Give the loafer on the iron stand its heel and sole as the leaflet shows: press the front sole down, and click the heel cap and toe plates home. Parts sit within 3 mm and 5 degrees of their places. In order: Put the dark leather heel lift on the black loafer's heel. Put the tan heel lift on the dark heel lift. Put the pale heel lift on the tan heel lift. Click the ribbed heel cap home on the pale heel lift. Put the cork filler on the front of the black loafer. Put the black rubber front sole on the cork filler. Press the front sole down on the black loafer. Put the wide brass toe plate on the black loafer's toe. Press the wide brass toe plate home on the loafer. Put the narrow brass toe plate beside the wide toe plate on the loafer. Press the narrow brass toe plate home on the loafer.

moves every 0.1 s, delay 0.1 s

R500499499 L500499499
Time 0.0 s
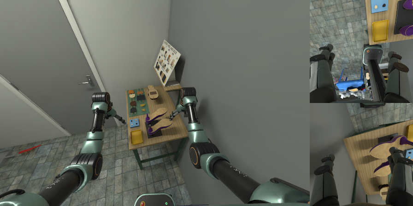C545 R548652364500600500400500498126t500425646i512574647m488574647e552614286 L428652353500600500600500502126t500575645i512426647m488426647e431618277 E498545

L499503493500504500500
L496509484500512500500
L493516473500520500500
L490520465500527500500
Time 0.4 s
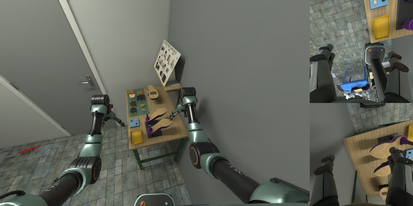C545 R547652364500600500400500498126t500425646i512574647m488574647e551614286 L426656347500600500599500486126t500575645i512426647m488426647e429622271 E498545

L490522460500530500500
L491521458500531500500
L494518458500532500500
R501499499 L495516457500532500500
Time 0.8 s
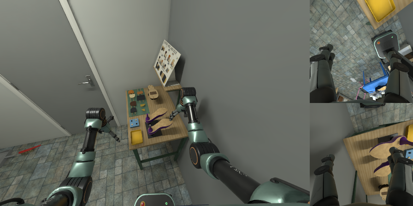C545 R548652364500600500400500498126t500425646i512574647m488574647e552614287 L423665330500600500582500443126t500575645i512426647m488426647e423628253 E498545

L497513457500531500500
L499510456499531500500
L500507456499532500500
L501505456500532500500
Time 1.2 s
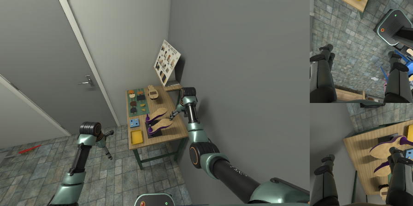C545 R548652364500600500400500498126t500425646i512574647m488574647e552614287 L422670315500600500554500416126t500575645i512426647m488426647e419630239 E498545

L502504462500528499500
L503502471499520499500
L502500483499512500500
hold
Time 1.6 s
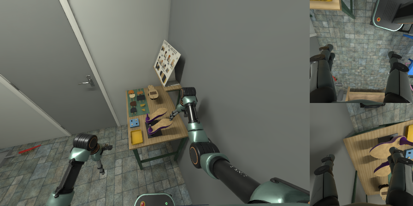C545 R548652364500600500400500498126t500425646i512574647m488574647e552614287 L422671300500600500519500402126t500575645i512426647m488426647e413627223 E498545

hold
hold
hold
hold
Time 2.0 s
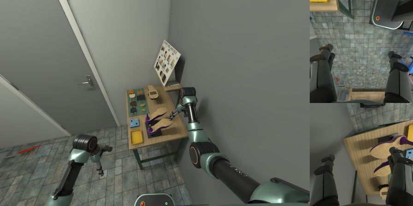C545 R548652364500600500400500498126t500425646i512574647m488574647e552614287 L422671300500600500518500402126t500575645i512426647m488426647e413627222 E498545

L500499498
L500499497
hold
hold
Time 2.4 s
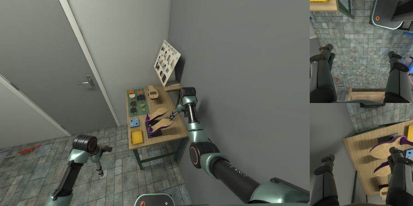C545 R548652364500600500400500498126t500425646i512574647m488574647e552614287 L422671300500600500518500402126t500575645i512426647m488426647e412627222 E498545

hold
R501502499 L501501499
R501509499e500509501 L501508499e501509501
R501517498e500518501 L501517499e500518501
R500521498e500522501 L500521499e500523501
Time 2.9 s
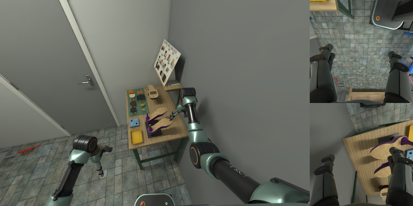C545 R548653364500600500400500498126t500425646i512574647m488574647e552614287 L422672300500600500518500402126t500575645i512426647m488426647e413627222 E498545

R500520500e500521501 L500520500e500522501
R500515500e500517502 L500514499e499518501
L501506499
hold
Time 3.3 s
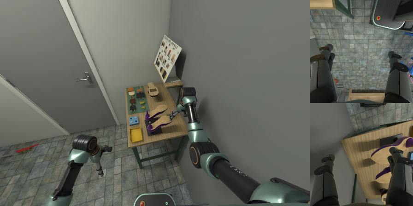C545 R548652364500600500400500498126t500425646i512574647m488574647e552613287 L422671300500600500518500402126t500575645i512426647m488426647e413627222 E498545

R501498498
hold
hold
hold
L500499499 B500503497
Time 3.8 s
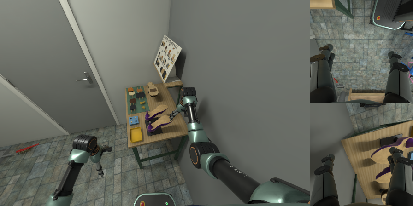C545 R548652364500600500400500498126t500425646i512574647m488574647e552614287 L422671300500600500518500402126t500575645i512426647m488426647e413627222 E498545

B501507493
B502513488
B503518483
B504523478
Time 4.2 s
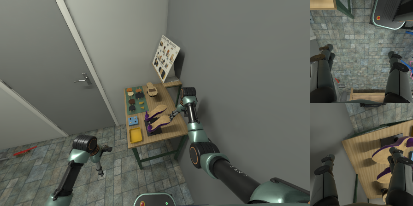C545 R547652364500600500400500498126t500425646i512574647m488574647e551614287 L422671300500600500518500402126t500575645i512426647m488426647e412627222 E498545

B505528473
B506532468
B507537463
B508542459
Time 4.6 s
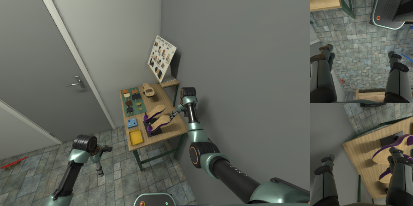C545 R547652364500600500400500498126t500425646i512574647m488574647e551614287 L422671300500600500518500402126t500575645i512426647m488426647e412627222 E498545

B509546455
B510551450
B511553447
B512559442
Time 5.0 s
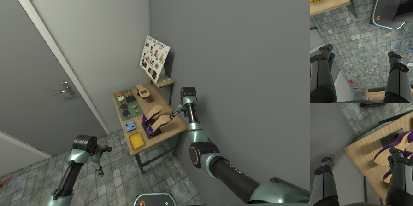C545 R547652364500600500400500498126t500425646i512574647m488574647e551614288 L422671300500600500518500402126t500575645i512426647m488426647e412627223 E498545

B513561440
B514564437
B514566434
B515569431
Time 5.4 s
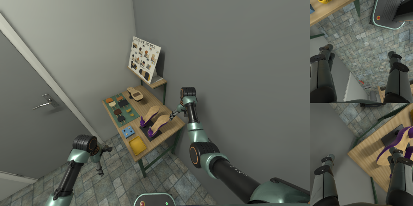C545 R548652364500600500400500498126t500425646i512574647m488574647e552614288 L422671300500600500518500402126t500575645i512426647m488426647e413627223 E498545

B516570430
B516571430
R500500500 B516572428
B516574426
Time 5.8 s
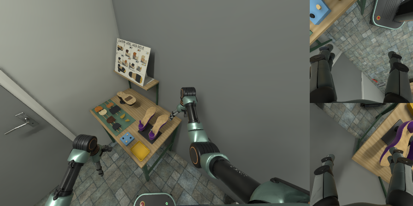C545 R548652364500600500400500498126t500425646i512574647m488574647e554614289 L422671300500600500518500402126t500575645i512426647m488426647e417627220 E498545

B516574426
B516575426
B517574427
B516573428
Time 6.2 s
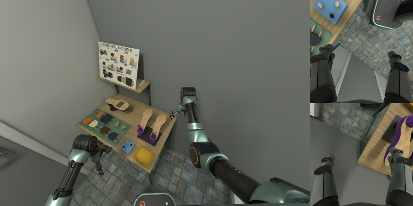C545 R547652364500600500400500498126t500425646i512574647m488574647e554614289 L422671300500600500518500402126t500575645i512426647m488426647e417627220 E498545

B516571430
B516571429
B515569431
B514566434
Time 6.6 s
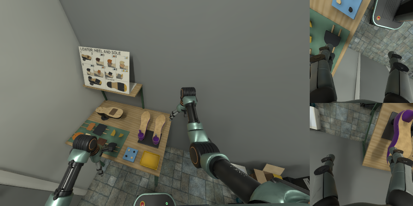C545 R548652364500600500400500498126t500425646i512574647m488574647e552614287 L423671300500600500518500402126t500575645i512426647m488426647e413627223 E498545

B514565435
B513562438
B512559442
B512557445
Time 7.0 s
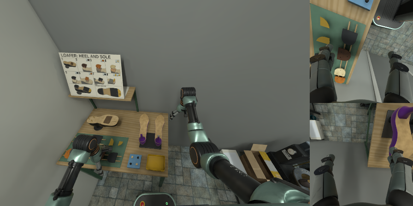C545 R548652364500600500400500498126t500425646i512574647m488574647e552614287 L423671300500600500518500402126t500575645i512426647m488426647e413627223 E498545

B511553448
B509548452
B508543457
B507539462
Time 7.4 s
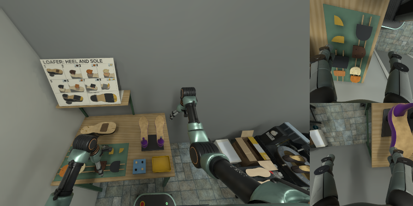C545 R548652364500600500400500498126t500425646i512574647m488574647e553614287 L423671300500600500518500402126t500575645i512426647m488426647e414627222 E498545

B506534466
B505530470
B505525475
B504520481
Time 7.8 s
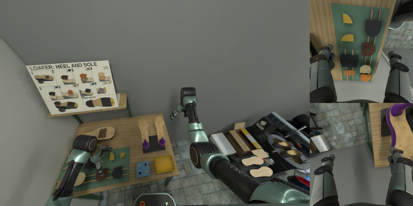C545 R548652364500600500400500498126t500425646i512574647m488574647e553614287 L423671300500600500518500402126t500575645i512426647m488426647e414627221 E498545

B503515485
B501510490
hold
hold
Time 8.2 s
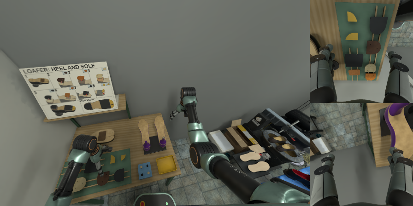C545 R548652364500600500400500498126t500425646i512574647m488574647e552614287 L423671300500600500518500402126t500575645i512426647m488426647e413627222 E498545

hold
hold
hold
hold
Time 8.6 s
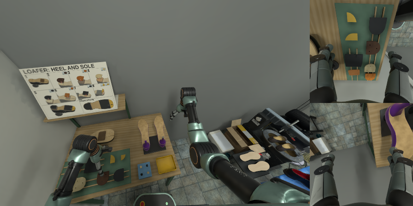C545 R547652364500600500400500498126t500425646i512574647m488574647e551614287 L422671300500600500518500402126t500575645i512426647m488426647e412627222 E498545

hold
hold
hold
hold
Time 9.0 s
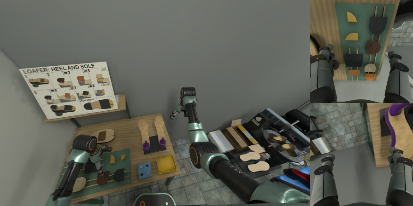C545 R548652364500600500400500498126t500425646i512574647m488574647e552614287 L422671300500600500518500402126t500575645i512426647m488426647e413627222 E498545

hold
E505501
E525503
E556508
E591513
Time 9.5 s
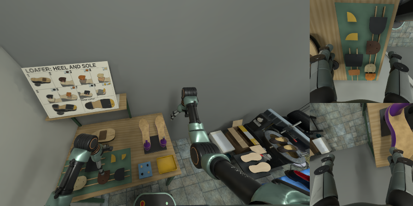C545 R554652362500600500400500503126t500425646i512574647m488574647e555613284 L426671304500600500513500401126t500575645i512426647m488426647e412627227 E501545

E618517
E632518
E632518
E614516
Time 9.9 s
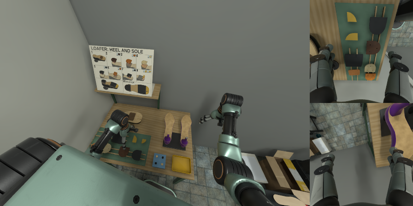C549 R603651329500600500410500543126t500425646i512574647m488574647e572612259 L462670328500600500472500404126t500575645i512426647m488426647e418626263 E525549

E584512
hold
hold
hold
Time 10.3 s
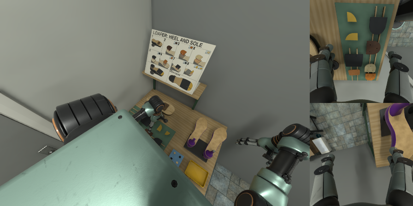C552 R634650280500600500435500576126t500425646i512574647m488574647e577611228 L504669336500600500436500423126t500575645i512426647m488426647e438625294 E549552

hold
hold
hold
hold
L495495498t500493500i500507500m500507500
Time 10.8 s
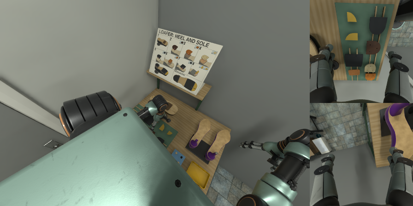C552 R635650277500600500437500577126t500425646i512574647m488574647e577611226 L507669336500600500434500425126t500575645i512426647m488426647e440625295 E550552

L489496496t500488500i500512500m500512500
L480515494500499500500t500489500i500511500m500511500
L472537492t500491500i500511500m500511500
L467548490500499500500t500493500i500511500m500511500
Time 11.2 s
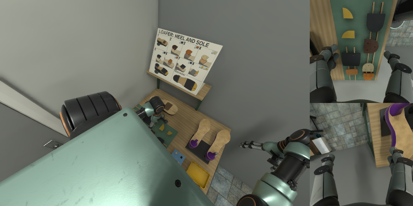C552 R635650277500600500437500577126t500425646i512574647m488574647e577611226 L499675334499600500435499424106t500562646i512439647m488439647e430621294 E550552

L468547490501499499500t500494500i500510500m500510500
L474538492t500494500i500504500m500504500
L483526495500499500500t500497500i500499500m500499500
L492513497t500497501i500506500m500506500
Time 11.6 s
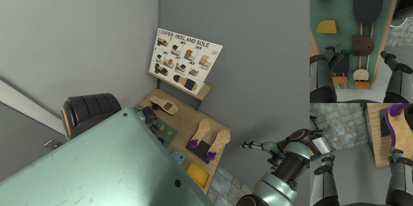C552 R635650277500600500437500577126t500425646i512574647m488574647e577611226 L489692331500600500436500423091t500555646i512447647m488447647e423618289 E550552

L497504498t500501500i500502500m500502500
Lt500498500
Lt500487499i500508500m500508500
Lt500497499i500499500m500499500
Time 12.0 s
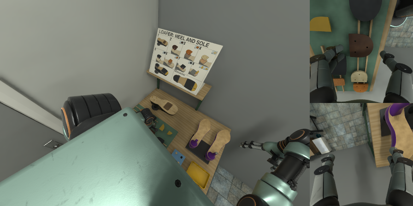C552 R635650277500600500437500577126t500425646i512574647m488574647e577611226 L488693331500600500436500423083t500552646i512451647m488451647e422618289 E550552

hold
L501499499
L501499500
hold
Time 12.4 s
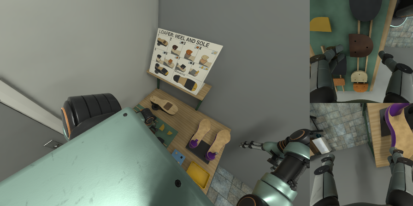C552 R635650277500600500437500577126t500425646i512574647m488574647e577611226 L488693331500600500436500423085t500551645i512450647m488450647e423618289 E550552

Lt500501500
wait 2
L500509498
L500518498t500497500i500503500m500503500
L500519498t500496500i500502500m500502500
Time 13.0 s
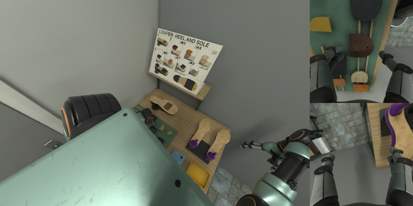C552 R635650277500600500437500577126t500425646i512574647m488574647e577611226 L488695331500600500436500423086t500552645i512449647m488449647e424618288 E550552

L500515499t500497500i500502500m500502500
L499511499t500497500i500501500m500501500
L499506499t500494500i500505500m500505500
L500502499t500500501i500501500m500501500
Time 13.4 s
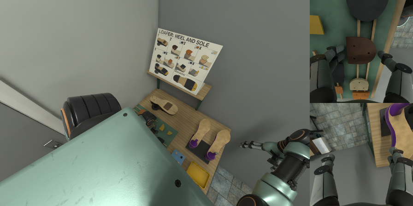C552 R635650277500600500437500577126t500425646i512574647m488574647e577611226 L488702331500600500436500423080t500549645i512451647m488451647e427620286 E550552

L500500499t500496500i500504500m500504500
Lt500503500i500499500m500499500
Lt500499500i500503500m500503500
Lt500498500i500504500m500504500
Lt500496500
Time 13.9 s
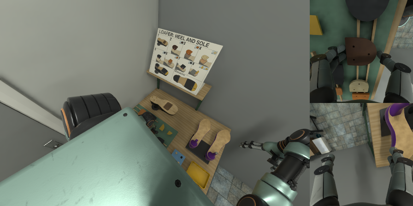C552 R635650277500600500437500577126t500425646i512574647m488574647e577611226 L488703331500600500436500423075t500546646i512455647m488455647e427621285 E550552

Li500505500m500505500
Lt500501500i500505500m500505500
Lt500497500i500502500m500502500
Lt500491499i500504499m500504499
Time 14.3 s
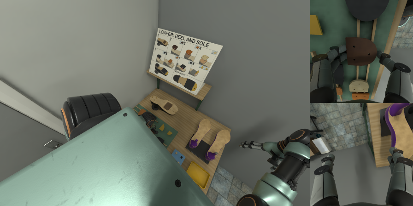C552 R635650277500600500437500577126t500425646i512574647m488574647e577611226 L488703331500600500436500423070t500546646i512459647m488459647e427621285 E550552

Lt500486499i500506499m500506499
Lt500488499i500507499m500507499
Lt500488499i500510499m500510499
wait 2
L499485501500503500500
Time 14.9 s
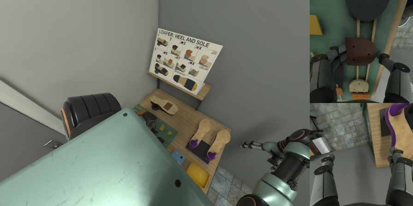C552 R635650277500600500437500577126t500425646i512574647m488574647e577611226 L488703331500600500436500423068t500543646i512458646m488458646e427621285 E550552

L499471505501508500500
L498464520500518499500
L496462536500527500500
L495462547500531500500
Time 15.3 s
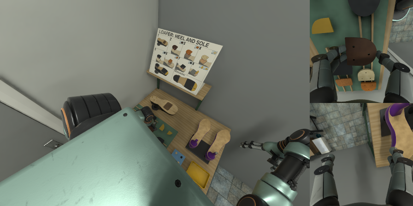C552 R635650277500600500437500577126t500425646i512574647m488574647e577611227 L488689339500600501419500441068t500543646i512458646m488458646e421614299 E550552

L496464548500531500500
L496463549500531500500
L496464548500531500500
L498467549500531500500
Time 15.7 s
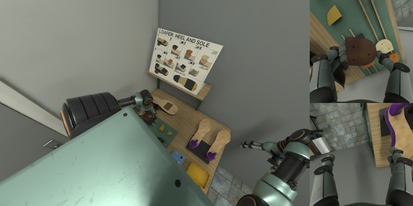C552 R635650277500600500437500577126t500425646i512574647m488574647e577611226 L486674360500600500401500484068t500543646i512458646m488458646e418600321 E550552

L502473551500531500500
L509482555500531500500
L515493557501532500500
L520503555501532500500
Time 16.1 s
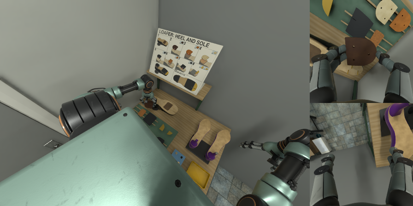C552 R635650277500600500437500577126t500425646i512574647m488574647e577611226 L490666384501600500404501529068t500543646i512458646m488458646e430602330 E550552

L523509551501530501500
L520509538501524501500
L514507524501518501500
L507503512502510500500
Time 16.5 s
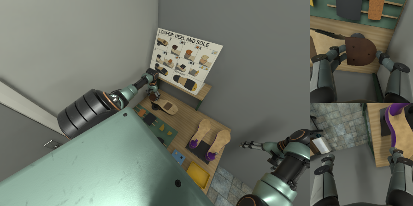C552 R635650277500600500437500577126t500425646i512574647m488574647e576611225 L497670401500600499421501561068t500543646i512458646m488458646e452606335 E550552

hold
hold
L499499498
hold
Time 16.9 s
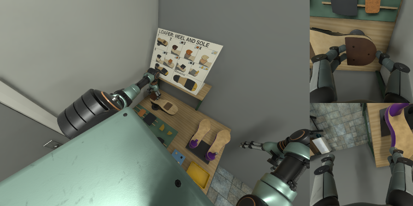C552 R635650277500600500437500577126t500425646i512574647m488574647e577611226 L498670402500600500422500563068t500543646i512458646m488458646e454607335 E550552

hold
hold
L500499497
hold
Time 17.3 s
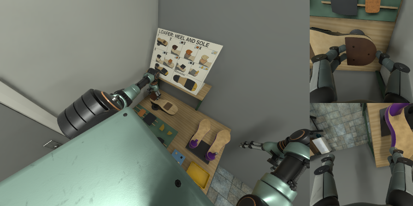C552 R635650277500600500437500577126t500425646i512574647m488574647e577611226 L498671402500600500422500563068t500543646i512458646m488458646e454607335 E550552

hold
hold
hold
L500499499500501500500
L500501500
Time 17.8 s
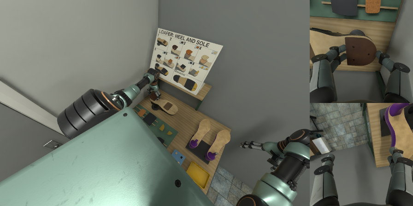C552 R635650277500600500437500577126t500425646i512574647m488574647e577611226 L498671402500600500423500563068t500543646i512458646m488458646e454607335 E550552

L500503499500502500500
L500504499
L500504499
L500504498
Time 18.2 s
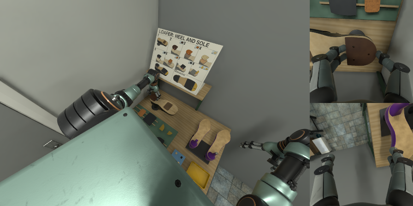C552 R635650277500600500437500577126t500425646i512574647m488574647e577611226 L498673403500600500424500565068t500543646i512458646m488458646e455607335 E550552

L500504498
L500504498
L500503499
L500503499
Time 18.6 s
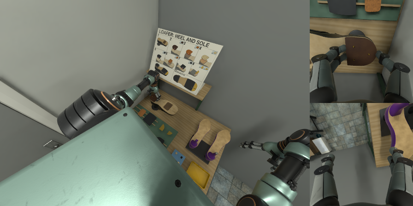C552 R635650277500600500437500577126t500425646i512574647m488574647e577611226 L498675402500600500424500565068t500543646i512458646m488458646e456608335 E550552

L500502499t500494500i500505500m500505500
L500500498t500501500i500501500m500501500
Lt500501500i500498500m500498500
Lt500502500i500497500m500497500
Lt500503500i500495500m500495500
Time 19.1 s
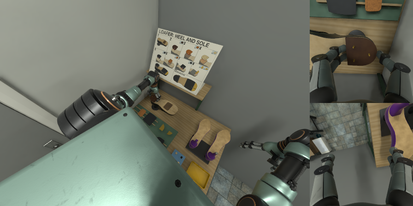C552 R635650277500600500437500577126t500425646i512574647m488574647e577611226 L498676402500600500424500565071t500545646i512458646m488457646e456608335 E550552

Lt500504500i500495500m500495500
Li500494500m500494500
hold
Li500495500m500495500
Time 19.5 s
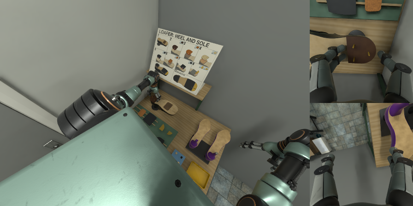C552 R635650277500600500437500577126t500425646i512574647m488574647e577611226 L498676403501600500424500565080t500549646i512453646m488452646e456608335 E550552

hold
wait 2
L498487496500496501500t500504500i500493500m500493500
L493476492500489501500i500492500m500492500
L477477480501478500500t500503500i500497500m500497500
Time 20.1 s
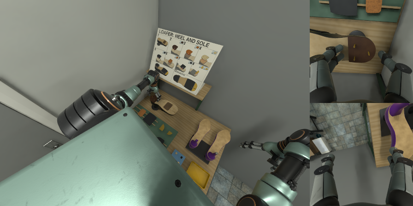C552 R635650277500600500437500577126t500425646i512574647m488574647e577611226 L497673402500600500421500561086t500551646i512448647m488448647e455608334 E550552

L462489466500469500500i500501500m500501500
L454499460500464500500i500503500m500503500
L454507462500464499500
L454516464499463499500
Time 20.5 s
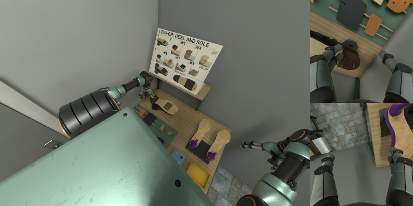C552 R635649277500600500437500577126t500425646i512574647m488574647e577611226 L482670389500600501402499521088t500553646i512448646m488447646e432601332 E550552

L455523466499462500500
L456527469499462500500
L456529470500462499500
L455529471500462499500
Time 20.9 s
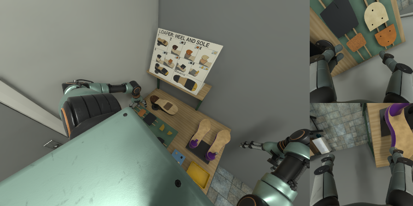C552 R635650277500600500437500577126t500425646i512574647m488574647e577611226 L463680376500600500406500467087t500553646i512448646m488448646e412584330 E550552

L455529471500463500500
L463524476500469500500
L475517483500478500500
L488507491499489500500
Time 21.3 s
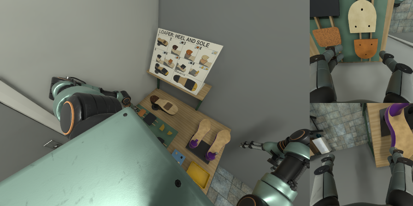C552 R635650277500600500437500577126t500425646i512574647m488574647e578611226 L447692365500600501432500427087t500553646i512448646m488448647e406576327 E550552

L495502496
hold
hold
hold
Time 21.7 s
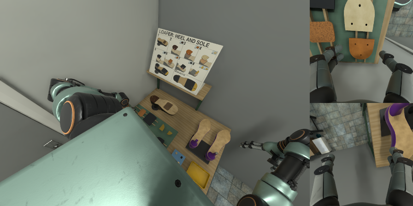C552 R635650277500600500437500577126t500425646i512574647m488574647e577611226 L445693364500600500437500423087t500553646i512448646m488448647e405577325 E550552

L500498498
L500502498501500500500
L501511499
L501518498t500501500i500501500m500501500
L501517498500501500500t500497500i500504500m500504500
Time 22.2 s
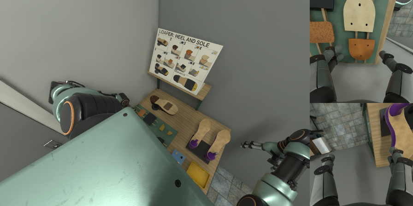C552 R635650277500600500437500577126t500425646i512574647m488574647e577611226 L445697364500600500437500422087t500553646i512448646m488448646e406585321 E550552

L500513498t500499500i500503500m500503500
L500509499t500498500
L500505498t500493500i500505500m500505500
Lt500501500i500501500m500501500
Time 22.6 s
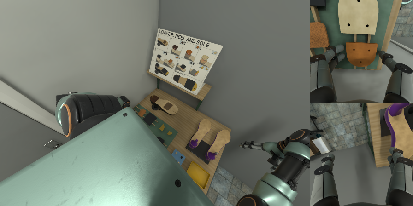C552 R635650277500600500437500577126t500425646i512574647m488574647e577611226 L445702364500600500436500423083t500552646i512451646m488451646e407591317 E550552

Lt500496500i500504500m500504500
Lt500499500i500504500m500504500
Lt500490500i500505500m500505500
Li500505500m500505500
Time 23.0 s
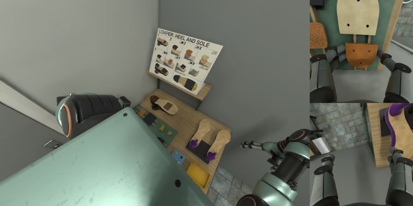C552 R635650277500600500437500577126t500425646i512574647m488574647e577611226 L445703364500600500436500423075t500547646i512456646m488456646e408592317 E550552

Lt500498500i500505500m500505500
Lt500502500i500503500m500503500
Lt500497499i500506500m500505500
Lt500490499i500507500m500507500
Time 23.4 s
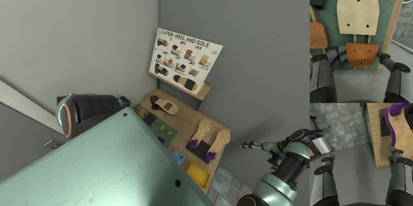C552 R635650277500600500437500577126t500425646i512574647m488574647e577611226 L445703364500600500436500423070t500546646i512458647m488458647e408592317 E550552

Lt500489499
Lt500487499i500509499m500509499
Li500510499m500510499
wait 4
L499498500
hold
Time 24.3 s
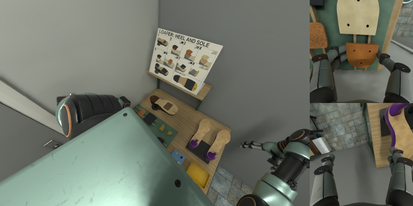C552 R635650277500600500437500577126t500425646i512574647m488574647e577611226 L445703364500600500436500423068t500544646i512459647m488459647e408592317 E550552

hold
hold
L500486499
L504473501
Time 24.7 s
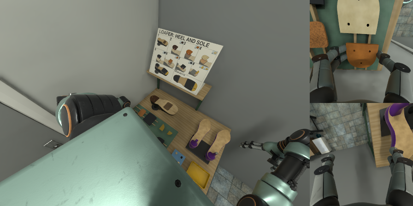C552 R635650277500600500437500577126t500425646i512574647m488574647e577611226 L445702364500600500436500423068t500544646i512459647m488459647e407589318 E550552

L516465508
L529463515
L536463519
L538465520500499500500
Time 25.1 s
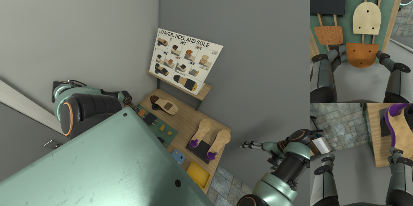C552 R635650277500600500437500577126t500425646i512574647m488574647e578611226 L452689368500600500436500423068t500544646i512459647m488459647e407579327 E550552

L539464521
L538465520
L538469521
L540473524
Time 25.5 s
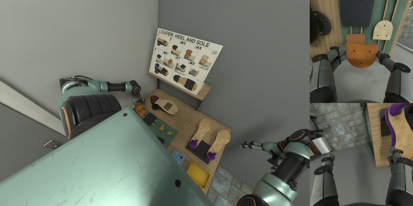C552 R635650277500600500437500577126t500425646i512574647m488574647e577611226 L468675377500600500437500423068t500544646i512459647m488459647e412581332 E550552

L541481527
L541489529
L542498531
L541506532
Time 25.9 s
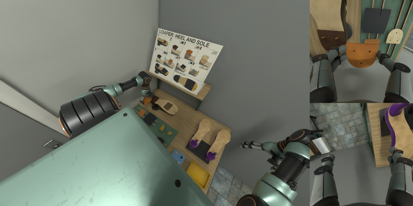C552 R635650277500600500437500577126t500425646i512574647m488574647e577611226 L488667390500600500437500423068t500544646i512459647m488459647e437604332 E550552

L533508526
L522507517
L510503509
L502500502
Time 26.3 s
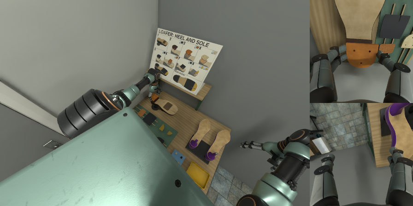C552 R635650277500600500437500577126t500425646i512574647m488574647e576611226 L499670400500600499437499423068t500544646i512459647m488459647e454607334 E550552

hold
hold
hold
L500501499
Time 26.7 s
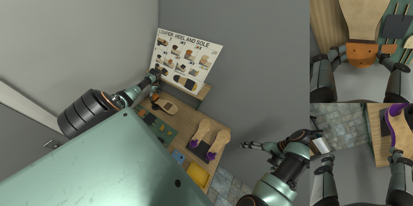C552 R635650277500600500437500577126t500425646i512574647m488574647e577611226 L500670401500600500437500423068t500544646i512459647m488459647e456608335 E550552

L500503499
L500504499
L499503498
L499503498
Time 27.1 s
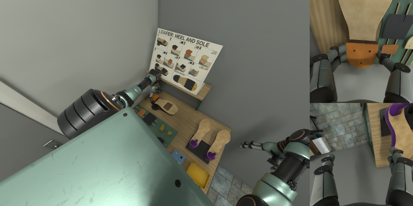C552 R635650277500600500437500577126t500425646i512574647m488574647e577611226 L500672401500600500437500423068t500544646i512459647m488459647e456608334 E550552

L500504498
L500504499
L500504499
L500504498
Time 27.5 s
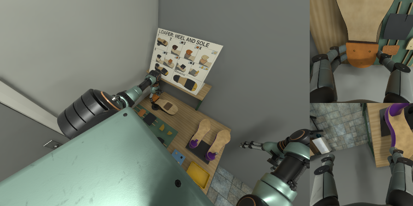C552 R635650277500600500437500577126t500425646i512574647m488574647e577611226 L500675401500600500437500423068t500544646i512459647m488459647e457608334 E550552

L500504498t500490499i500508499m500508499
Lt500496500i500503500m500503500
Lt500501500i500499500m500499500
Lt500502500i500498500m500498500
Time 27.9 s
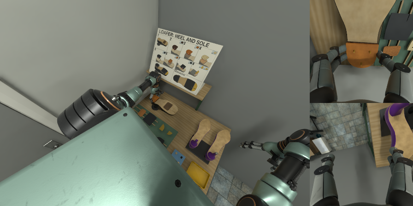C552 R635650277500600500437500577126t500425646i512574647m488574647e577611226 L500676401500600500437500423069t500545646i512459647m488459647e458609334 E550552

Lt500503500i500497500m500497500
Lt500504500i500496500m500496500
Lt500504500i500495500m500495500
Lt500502500
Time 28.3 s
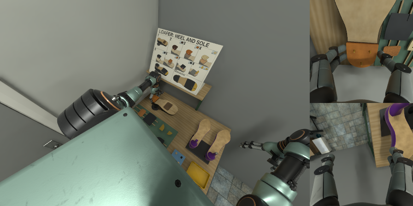C552 R635650277500600500437500577126t500425646i512574647m488574647e577611226 L500676401500600500437500423075t500548646i512456647m488456647e458609334 E550552

hold
hold
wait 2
L498486497
L494473493500501500500
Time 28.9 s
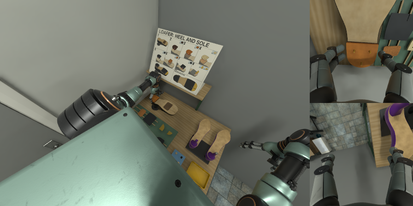C552 R635650277500600500437500577126t500425646i512574647m488574647e577611226 L500676401500600500437500423080t500550646i512452647m488452647e458609334 E550552

L482470478500502500500
L469476463500502500500
L463487455500503500500
L464497455499503500500
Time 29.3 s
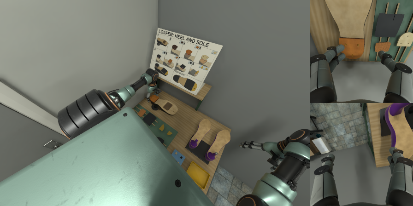C552 R635650277500600500437500577126t500425646i512574647m488574647e577611226 L491665391500600501435501424080t500550646i512452647m488452647e432602331 E550552

L466511455499503500500
L467523456499503500500
L467533458499503499500
L469537461499502499500
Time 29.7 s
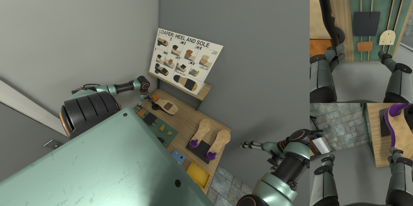C552 R635650277500600500437500577126t500425646i512574647m488574647e577611226 L477672373499600501431500428080t500550646i512452647m488452647e414587329 E550552

L469538462499502500500
L470537463499503500500
L475530469500503500500
L482521477
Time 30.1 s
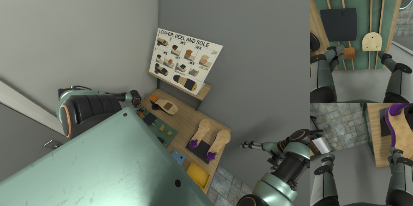C552 R635650277500600500437500577126t500425646i512574647m488574647e577611226 L464688357500600500428500430080t500550646i512452647m488452647e407588320 E550552

L490511487500501500500
hold
hold
L500499499
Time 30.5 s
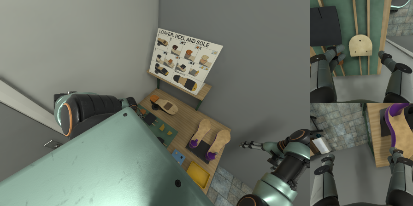C552 R635650277500600500437500577126t500425646i512574647m488574647e577611226 L461693353500600500427500431080t500550646i512452647m488452647e406589317 E550552

hold
L500507499
L500516499t500498500i500501500m500501500
L501519498
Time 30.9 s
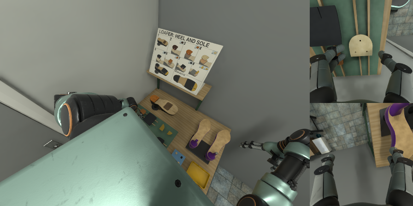C552 R635650277500600500437500577126t500425646i512574647m488574647e577611226 L461694353500600500427500431080t500550646i512452647m488452647e406591316 E550552

L500516498
L500511499
L501507500
hold
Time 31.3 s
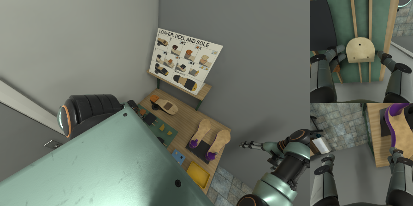C552 R635650277500600500437500577126t500425646i512574647m488574647e577611226 L461702353500600500427500431078t500548646i512453647m488453647e410600310 E550552

hold
Lt500499500i500503500m500503500
L500499499t500490500i500510500m500510500
Lt500498500i500502500m500502500
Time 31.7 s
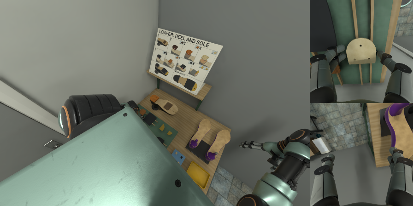C552 R635650277500600500437500577126t500425646i512574647m488574647e577611226 L461703353500600500427500431073t500546646i512456647m488456647e411601310 E550552

Lt500501500i500501500m500501500
Lt500499500i500502500m500502500
Lt500493500i500506500m500506500
Lt500488499i500509499m500509499
Lt500488498i500509499m500509499
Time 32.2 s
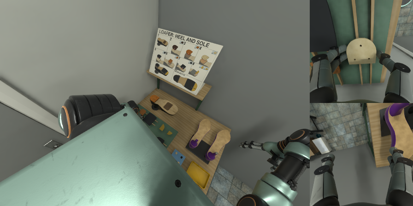C552 R635650277500600500437500577126t500425646i512574647m488574647e577611226 L461703353500600500427500431066t500543646i512459647m488459647e411601309 E550552

Lt500488498i500510499m500510499
hold
Lt500488499
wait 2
L500488500500496500500
L501477501500489500500
L505473505500477500500
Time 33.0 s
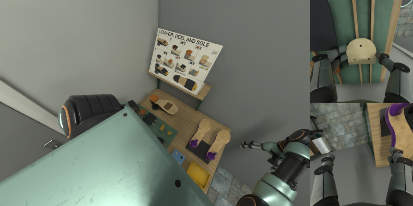C552 R635650277500600500437500577126t500425646i512574647m488574647e577611226 L461700354500600500431500428065t500542645i512460646m488460647e409596313 E550552

L509473511500467500500
L512474516500462500500
L514476518500460500500
L515477519500459500500
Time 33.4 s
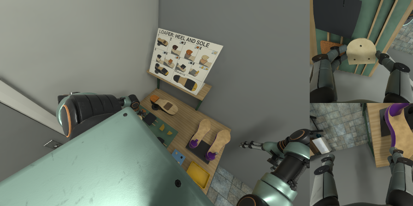C552 R635650277500600500437500577126t500425646i512574647m488574647e577611226 L466689359500600500472500404065t500542645i512460646m488460647e409590321 E550552

L515478518500460500500
L514478518500461500500
L514478518501461500500
L514477519501460500500
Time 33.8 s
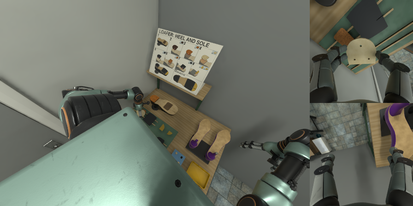C552 R635650277500600500437500577126t500425646i512574647m488574647e577611226 L472680368500600500530500405065t500542645i512460646m488460647e413589326 E550552

L514478519500460500500
L515479520500460500500
L516481520500460500500
L516484521501461500500
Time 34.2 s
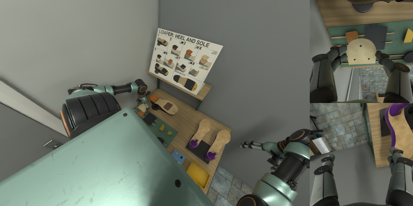C552 R635650277500600500437500577126t500425646i512574647m488574647e577611226 L479671377500600500578500438065t500542645i512460646m488460647e419592330 E550552

L518488522501461500500
L519491524501460500500
L520495524500460500500
L520499524500460500500
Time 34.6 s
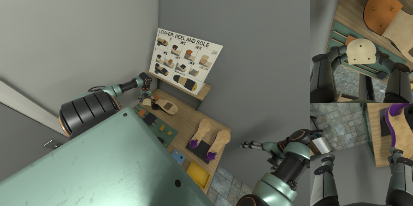C552 R635650277500600500437500577126t500425646i512574647m488574647e577611226 L485667386500600500599500483065t500542645i512460646m488460647e428599331 E550552

L520502524501461500500
L520505524501460501500
L518506522501461501500
L515505516501470500500
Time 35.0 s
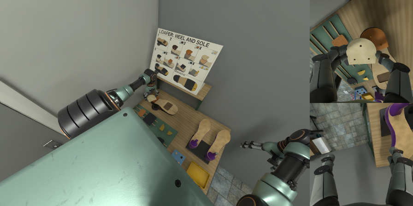C552 R635650277500600500437500577126t500425646i512574647m488574647e577611226 L494668397500600499591500542065t500542645i512460646m488460647e445606333 E550552

L510504511501479500500
L504501505501489500500
L500499501
hold
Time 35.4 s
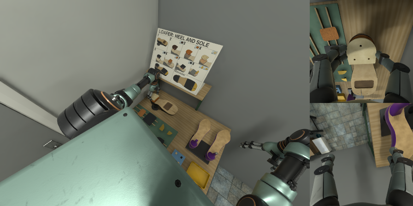C552 R635650277500600500437500577126t500425646i512574647m488574647e577611226 L498671402500600499572501569065t500542645i512460646m488460647e455607335 E550552

hold
hold
L501500498
L501503498
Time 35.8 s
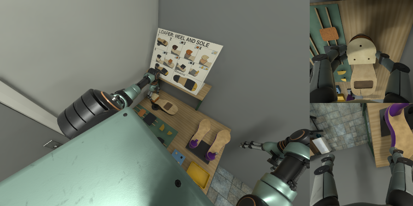C552 R635650277500600500437500577126t500425646i512574647m488574647e577611226 L498671402500600500572500569065t500542645i512460646m488460647e455607335 E550552

L500504499
L499504499
L499503498
L500503498
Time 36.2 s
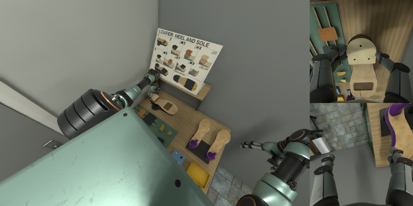C552 R635650277500600500437500577126t500425646i512574647m488574647e577611226 L498673402500600500572500569065t500542645i512460646m488460647e456607335 E550552

L500504498
L500503499t500491499i500507499m500507499
Lt500497500i500502500m500503500
L500499498t500501500i500499500m500499500
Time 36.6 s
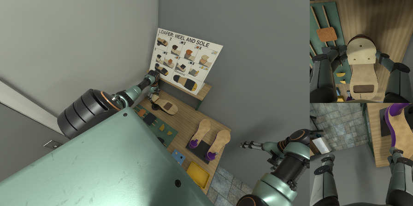C552 R635650277500600500437500577126t500425646i512574647m488574647e577611226 L498675402500600500572500569065t500542645i512460646m488459646e456608335 E550552

Lt500502500i500498500m500498500
Lt500503500i500497500m500497500
Lt500504500i500496500m500496500
Lt500504500i500496500m500496500
hold
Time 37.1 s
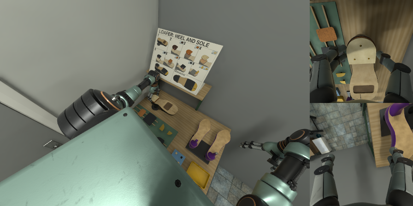C552 R635650277500600500437500577126t500425646i512574647m488574647e577611226 L498675402500600500572500569072t500546645i512457647m488456647e456608335 E550552

Lt500501500i500498500
hold
L499499499
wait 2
L501487496500505500500t500503500i500497500m500497500
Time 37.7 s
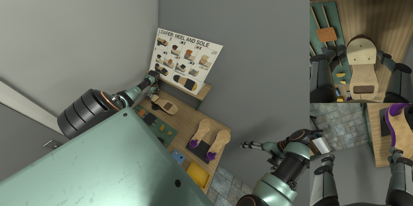C552 R635650277500600500437500577126t500425646i512574647m488574647e577611226 L498675402500600500572500569077t500548645i512454647m488454647e456608335 E550552

L502477492500512500500
L504478479500522500500m500497500
L508484464500532500500
L510488457500537500500
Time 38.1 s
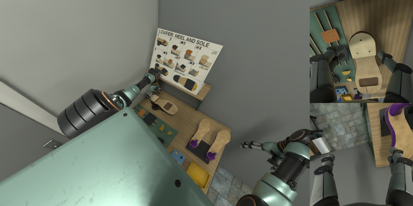C552 R635650277500600500437500577126t500425646i512574647m488574647e577611226 L500668396500600500587500550082t500551645i512451647m488451647e449609332 E550552

L510490457500537500500
L510492457499538500500
L510493457499538500500
L510496455499538500500
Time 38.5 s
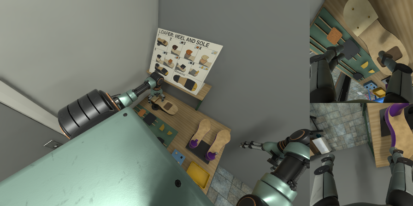C552 R635650277500600500437500577126t500425646i512574647m488574647e577611226 L504664379500600501600500496083t500551645i512451647m488451647e443612325 E550552

L508500456499537500500
L506504455499538500500
L505508456500538500500
L504514458500537500500
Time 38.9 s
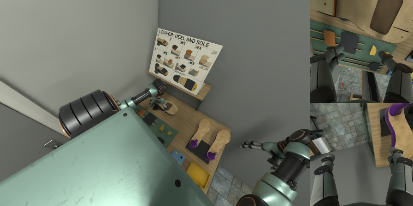C552 R635650277500600500437500577126t500425646i512574647m488574647e577611226 L507665360500600500583500444083t500551645i512451647m488451647e441618314 E550552

L503518459499538500500
L501520461499538500500
L501521462500537500500
L500522461500538500500
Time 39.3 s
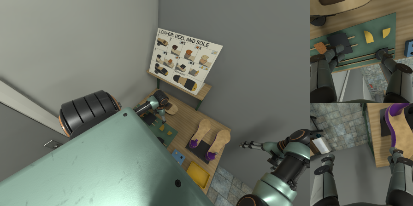C552 R635650277500600500437500577126t500425646i512574647m488574647e577611226 L508672345500600500546500411083t500551645i512451647m488451647e442624302 E550552

L500522461500538500500
L500522462500538500500
L500522462500538500500
L501522462500538500500
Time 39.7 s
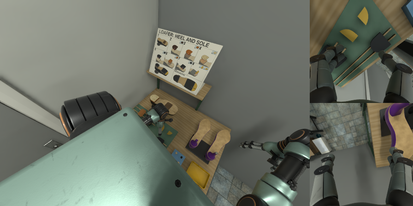C552 R635650277500600500437500577126t500425646i512574647m488574647e577611226 L509683327500600500485500401083t500551645i512451647m488451647e445628277 E550552

L501521463500536500500
L500518470500530500500
L499512479500521500500
L499505490500511500500
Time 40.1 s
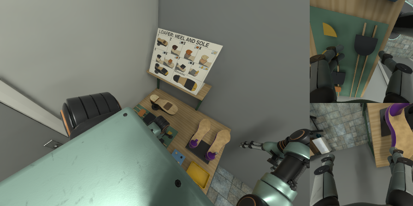C552 R635650277500600500437500577126t500425646i512574647m488574647e577611227 L509692314500600500441500419083t500551645i512451647m488451647e449627262 E550552

hold
hold
hold
L500499499
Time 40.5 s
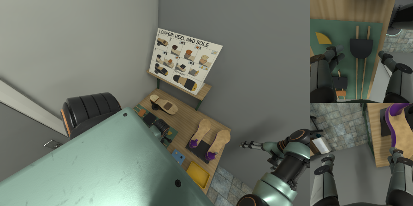C552 R635650277500600500437500577126t500425646i512574647m488574647e577611226 L509693312499600500436500423083t500551645i512451647m488451647e449626260 E550552

L500505499
L500514499
L499519499t500497500i500502500m500501500
L499517500t500492500i500505500m500505500
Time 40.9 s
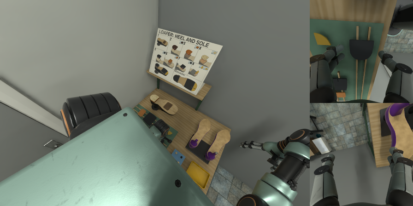C552 R635650277500600500437500577126t500425646i512574647m488574647e577611227 L509697312499600500437500423083t500551645i512451647m488451647e449627261 E550552

L499513500t500497500i500502500m500502500
L500508499t500493500i500505500m500505500
L500504499t500501500i500502500m500502500
Lt500497500i500505500m500505500
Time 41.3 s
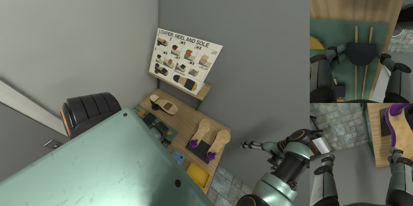C552 R635650277500600500437500577126t500425646i512574647m488574647e577611226 L509702312500600500437500423072t500544645i512455647m488455647e450627262 E550552

Lt500503500i500498500m500499500
Lt500496500i500504500m500504500
Lt500495500i500505500m500505500
Lt500495500i500505500
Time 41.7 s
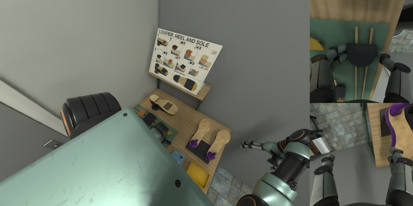C552 R635650277500600500437500577126t500425646i512574647m488574647e577611226 L509702312500600500437500423069t500543646i512457647m488457647e450627262 E550552

Lt500501500i500501500m500501500
Lt500491499i500506499m500506499
Lt500481497i500514499m500513499
Lt500473494i500519497m500519497
Li500519497
Li500520497m500520497
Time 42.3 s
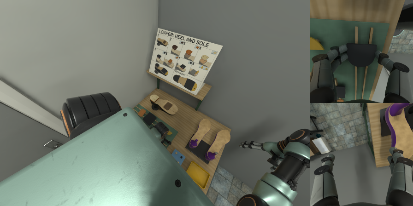C552 R635650277500600500437500577126t500425646i512574647m488574647e577611226 L509702312500600500437500423063t500540645i512460646m488460646e450627262 E550552

Lt500477495i500519497m500519497
Lt500478496m500518498
L499497500t500479497i500517498m500517498
L499486502t500480497
L497473506m500516498
L492467523t500480496i500516498
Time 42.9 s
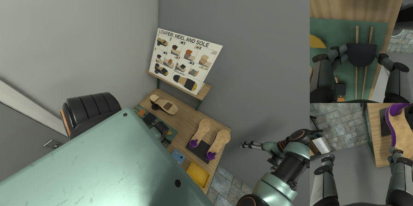C552 R635650277500600500437500577126t500425646i512574647m488574647e577611226 L509696313500600500437500423063t500540645i512460647m488460647e449627262 E550552

L486467540
L483468551
L482470552
L482471552
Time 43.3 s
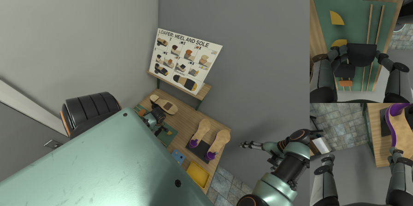C552 R635650277500600500437500577126t500425646i512574647m488574647e577611226 L503683333500600500437500423063t500540645i512460647m488460647e437625288 E550552

L482470551
L483470550
L483470552
L486474555
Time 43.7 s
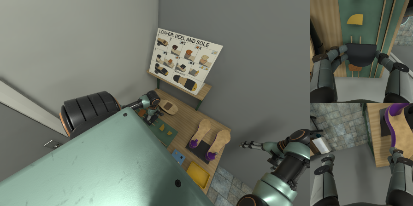C552 R635650277500600500437500577126t500425646i512574647m488574647e577611226 L496672352500600500437500423063t500540645i512460647m488460647e428615310 E550552

L491480556
L499488559
L505497559
L512504559
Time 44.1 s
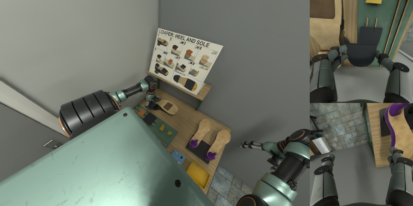C552 R635650277500600500437500577126t500425646i512574647m488574647e577611226 L494666381500600499437499422063t500540645i512460647m488460647e434605329 E550552

L515509554
L514509543
L510507528
L505503513
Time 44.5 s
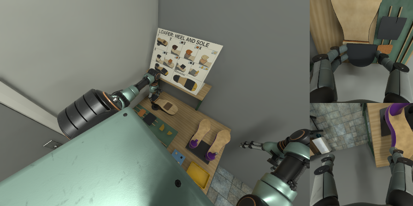C552 R635650277500600500437500577126t500425646i512574647m488574647e576611225 L499670400500600499437499422063t500540645i512460647m488460647e453607334 E550552

hold
hold
hold
hold
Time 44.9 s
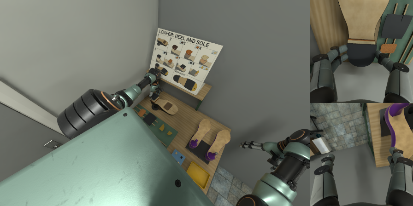C552 R635650277500600500437500577126t500425646i512574647m488574647e577611226 L500670401500600500437500423063t500540645i512460647m488460647e455607335 E550552

hold
hold
L500499498
L500499498
hold
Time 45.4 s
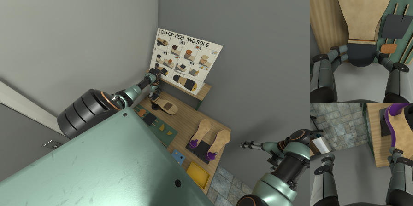C552 R635650277500600500437500577126t500425646i512574647m488574647e577611226 L500670401500600500437500423063t500540645i512460647m488460647e455608335 E550552

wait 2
L500499499
L500501499
L500502498
L500502498
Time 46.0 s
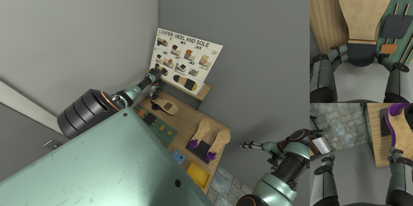C552 R635650277500600500437500577126t500425646i512574647m488574647e577611226 L500671401500600500437500423063t500540645i512460647m488460647e456608335 E550552

L499503498
L499503499
hold
hold
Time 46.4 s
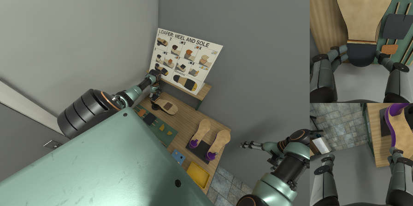C552 R635650277500600500437500577126t500425646i512574647m488574647e577611226 L500673401500600500437500423063t500540645i512460647m488460647e456608334 E550552

L500499498
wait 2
L500502498
L500505498
L500506498
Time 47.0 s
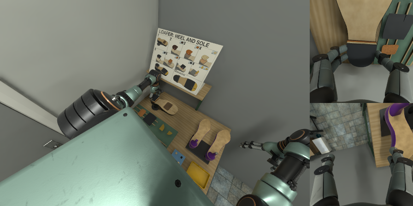C552 R635650277500600500437500577126t500425646i512574647m488574647e577611226 L500673401500600500437500423063t500540645i512460646m488460647e456608334 E550552

L500508498
L500509499
hold
L500505498
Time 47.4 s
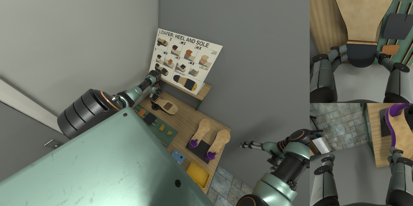C552 R635650277500600500437500577126t500425646i512574647m488574647e577611227 L500674402500600501437500423063t500541645i512461646m488461646e458608336 E550552

L500501498
L500499498
L500497498
L500496498
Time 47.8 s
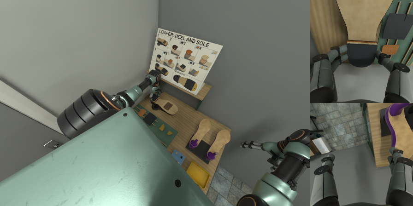C552 R635650277500600500437500577126t500425646i512574647m488574647e577611226 L500673401499600500437500423063t500541645i512461646m488461646e457608334 E550552

L500495498
hold
hold
L500497498
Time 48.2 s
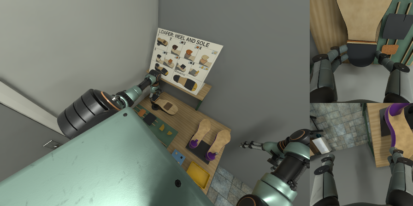C552 R635650277500600500437500577126t500425646i512574647m488574647e577611225 L500673401500600500437500423063t500541645i512460646m488461646e456608334 E550552

L500499498t500484498i500512499m500512499
Lt500495500i500504500m500504500
Lt500501500i500499500m500499500
Lt500502500i500498500m500498500
Lt500503500i500497500m500497500
Lt500504500i500496500m500496500
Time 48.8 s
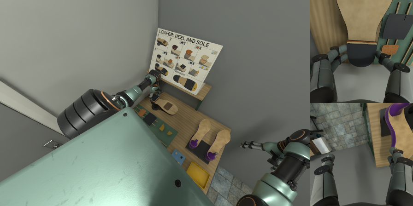C552 R635650277500600500437500577126t500425646i512574647m488574647e577611226 L500673401500600500437500423068t500544645i512458647m488458647e456608334 E550552

Lt500505500i500495500m500495500
Lt500503500
L500499499i500498500m500498500
hold
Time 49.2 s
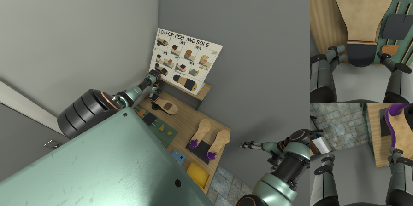C552 R635650277500600500437500577126t500425646i512574647m488574647e577611226 L500673401500600500437500423077t500547645i512454647m488454647e456608334 E550552

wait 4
L499498498
hold
L499498498
hold
hold
L496487496t500504500i500496500m500496500
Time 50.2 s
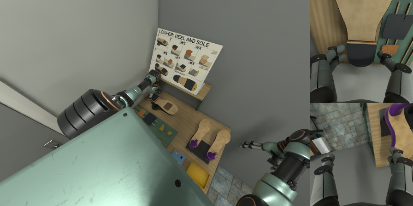C552 R635650277500600500437500577126t500425646i512574647m488574647e577611226 L500673401500600500437500423077t500547645i512454647m488454647e456608334 E550552

L489476491500499500500t500507500i500493500m500492500
L473476481500498500500i500493500m500493500
L460483471500498500500t500504500
L456491467500498500500
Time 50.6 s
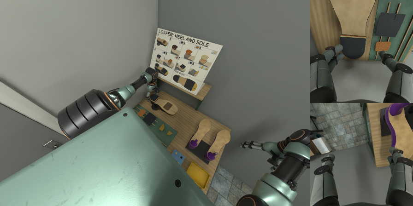C552 R635650277500600500437500577126t500425646i512574647m488574647e576611226 L490665394499600501438500421090t500554645i512447647m488447647e437603333 E550552

L458498467500498499500
L465514472499498499500
L472532478499498500500
L479547485499497500500
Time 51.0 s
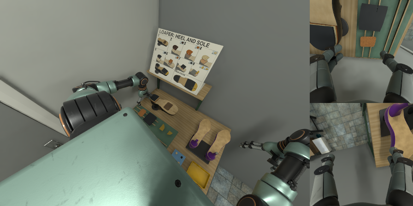C552 R635650277500600500437500577126t500425646i512574647m488574647e578611226 L476671383500600501440500420091t500554645i512446647m488447647e419590331 E550552

L485555490
L490548494500498500500
L494537496
L496520497
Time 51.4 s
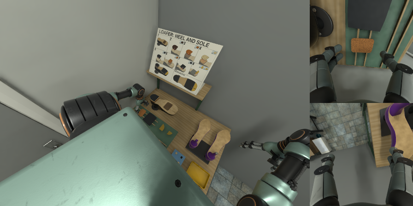C552 R635650277500600500437500577126t500425646i512574647m488574647e577611226 L470691380500600500443500418091t500554645i512446647m488447647e423603323 E550552

L499507498
hold
hold
L499500499
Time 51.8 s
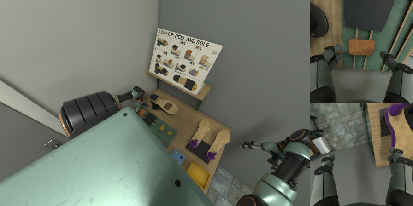C552 R635650277500600500437500577126t500425646i512574647m488574647e577611226 L470693380500600500443500418091t500554645i512446647m488447647e424605322 E550552

L499508499
L500516498t500497500i500503500m500503500
L501518498t500494500i500502500m500502500
L501515499t500497500i500503500m500503500
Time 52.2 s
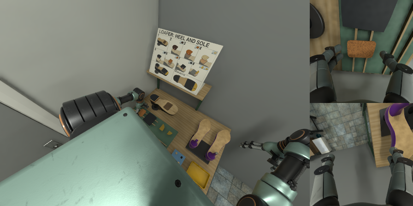C552 R635650277500600500437500577126t500425646i512574647m488574647e577611226 L470699380500600500443500418087t500552645i512448647m488448647e428608320 E550552

L500510499t500498500i500501500m500501500
L500506498t500495500i500503500m500503500
L499502498t500494500i500504500m500504500
Lt500503500i500500499m500500499
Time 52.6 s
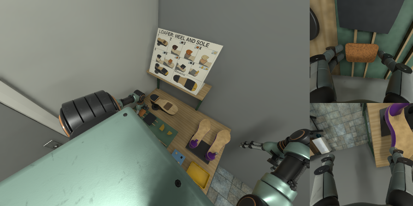C552 R635650277500600500437500577126t500425646i512574647m488574647e577611226 L470703380500600500443500418079t500547645i512451647m488451647e430610319 E550552

Lt500505500i500499500m500499500
Lt500499500i500505500m500505500
hold
Lt500495500
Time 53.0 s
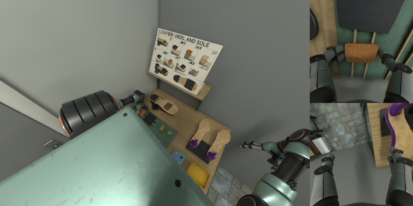C552 R635650277500600500437500577126t500425646i512574647m488574647e577611226 L470703380500600500443500418076t500548646i512454647m488454647e430610319 E550552

Lt500497500i500503500m500503500
Lt500498500
Lt500495500i500505500m500505500
Lt500494500
Lt500493500i500506500m500506500
Lm500506500
Lt500493500
hold
L500492499
L501480499
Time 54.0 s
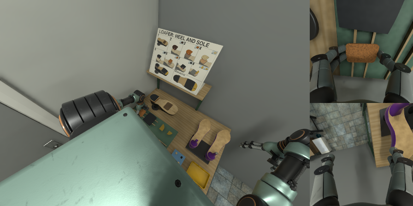C552 R635650277500600500437500577126t500425646i512574647m488574647e577611226 L470703380500600500443500418072t500546646i512457647m488456647e430610319 E550552

L504465498
L510453496500501500500
L516447494500502500500
L520447493499502500500
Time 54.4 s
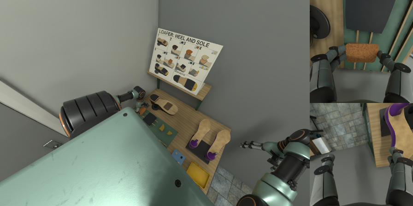C552 R635650277500600500437500577126t500425646i512574647m488574647e577611226 L473687379500600501442500419072t500546646i512457647m488456647e421600324 E550552

L525451493499502500500
L533457494500502500500
L543468496500502500500
L550484498499502499500
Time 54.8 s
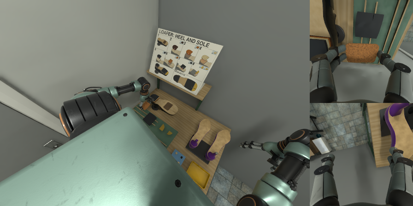C552 R635650277500600500437500577126t500425646i512574647m488574647e577611226 L485668377499600501439500420072t500546646i512457647m488456647e425599329 E550552

L555495499500502499500
L555503500500502500500
L557507500500502501500
L556508500501502501500
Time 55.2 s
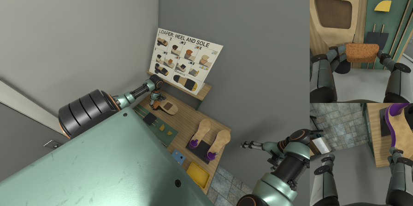C552 R635650277500600500437500577126t500425646i512574647m488574647e577611226 L506666377500600500438500422072t500546646i512457647m488456647e445613325 E550552

L549506499501502500500
L537504499
L521502499501501500500
L508500499
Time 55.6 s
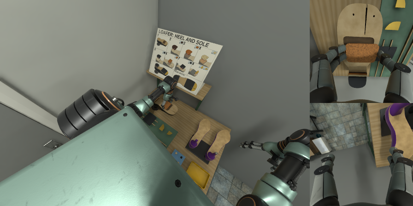C552 R635650277500600500437500577126t500425646i512574647m488574647e576611226 L526669377500600500436499423072t500546646i512457647m488456647e469618322 E550552

hold
hold
hold
hold
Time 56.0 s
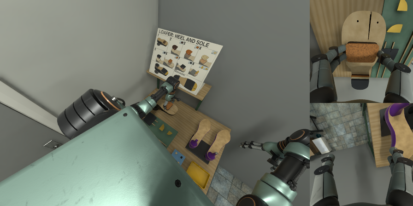C552 R635650277500600500437500577126t500425646i512574647m488574647e577611226 L528670377500600500435500424072t500546646i512457647m488456647e472618321 E550552

hold
L499500500
hold
hold
hold
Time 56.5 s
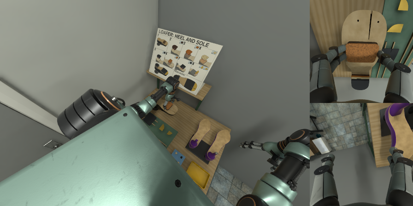C552 R635650277500600500437500577126t500425646i512574647m488574647e577611226 L528670378500600500435500424072t500546646i512457647m488456647e472618321 E550552

hold
L499500499
L499502499
L499502499
L499501498t500496500i500503500m500503500
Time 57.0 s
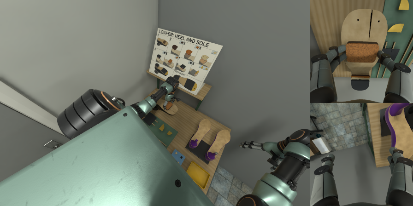C552 R635650277500600500437500577126t500425646i512574647m488574647e577611226 L528671378500600500435500424072t500546646i512457647m488456647e472618321 E550552

Lt500499500i500500501m500500501
L500499499t500502500i500498500m500498500
Lt500503500i500497500m500497500
Lt500504500i500496500m500496500
Lt500504500i500496500
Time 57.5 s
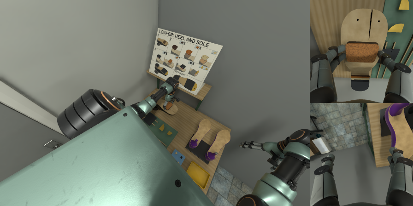C552 R635650277500600500437500577126t500425646i512574647m488574647e577611226 L528671378500600500435500424077t500548646i512454647m488454647e472618321 E550552

Lt500502500
hold
Li500498500m500498500
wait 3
L495487497t500505500i500496500m500496500
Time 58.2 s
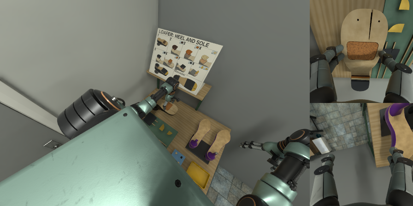C552 R635650277500600500437500577126t500425646i512574647m488574647e577611226 L528671378500600500435500424083t500551646i512450647m488450647e472618321 E550552

L489477493t500514500i500487500m500487500
L472479485t500514500i500483499m500483499
L456486477t500511500i500487499m500487499
L448488474t500508499
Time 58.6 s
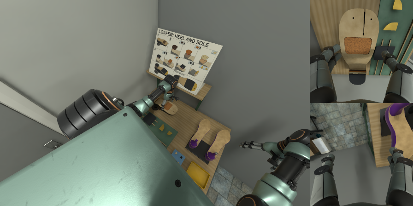C552 R635650277500600500437500577126t500425646i512574647m488574647e576611226 L522665375500600501435500424106t500562646i512439647m488439647e464619321 E550552

L448491474499499499500i500498500
L448500475t500502500
L452512478
L463530487
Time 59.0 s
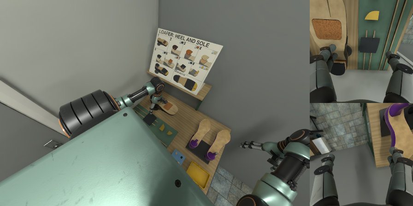C552 R635650277500600500437500577126t500425646i512574647m488574647e577611226 L499663364500600501436501423119t500569645i512433647m488433647e427606323 E550552

L476545496
L487554503
L493554506
L496544505
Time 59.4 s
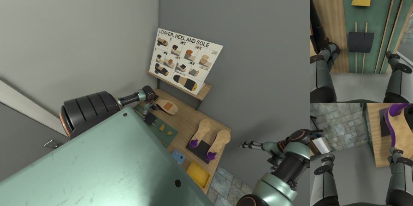C552 R635650277500600500437500577126t500425646i512574647m488574647e577611226 L490682363500600499436500423119t500569646i512433647m488433647e428611315 E550552

L497529503
L498515500
L499503499501499500500
L500499499
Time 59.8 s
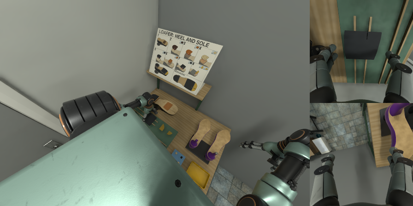C552 R635650277500600500437500577126t500425646i512574647m488574647e577611226 L488693364500600500436500423119t500569646i512433647m488433647e431615312 E550552

hold
L500500499
L500508499
L500516499t500496500i500503500m500503500
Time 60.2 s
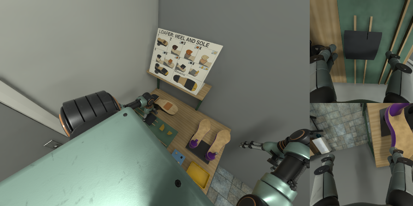C552 R635650277500600500437500577126t500425646i512574647m488574647e577611226 L488695364500600500437500423119t500569646i512433647m488433647e432616312 E550552

L500518499t500496501i500503501m500503501
L500515498t500497500i500503500m500503500
L500510499t500498500i500502500
L500506499t500500499
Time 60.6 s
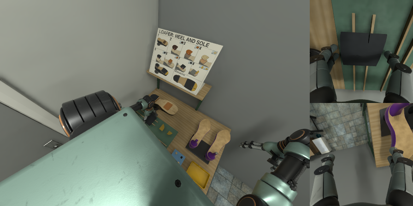C552 R635650277500600500437500577126t500425646i512574647m488574647e577611226 L488702364500600500437500423111t500565646i512436647m488436647e436618310 E550552

Lt500499500i500501500m500502500
Lt500500499i500499500m500499500
Lt500497500i500503500m500504500
Lt500496500i500504500m500505500
Lt500496500
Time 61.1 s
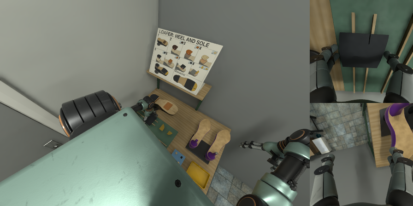C552 R635650277500600500437500577126t500425646i512574647m488574647e577611226 L489703364500600500437500423108t500563646i512438647m488439647e436619310 E550552

Lt500497500i500504500m500503500
Lt500501500i500501500m500501500
Lt500497501i500502501m500504501
Lt500494501i500504501m500506501
hold
Lt500494501i500505500m500507501
L500497499t500494501
L500486498
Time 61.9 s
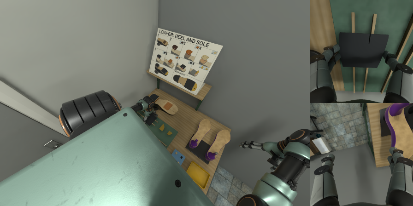C552 R635650277500600500437500577126t500425646i512574647m488574647e577611226 L489703364500600500436500423101t500561646i512443647m488442647e436619310 E550552

L502472496
L508457490i500503500m500506500
L515449483
L519448479
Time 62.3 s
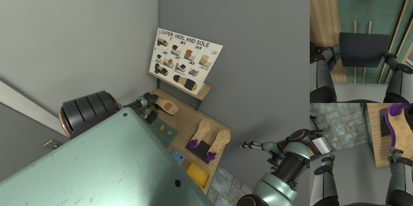C552 R635650277500600500437500577126t500425646i512574647m488574647e577611226 L491690362500600500436501423101t500561646i512443647m488443647e431616311 E550552

L523448480
L530454489
L538460500
L543478517m500505501
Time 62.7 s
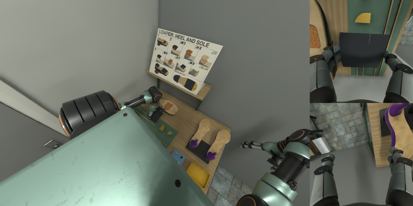C552 R635650277500600500437500577126t500425646i512574647m488574647e577611226 L505668357501600500437501423101t500561646i512443647m488442646e437617315 E550552

L546494530
L546505536
L541509536
L532508529
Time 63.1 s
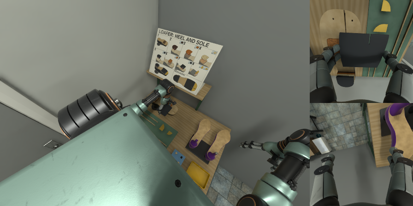C552 R635650277500600500437500577126t500425646i512574647m488574647e577611226 L521668369500600499437499423101t500561646i512443647m488442647e458621317 E550552

L521505520
L510502510
hold
hold
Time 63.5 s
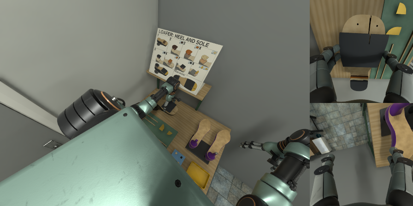C552 R635650277500600500437500577126t500425646i512574647m488574647e576611226 L529670376500600500436500423101t500561646i512443647m488442647e472619320 E550552

hold
L500499500
L500501500
L500503499
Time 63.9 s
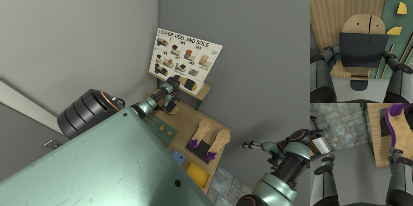C552 R635650277500600500437500577126t500425646i512574647m488574647e577611226 L529670377500600500437500423101t500561646i512443647m488442647e472619321 E550552

L499504499500501500500
L499504499
L499503499
L500503498
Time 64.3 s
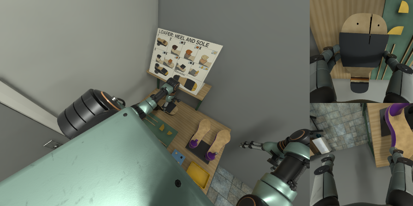C552 R635650277500600500437500577126t500425646i512574647m488574647e577611226 L529672377500600500436500423101t500561646i512443647m488442647e473619320 E550552

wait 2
L499499499
hold
Li500504501
Lt500497501i500501501m500503501
Lt500501502i500498502m500499502
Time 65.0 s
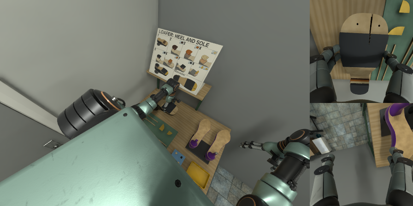C552 R635650277500600500437500577126t500425646i512574647m488574647e577611226 L529673377500600500436500423101t500560646i512443647m488442647e473619320 E550552

Lt500511501i500489501m500488501
Lt500514499i500485499m500486499
Lm500489499
Li500493499m500494499
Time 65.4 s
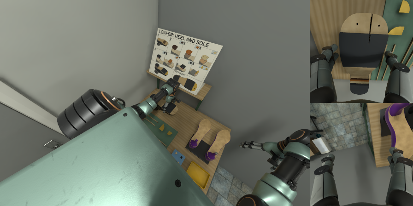C552 R635650277500600500437500577126t500425646i512574647m488574647e577611226 L529673376500600500436500423120t500570647i512433648m488432648e473619320 E550552

Lt500503499
Lt500501500i500499500
L500498499t500499500i500501500m500501500
L500493499t500495502i500503501m500503501
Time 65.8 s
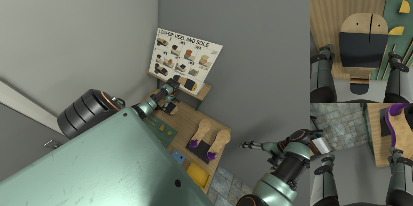C552 R635650277500600500437500577126t500425646i512574647m488574647e577611226 L529673377500600500436500423126t500576645i512426647m488426647e473619320 E550552

L499488498t500496500i500503500m500503500
L494487493t500496500i500504500m500504500
L488490485i500503499m500504499
L481494477t500497499i500503499m500504499
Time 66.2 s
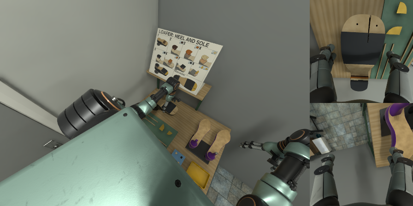C552 R635650277500600500437500577126t500425646i512574647m488574647e576611226 L528669375500600500436500423123t500570646i512430647m488430647e469620319 E550552

L477498472t500497500i500504500m500504500
L478503474t500497500i500504500m500503500
L484506480t500499500i500501500m500501500
L492508490t500497501i500503501m500504501
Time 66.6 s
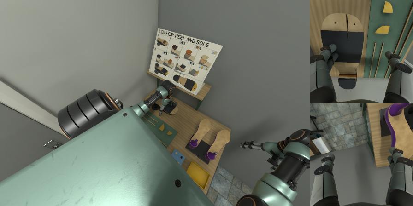C552 R635650277500600500437500577126t500425646i512574647m488574647e577611226 L519669365500600500436501423115t500567646i512435647m488435647e457622314 E550552

L498509496t500499500i500501500m500501500
L500509499t500499500i500502500m500502500
L500511498499500501500t500495501i500504501m500504501
L500511499t500494501i500506501m500505501
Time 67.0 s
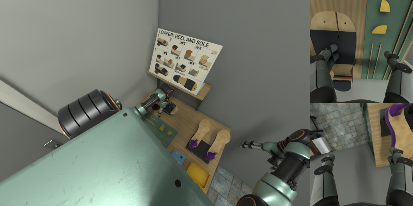C552 R635650277500600500437500577126t500425646i512574647m488574647e577611227 L519671364502600502436503423112t500565646i512436646m488436646e457623313 E550552

L499511499t500501499i500501500m500499500
L499511499i500500501
Li500500501
Li500500501m500499501
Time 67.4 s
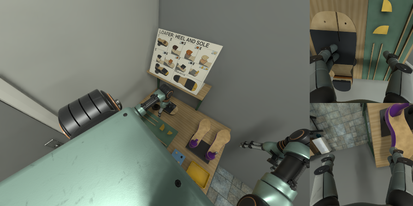C552 R635650278500600500437500577126t500425646i512574647m488574647e578611227 L519672365503600504436505423110t500564646i512436646m488437646e456623313 E550552

hold
L500509500
L500502500i500501501
L500494499t500495500i500505501m500505501
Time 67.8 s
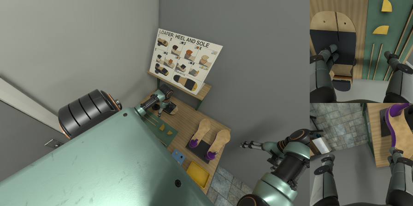C552 R636650278500600500437500577126t500425646i512574647m488574647e578611228 L519672365503600504436505423113t500565645i512435646m488436646e456623313 E550552

L499485498496505503500t500488500i500513500m500512500
L497478493498511502500
L491482480499521501500t500492500i500511500m500511500
L485491468500530501500t500495500i500512499m500512499
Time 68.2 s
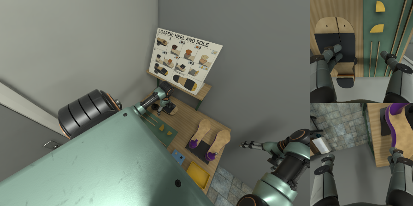C552 R635650277500600500437500577126t500425646i512574647m488574647e576611225 L517665360500600500425500434090t500554645i512447647m488447647e453622312 E550552

L484500463500534500500t500496500i500512495m500512496
L487509464499535500500t500494500i500512491m500512491
L493521471499535501500t500492498i500513485m500513485
L498530479500535501500t500491495i500511488m500511488
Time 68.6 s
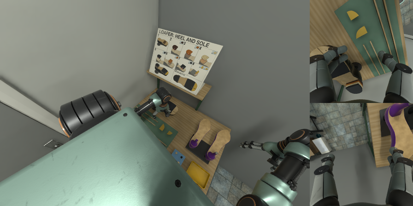C552 R635649277500600500437500577126t500425646i512574647m488574647e577611226 L512668347500600500404500474070t500549645i512462640m488462640e447624306 E550552

L502535487500534500500t500491492i500504493m500504493
L504537491500535500500t500491489i500503498m500503498
L505538494500534500500t500489489i500501499m500501499
L506537495500533500500t500494499i500503499m500503499
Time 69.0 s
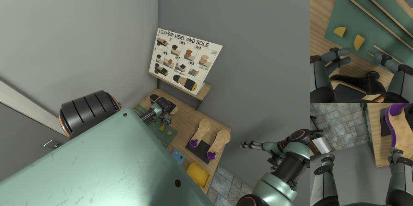C552 R635650277500600500437500577126t500425646i512574647m488574647e577611226 L513685342500600500404500530047t500534634i512470630m488470631e450628293 E550552

L505529496500527500500t500504504i500501500m500501500
L503520497500519500500t500502500
L501510498500510499500t500498494
L500502499t500495494
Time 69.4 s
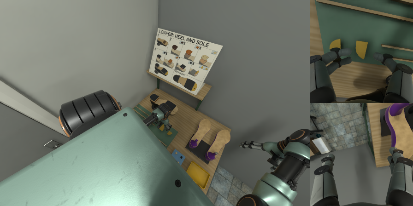C552 R635650277500600500437500577126t500425646i512574647m488574647e577611226 L515695341500600500417500556045t500534633i512471630m488471631e454629291 E550552

L499499499501501500500t500500499i500501500m500501500
Lt500499500i500503499m500503499
Lt500501500i500501500m500501500
L500500499t500498499i500501500m500502500
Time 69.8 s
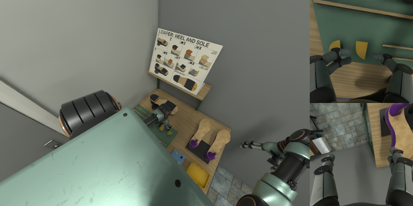C552 R635650277500600500437500577126t500425646i512574647m488574647e577611226 L515695341500600500418500557042t500532631i512473630m488473630e454629290 E550552

L500508499499499498500i500498501m500499501
L499517500498499497500t500500499i500501500m500501500
L498519500498500498500t500497499i500500501m500499500
L499515499m500500499
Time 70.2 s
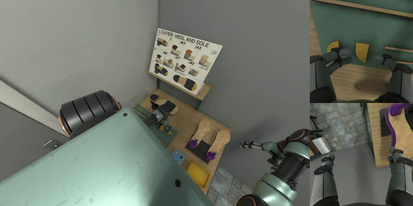C552 R635650277500600500437500577126t500425646i512574647m488574647e577611226 L515701341502600498418503557041t500531630i512473631m488473631e454629291 E550552

L500510499m500500499
L500507499t500499500m500501500
Li500500499m500500501
hold
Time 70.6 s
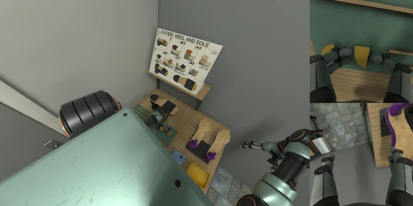C552 R635650277500600500437500577126t500425646i512574647m488574647e577611226 L515704341502600498418503557039t500529629i512473631m488473630e455629291 E550552

hold
Lt500492500i500509500m500508500
Lt500499500i500501500m500501500
Lt500498499i500502500m500502499
Lt500496500i500505500m500505500
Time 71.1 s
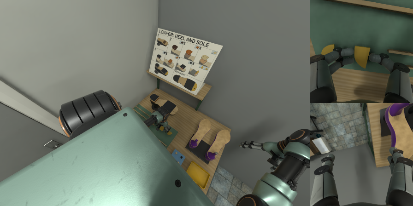C552 R635650277500600500437500577126t500425646i512574647m488574647e577611226 L515704341502600498418503557032t500525630i512476630m488476631e455629291 E550552

Lt500492500i500505500m500505500
Lt500497500i500505500m500505500
Lt500502500i500501500
Lt500500499i500502499m500502499
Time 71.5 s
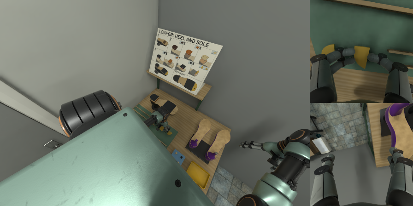C552 R635650277500600500437500577126t500425646i512574647m488574647e577611226 L515704341502600498418503557025t500522630i512479631m488479631e455629291 E550552

Lt500498498i500502498
Li500502499m500502499
Lt500496499i500504499m500503499
Lt500496499
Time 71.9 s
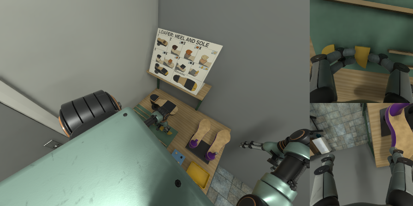C552 R635650277500600500437500577126t500425646i512574647m488574647e577611226 L515704341502600498418503557025t500523629i512480630m488480631e455629291 E550552

Lm500504499
hold
hold
hold
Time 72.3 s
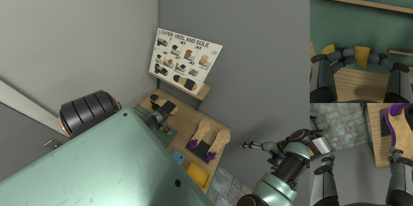C552 R635650277500600500437500577126t500425646i512574647m488574647e577611226 L515704341502600498418503557025t500523630i512480631m488481631e455629291 E550552

L499498500
L499496500
L500495499
L500492499
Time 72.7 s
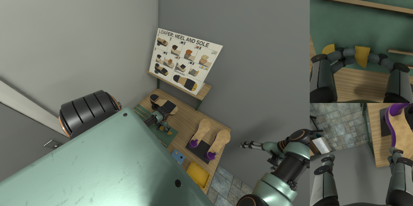C552 R635650277500600500437500577126t500425646i512574647m488574647e577611226 L515703341502600498418503557025t500523630i512480631m488481631e454629291 E550552

L499487499
L499478500
L500469500
L504456503
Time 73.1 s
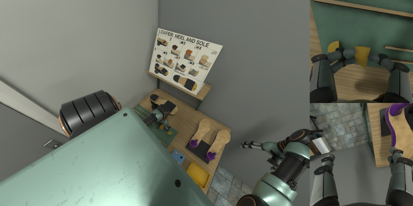C552 R635650277500600500437500577126t500425646i512574647m488574647e577611226 L515695341503600498418503557025t500523630i512480631m488481631e452628292 E550552

L508446506
L513442511
L518449516
L527464526
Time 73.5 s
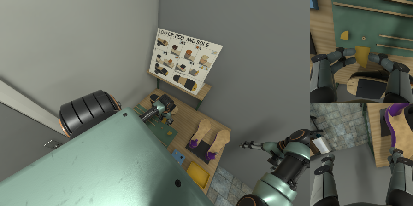C552 R635650277500600500437500577126t500425646i512574647m488574647e577611226 L521672346503600498418503557025t500523630i512480631m488481631e456627300 E550552

L536481534
L542496540
L541506539501500501500
L531508530
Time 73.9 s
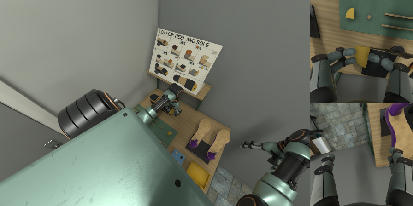C552 R635650277500600500437500577126t500425646i512574647m488574647e577611226 L536669362502600498418503557025t500523630i512480631m488481631e476623311 E550552

L522506520
L509503509
L502500502
hold
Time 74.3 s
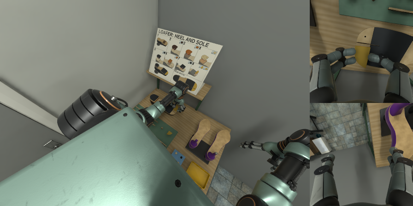C552 R635650277500600500437500577126t500425646i512574647m488574647e576611226 L542671367501600498418502557025t500523630i512480631m488481631e483620314 E550552

hold
hold
L500501500500501500500
L500503500
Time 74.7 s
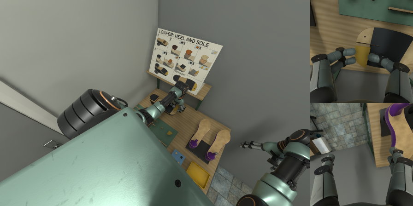C552 R635650277500600500437500577126t500425646i512574647m488574647e577611226 L543672368502600499418502557025t500523630i512480631m488481631e483620314 E550552

L500504499
L500504499
L499503499
L499501499
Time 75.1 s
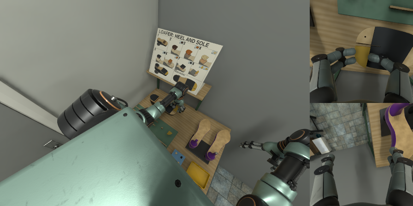C552 R635650277500600500437500577126t500425646i512574647m488574647e577611226 L543673368501600498418502557025t500523630i512480631m488481631e484620314 E550552

L499502498500500499500
L500502499
hold
hold
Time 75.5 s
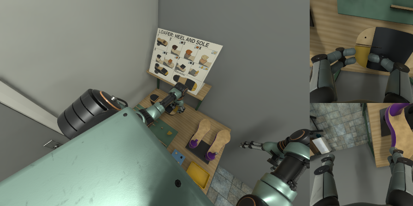C552 R635650277500600500437500577126t500425646i512574647m488574647e577611226 L543675368502600498418503557025t500523630i512480631m488481631e483620314 E550552

hold
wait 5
Lt500498499i500502500m500502499
Lt500499500i500501500m500501500
Lt500501500i500499500m500499500
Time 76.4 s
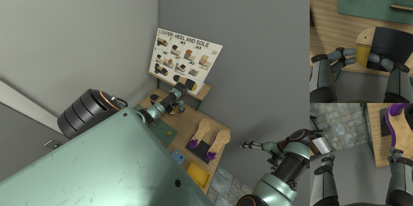C552 R635650277500600500437500577126t500425646i512574647m488574647e577611226 L543675368502600498418503557025t500523630i512480631m488481631e483620314 E550552

Lt500503500i500497500m500497500
Lt500505500i500495500m500495500
Lt500507501i500492500m500491500
Lt500507502m500493500
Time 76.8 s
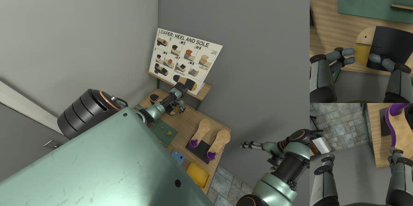C552 R635650277500600500437500577126t500425646i512574647m488574647e577611226 L543674368502600498418503557032t500526630i512477631m488478631e483620314 E550552

Lt500505501
hold
hold
L499500499t500501499
hold
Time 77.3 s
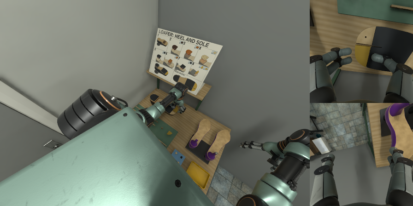C552 R635650277500600500437500577126t500425646i512574647m488574647e577611226 L543675368502600498418503557042t500531630i512472631m488472631e483620314 E550552

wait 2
L500495498
L502493497501500501500
L508494494t500498500
L512498491501500501500
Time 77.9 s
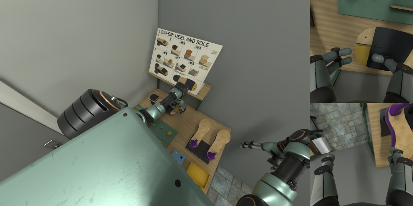C552 R635650277500600500437500577126t500425646i512574647m488574647e577611226 L544673367501600499418502557043t500531629i512472631m488472631e485620313 E550552

L512501491
L510502492501500501500
L506504496
L501506498
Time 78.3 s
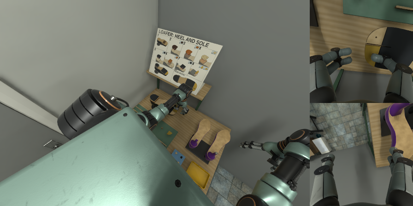C552 R635650277500600500437500577126t500425646i512574647m488574647e576611226 L548674364500600500418500558041t500530629i512472631m488472631e489620311 E550552

L499506499
L499507499
L500507499t500500502
hold
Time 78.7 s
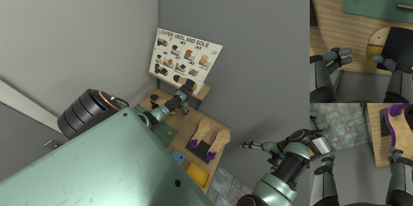C552 R635650277500600500437500577126t500425646i512574647m488574647e577611227 L549676365500600501418499557040t500529627i512472631m488472631e490620311 E550552

L500506498
Lt500501504
hold
Lt500501505
L500505498
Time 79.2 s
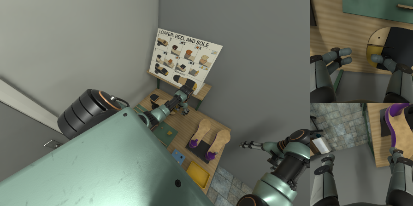C552 R635650277500600500437500577126t500425646i512574647m488574647e577611227 L549675365499600502418499557040t500529628i512472631m488472631e490620311 E550552

L500501498t500501505
L499496498
L499489498499495499500
L497483496499488499500
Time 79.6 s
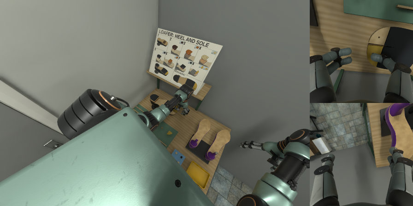C552 R635650277500600500437500577126t500425646i512574647m488574647e577611226 L549673364500600501417499555041t500530632i512472631m488472631e489620310 E550552

L492483490500477499500t500500498
L487489483500468500500t500499497
L484495480499463500500
L484497479499461500500
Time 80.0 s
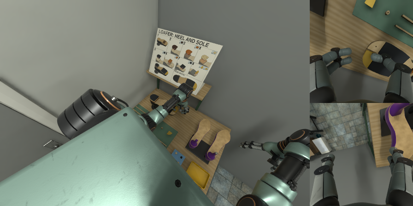C552 R635650277500600500437500577126t500425646i512574647m488574647e577611226 L544668358500600500401500515040t500529630i512472631m488472631e484623307 E550552

L485499480500462500500
L485499480500461500500
L485499479500461500500
L485500479500461500500
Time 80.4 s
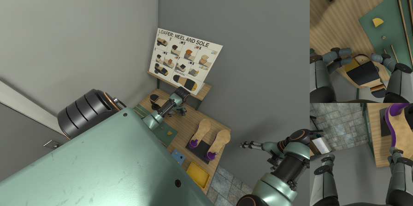C552 R635650277500600500437500577126t500425646i512574647m488574647e577611226 L538668350500600500409500459040t500529630i512472631m488472631e477627300 E550552

L486503479500462500500
L487506480499462500500
L488510481499462500500
L490513482500462500500
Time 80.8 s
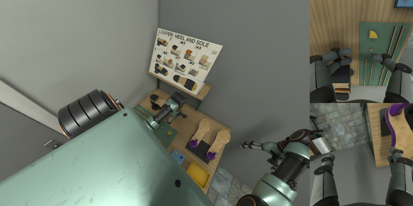C552 R635650277500600500437500577126t500425646i512574647m488574647e577611226 L533671342500600500445500417040t500529630i512472631m488472631e472629292 E550552

L492515483500462500500
L493518484500461500500
L496520487500462500500
L498522489500461500500
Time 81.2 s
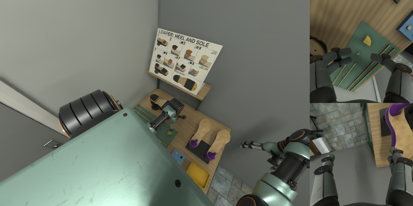C552 R635650277500600500437500577126t500425646i512574647m488574647e577611226 L530679335500600500498500400040t500529630i512472631m488472631e469630285 E550552

L499523491500461500500
L500523492500461500500
L501522492500462500500
L501522493500463500500
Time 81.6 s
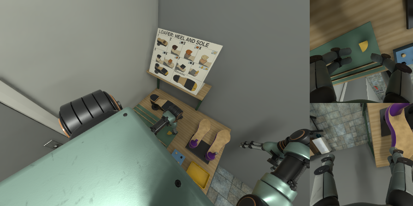C552 R635650277500600500437500577126t500425646i512574647m488574647e577611226 L530688332500600500547500412040t500529630i512472631m488472631e469630282 E550552

L500517495501471500500
L500512496501479500500
L499506497500489500500
hold
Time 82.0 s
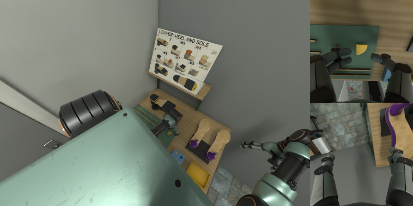C552 R635650277500600500437500577126t500425646i512574647m488574647e577611226 L530695330500600500577500436040t500529630i512472631m488472631e469630280 E550552

hold
hold
L500508499502500501500
L500517499503500502500i500501500m500501500
L500519499502500502500t500498499i500502499m500503499
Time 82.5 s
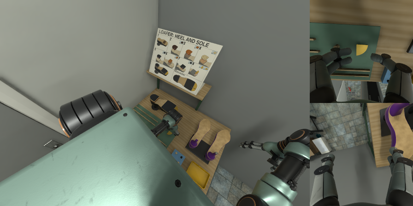C552 R635650277500600500437500577126t500425646i512574647m488574647e577611226 L530698330499600501577502436040t500529630i512472631m488472631e470630279 E550552

L500515500t500500499i500501500m500501500
L500511499t500499500i500501500m500501500
L499506499
L499502499
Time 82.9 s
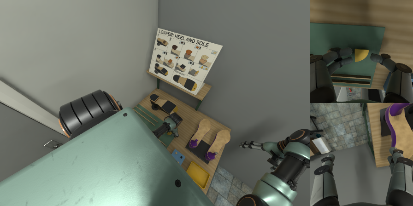C552 R635650277500600500437500577126t500425646i512574647m488574647e577611226 L530704330497600502577504436038t500528629i512473631m488473631e471630279 E550552

hold
hold
Lt500497500i500504500m500505500
Lt500489500i500511500m500511500
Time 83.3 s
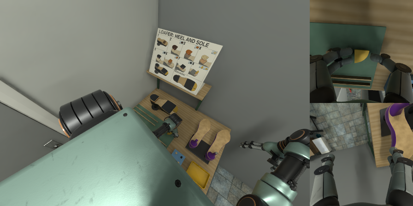C552 R635650277500600500437500577126t500425646i512574647m488574647e577611226 L530704330497600502577504436036t500527630i512474631m488474631e471630279 E550552

Lt500499499i500502499m500502499
Lt500500499i500502500m500503500
Lt500503499i500501499m500501499
Lt500499499i500503499m500504499
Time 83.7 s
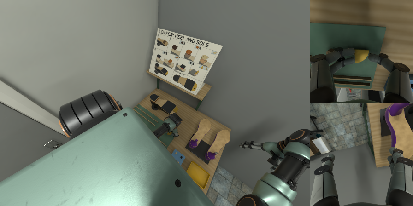C552 R635650277500600500437500577126t500425646i512574647m488574647e577611226 L530704330497600503577504436028t500524629i512478630m488479631e471630279 E550552

Lt500498501i500503500m500503500
Lt500495501i500504501m500501501
Lt500495501i500499501m500499500
Lt500499500i500501500m500501500
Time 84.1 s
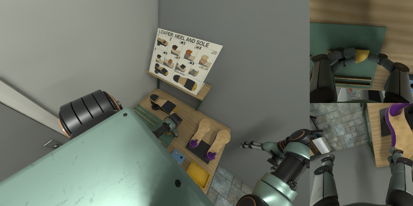C552 R635650277500600500437500577126t500425646i512574647m488574647e577611226 L530704330497600503577504436024t500522630i512480631m488481631e471630279 E550552

Lt500498498i500503498m500503498
Lt500498498i500504498m500505498
hold
Lt500496498i500504499m500504499
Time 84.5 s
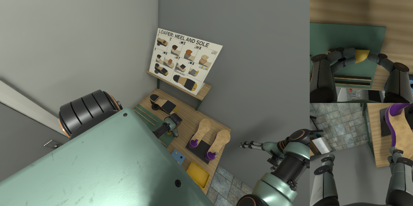C552 R635650277500600500437500577126t500425646i512574647m488574647e577611226 L530704330497600503577504436024t500522630i512480630m488481630e471630279 E550552

hold
hold
hold
L499498500
L499497500
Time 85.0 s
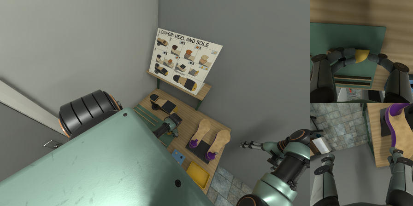C552 R635650277500600500437500577126t500425646i512574647m488574647e577611226 L530704330497600503577504436024t500522630i512480631m488481631e471630279 E550552

L500495500
L500491499
L499487499
L499479500
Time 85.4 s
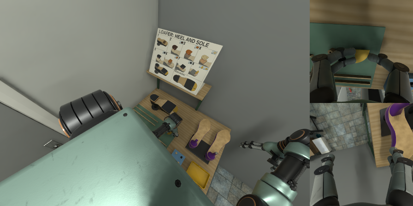C552 R635650277500600500437500577126t500425646i512574647m488574647e577611226 L530702330497600503577504436024t500522630i512480631m488481631e471630279 E550552

L499468503
L498457512500501500500
L496449522
L497446531500501500500
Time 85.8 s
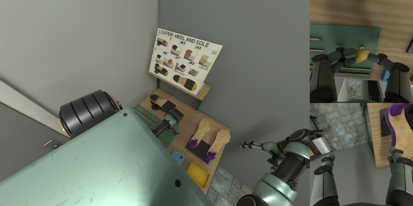C552 R635650277500600500437500577126t500425646i512574647m488574647e577611226 L530690333498600503577504436024t500522630i512480631m488481631e470630280 E550552

L500452536499501501500
L508468543499501501500
L515483549500501500500
L516497541500501500500
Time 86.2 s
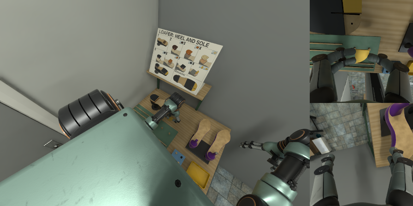C552 R635650277500600500437500577126t500425646i512574647m488574647e577611226 L532670351497600502576504435024t500522630i512480631m488481631e475627302 E550552

L513504526
L507504512
L502501502
hold
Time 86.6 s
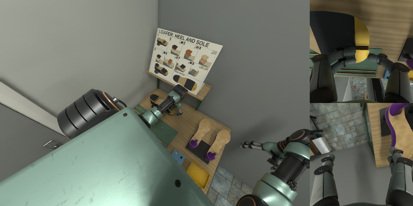C552 R635650277500600500437500577126t500425646i512574647m488574647e576611226 L536671361497600502575504434024t500522630i512480631m488481631e478624307 E550552

hold
hold
L499501500500501500500
L499504500
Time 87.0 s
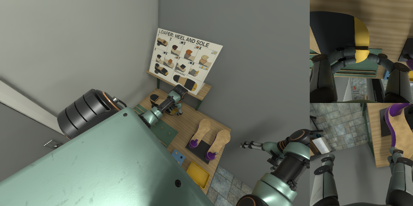C552 R635650277500600500437500577126t500425646i512574647m488574647e577611226 L537671361497600502575504434024t500522630i512480631m488481631e479624308 E550552

L499504499
L499504498
L499503499
L499502499
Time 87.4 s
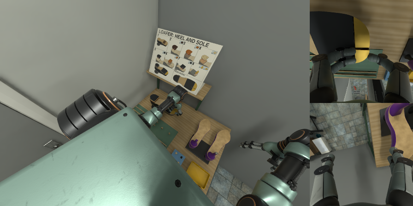C552 R635650277500600500437500577126t500425646i512574647m488574647e577611226 L537673361497600502575504433024t500522630i512480631m488481631e478624307 E550552

L500501499
L499502499
hold
L499500499
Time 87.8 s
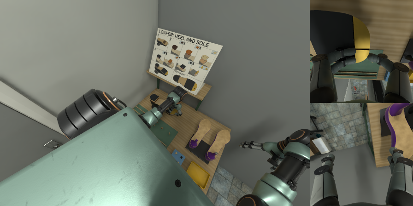C552 R635650277500600500437500577126t500425646i512574647m488574647e577611226 L537675361497600502575504433024t500522630i512480631m488481631e478624307 E550552

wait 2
Lt500497498m500503499
Lt500499500i500501500m500501500
Lt500501500i500499500m500499500
Lt500502500i500497500m500497500
Lt500504500i500496500m500496500
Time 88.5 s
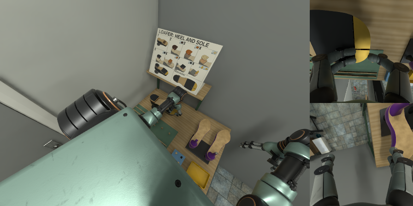C552 R635650277500600500437500577126t500425646i512574647m488574647e577611226 L536675361497600502575504433025t500522630i512480631m488481631e478624307 E550552

Lt500507500i500492500m500491500
hold
Lt500503500
hold
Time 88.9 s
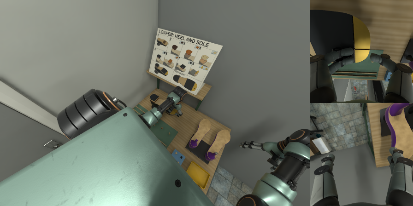C552 R635650277500600500437500577126t500425646i512574647m488574647e577611226 L536675361497600502575504433039t500529630i512473631m488473631e478624307 E550552

hold
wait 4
L500496499
L502493497
L506493493499500499500
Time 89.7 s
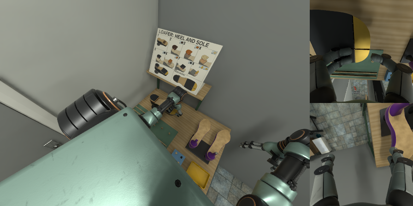C552 R635650277500600500437500577126t500425646i512574647m488574647e577611226 L537674361497600502575504433040t500529630i512472631m488472631e479624307 E550552

L509497490499500498500
L509500490499500498500
L507502491499500498500
L504505494
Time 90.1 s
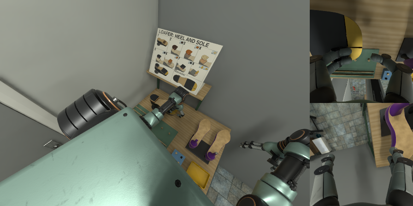C552 R635650277500600500437500577126t500425646i512574647m488574647e577611226 L540673357499600501575501433040t500529630i512472631m488472631e481625305 E550552

L501507498
L499507500
L500507499
L500507499
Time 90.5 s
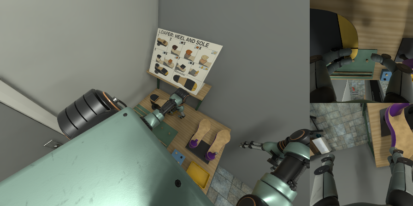C552 R635650277500600500437500577126t500425646i512574647m488574647e577611227 L541675357500600501575501434039t500529630i512473629m488473629e482625305 E550552

L500507499
hold
Li500498503m500499503
hold
Lm500498504
Li500498504
L500502498i500497504m500498504
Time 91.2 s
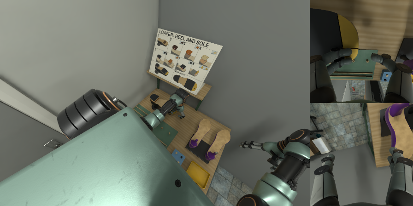C552 R635650277500600500437500577126t500425646i512574647m488574647e577611227 L541675357500600501575501434039t500529630i512473629m488473629e482625305 E550552

L500496498t500504500i500493504m500493504
L499487499t500507506i500482514m500483514
L497477497500500499500t500515514i500475517m500476517
L492468488505500496500t500525514i500478511m500479511
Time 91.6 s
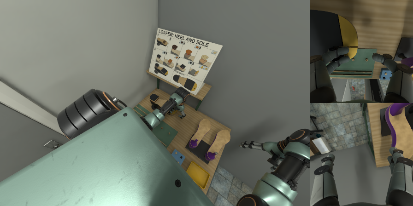C552 R635650277500600500437500577126t500425646i512574647m488574647e576611226 L541670356500600501575500433064t500537636i512455643m488456643e480625304 E550552

L485466477509500492500t500527509i500480503m500480503
L479472467513500489500t500529503i500482500m500482500
L476480461516500487500t500517501i500487501m500487501
L476485459517500486500i500490500m500490500
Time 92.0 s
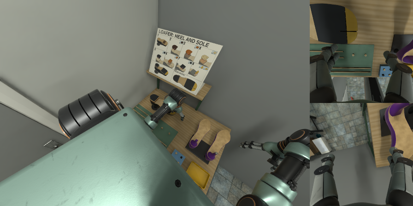C552 R635650277500600500437500577126t500425646i512574647m488574647e577611226 L534659345515597518575501434122t500571646i512431647m488432647e467630288 E550552

L476486459517500486500t500504500i500495500m500494500
L481489469514500489500t500504499i500497499
L486492479510500492500t500503499
L493496490
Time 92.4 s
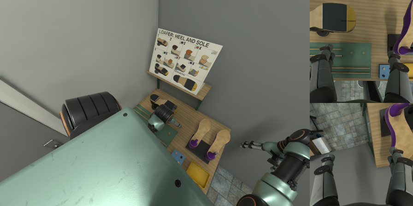C552 R635650277500600500437500577126t500425646i512574647m488574647e577611227 L527654333530588536575502434126t500575646i512426647m488426647e456628262 E550552

L497499497
L499500500500500500500
L499500500
hold
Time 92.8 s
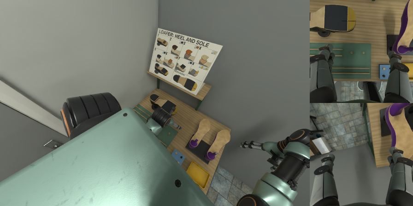C552 R635650277500600500437500577126t500425646i512574647m488574647e577611226 L526653331532587538575502434126t500575645i512426646m488426647e454626254 E550552

hold
hold
hold
hold
hold
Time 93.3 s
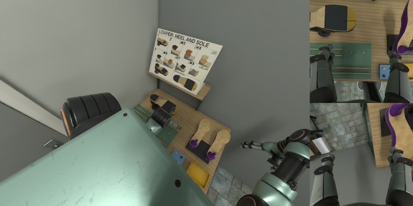C552 R635650277500600500437500577126t500425646i512574647m488574647e577611226 L526653331532587538575502434126t500575645i512426646m488426647e454626254 E550552

hold
hold
hold
hold
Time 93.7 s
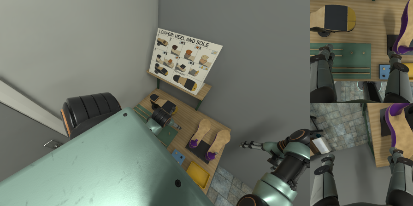C552 R635650277500600500437500577126t500425646i512574647m488574647e577611226 L526653331532587538575502434126t500575645i512426646m488426647e454626254 E550552

hold
hold
hold
hold
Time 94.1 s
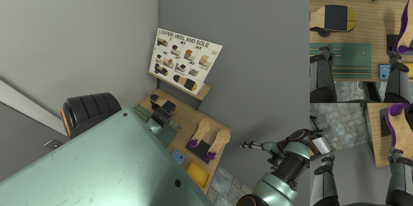C552 R635650277500600500437500577126t500425646i512574647m488574647e577611226 L526653331532587538575502434126t500575645i512426646m488426647e454626254 E550552

done
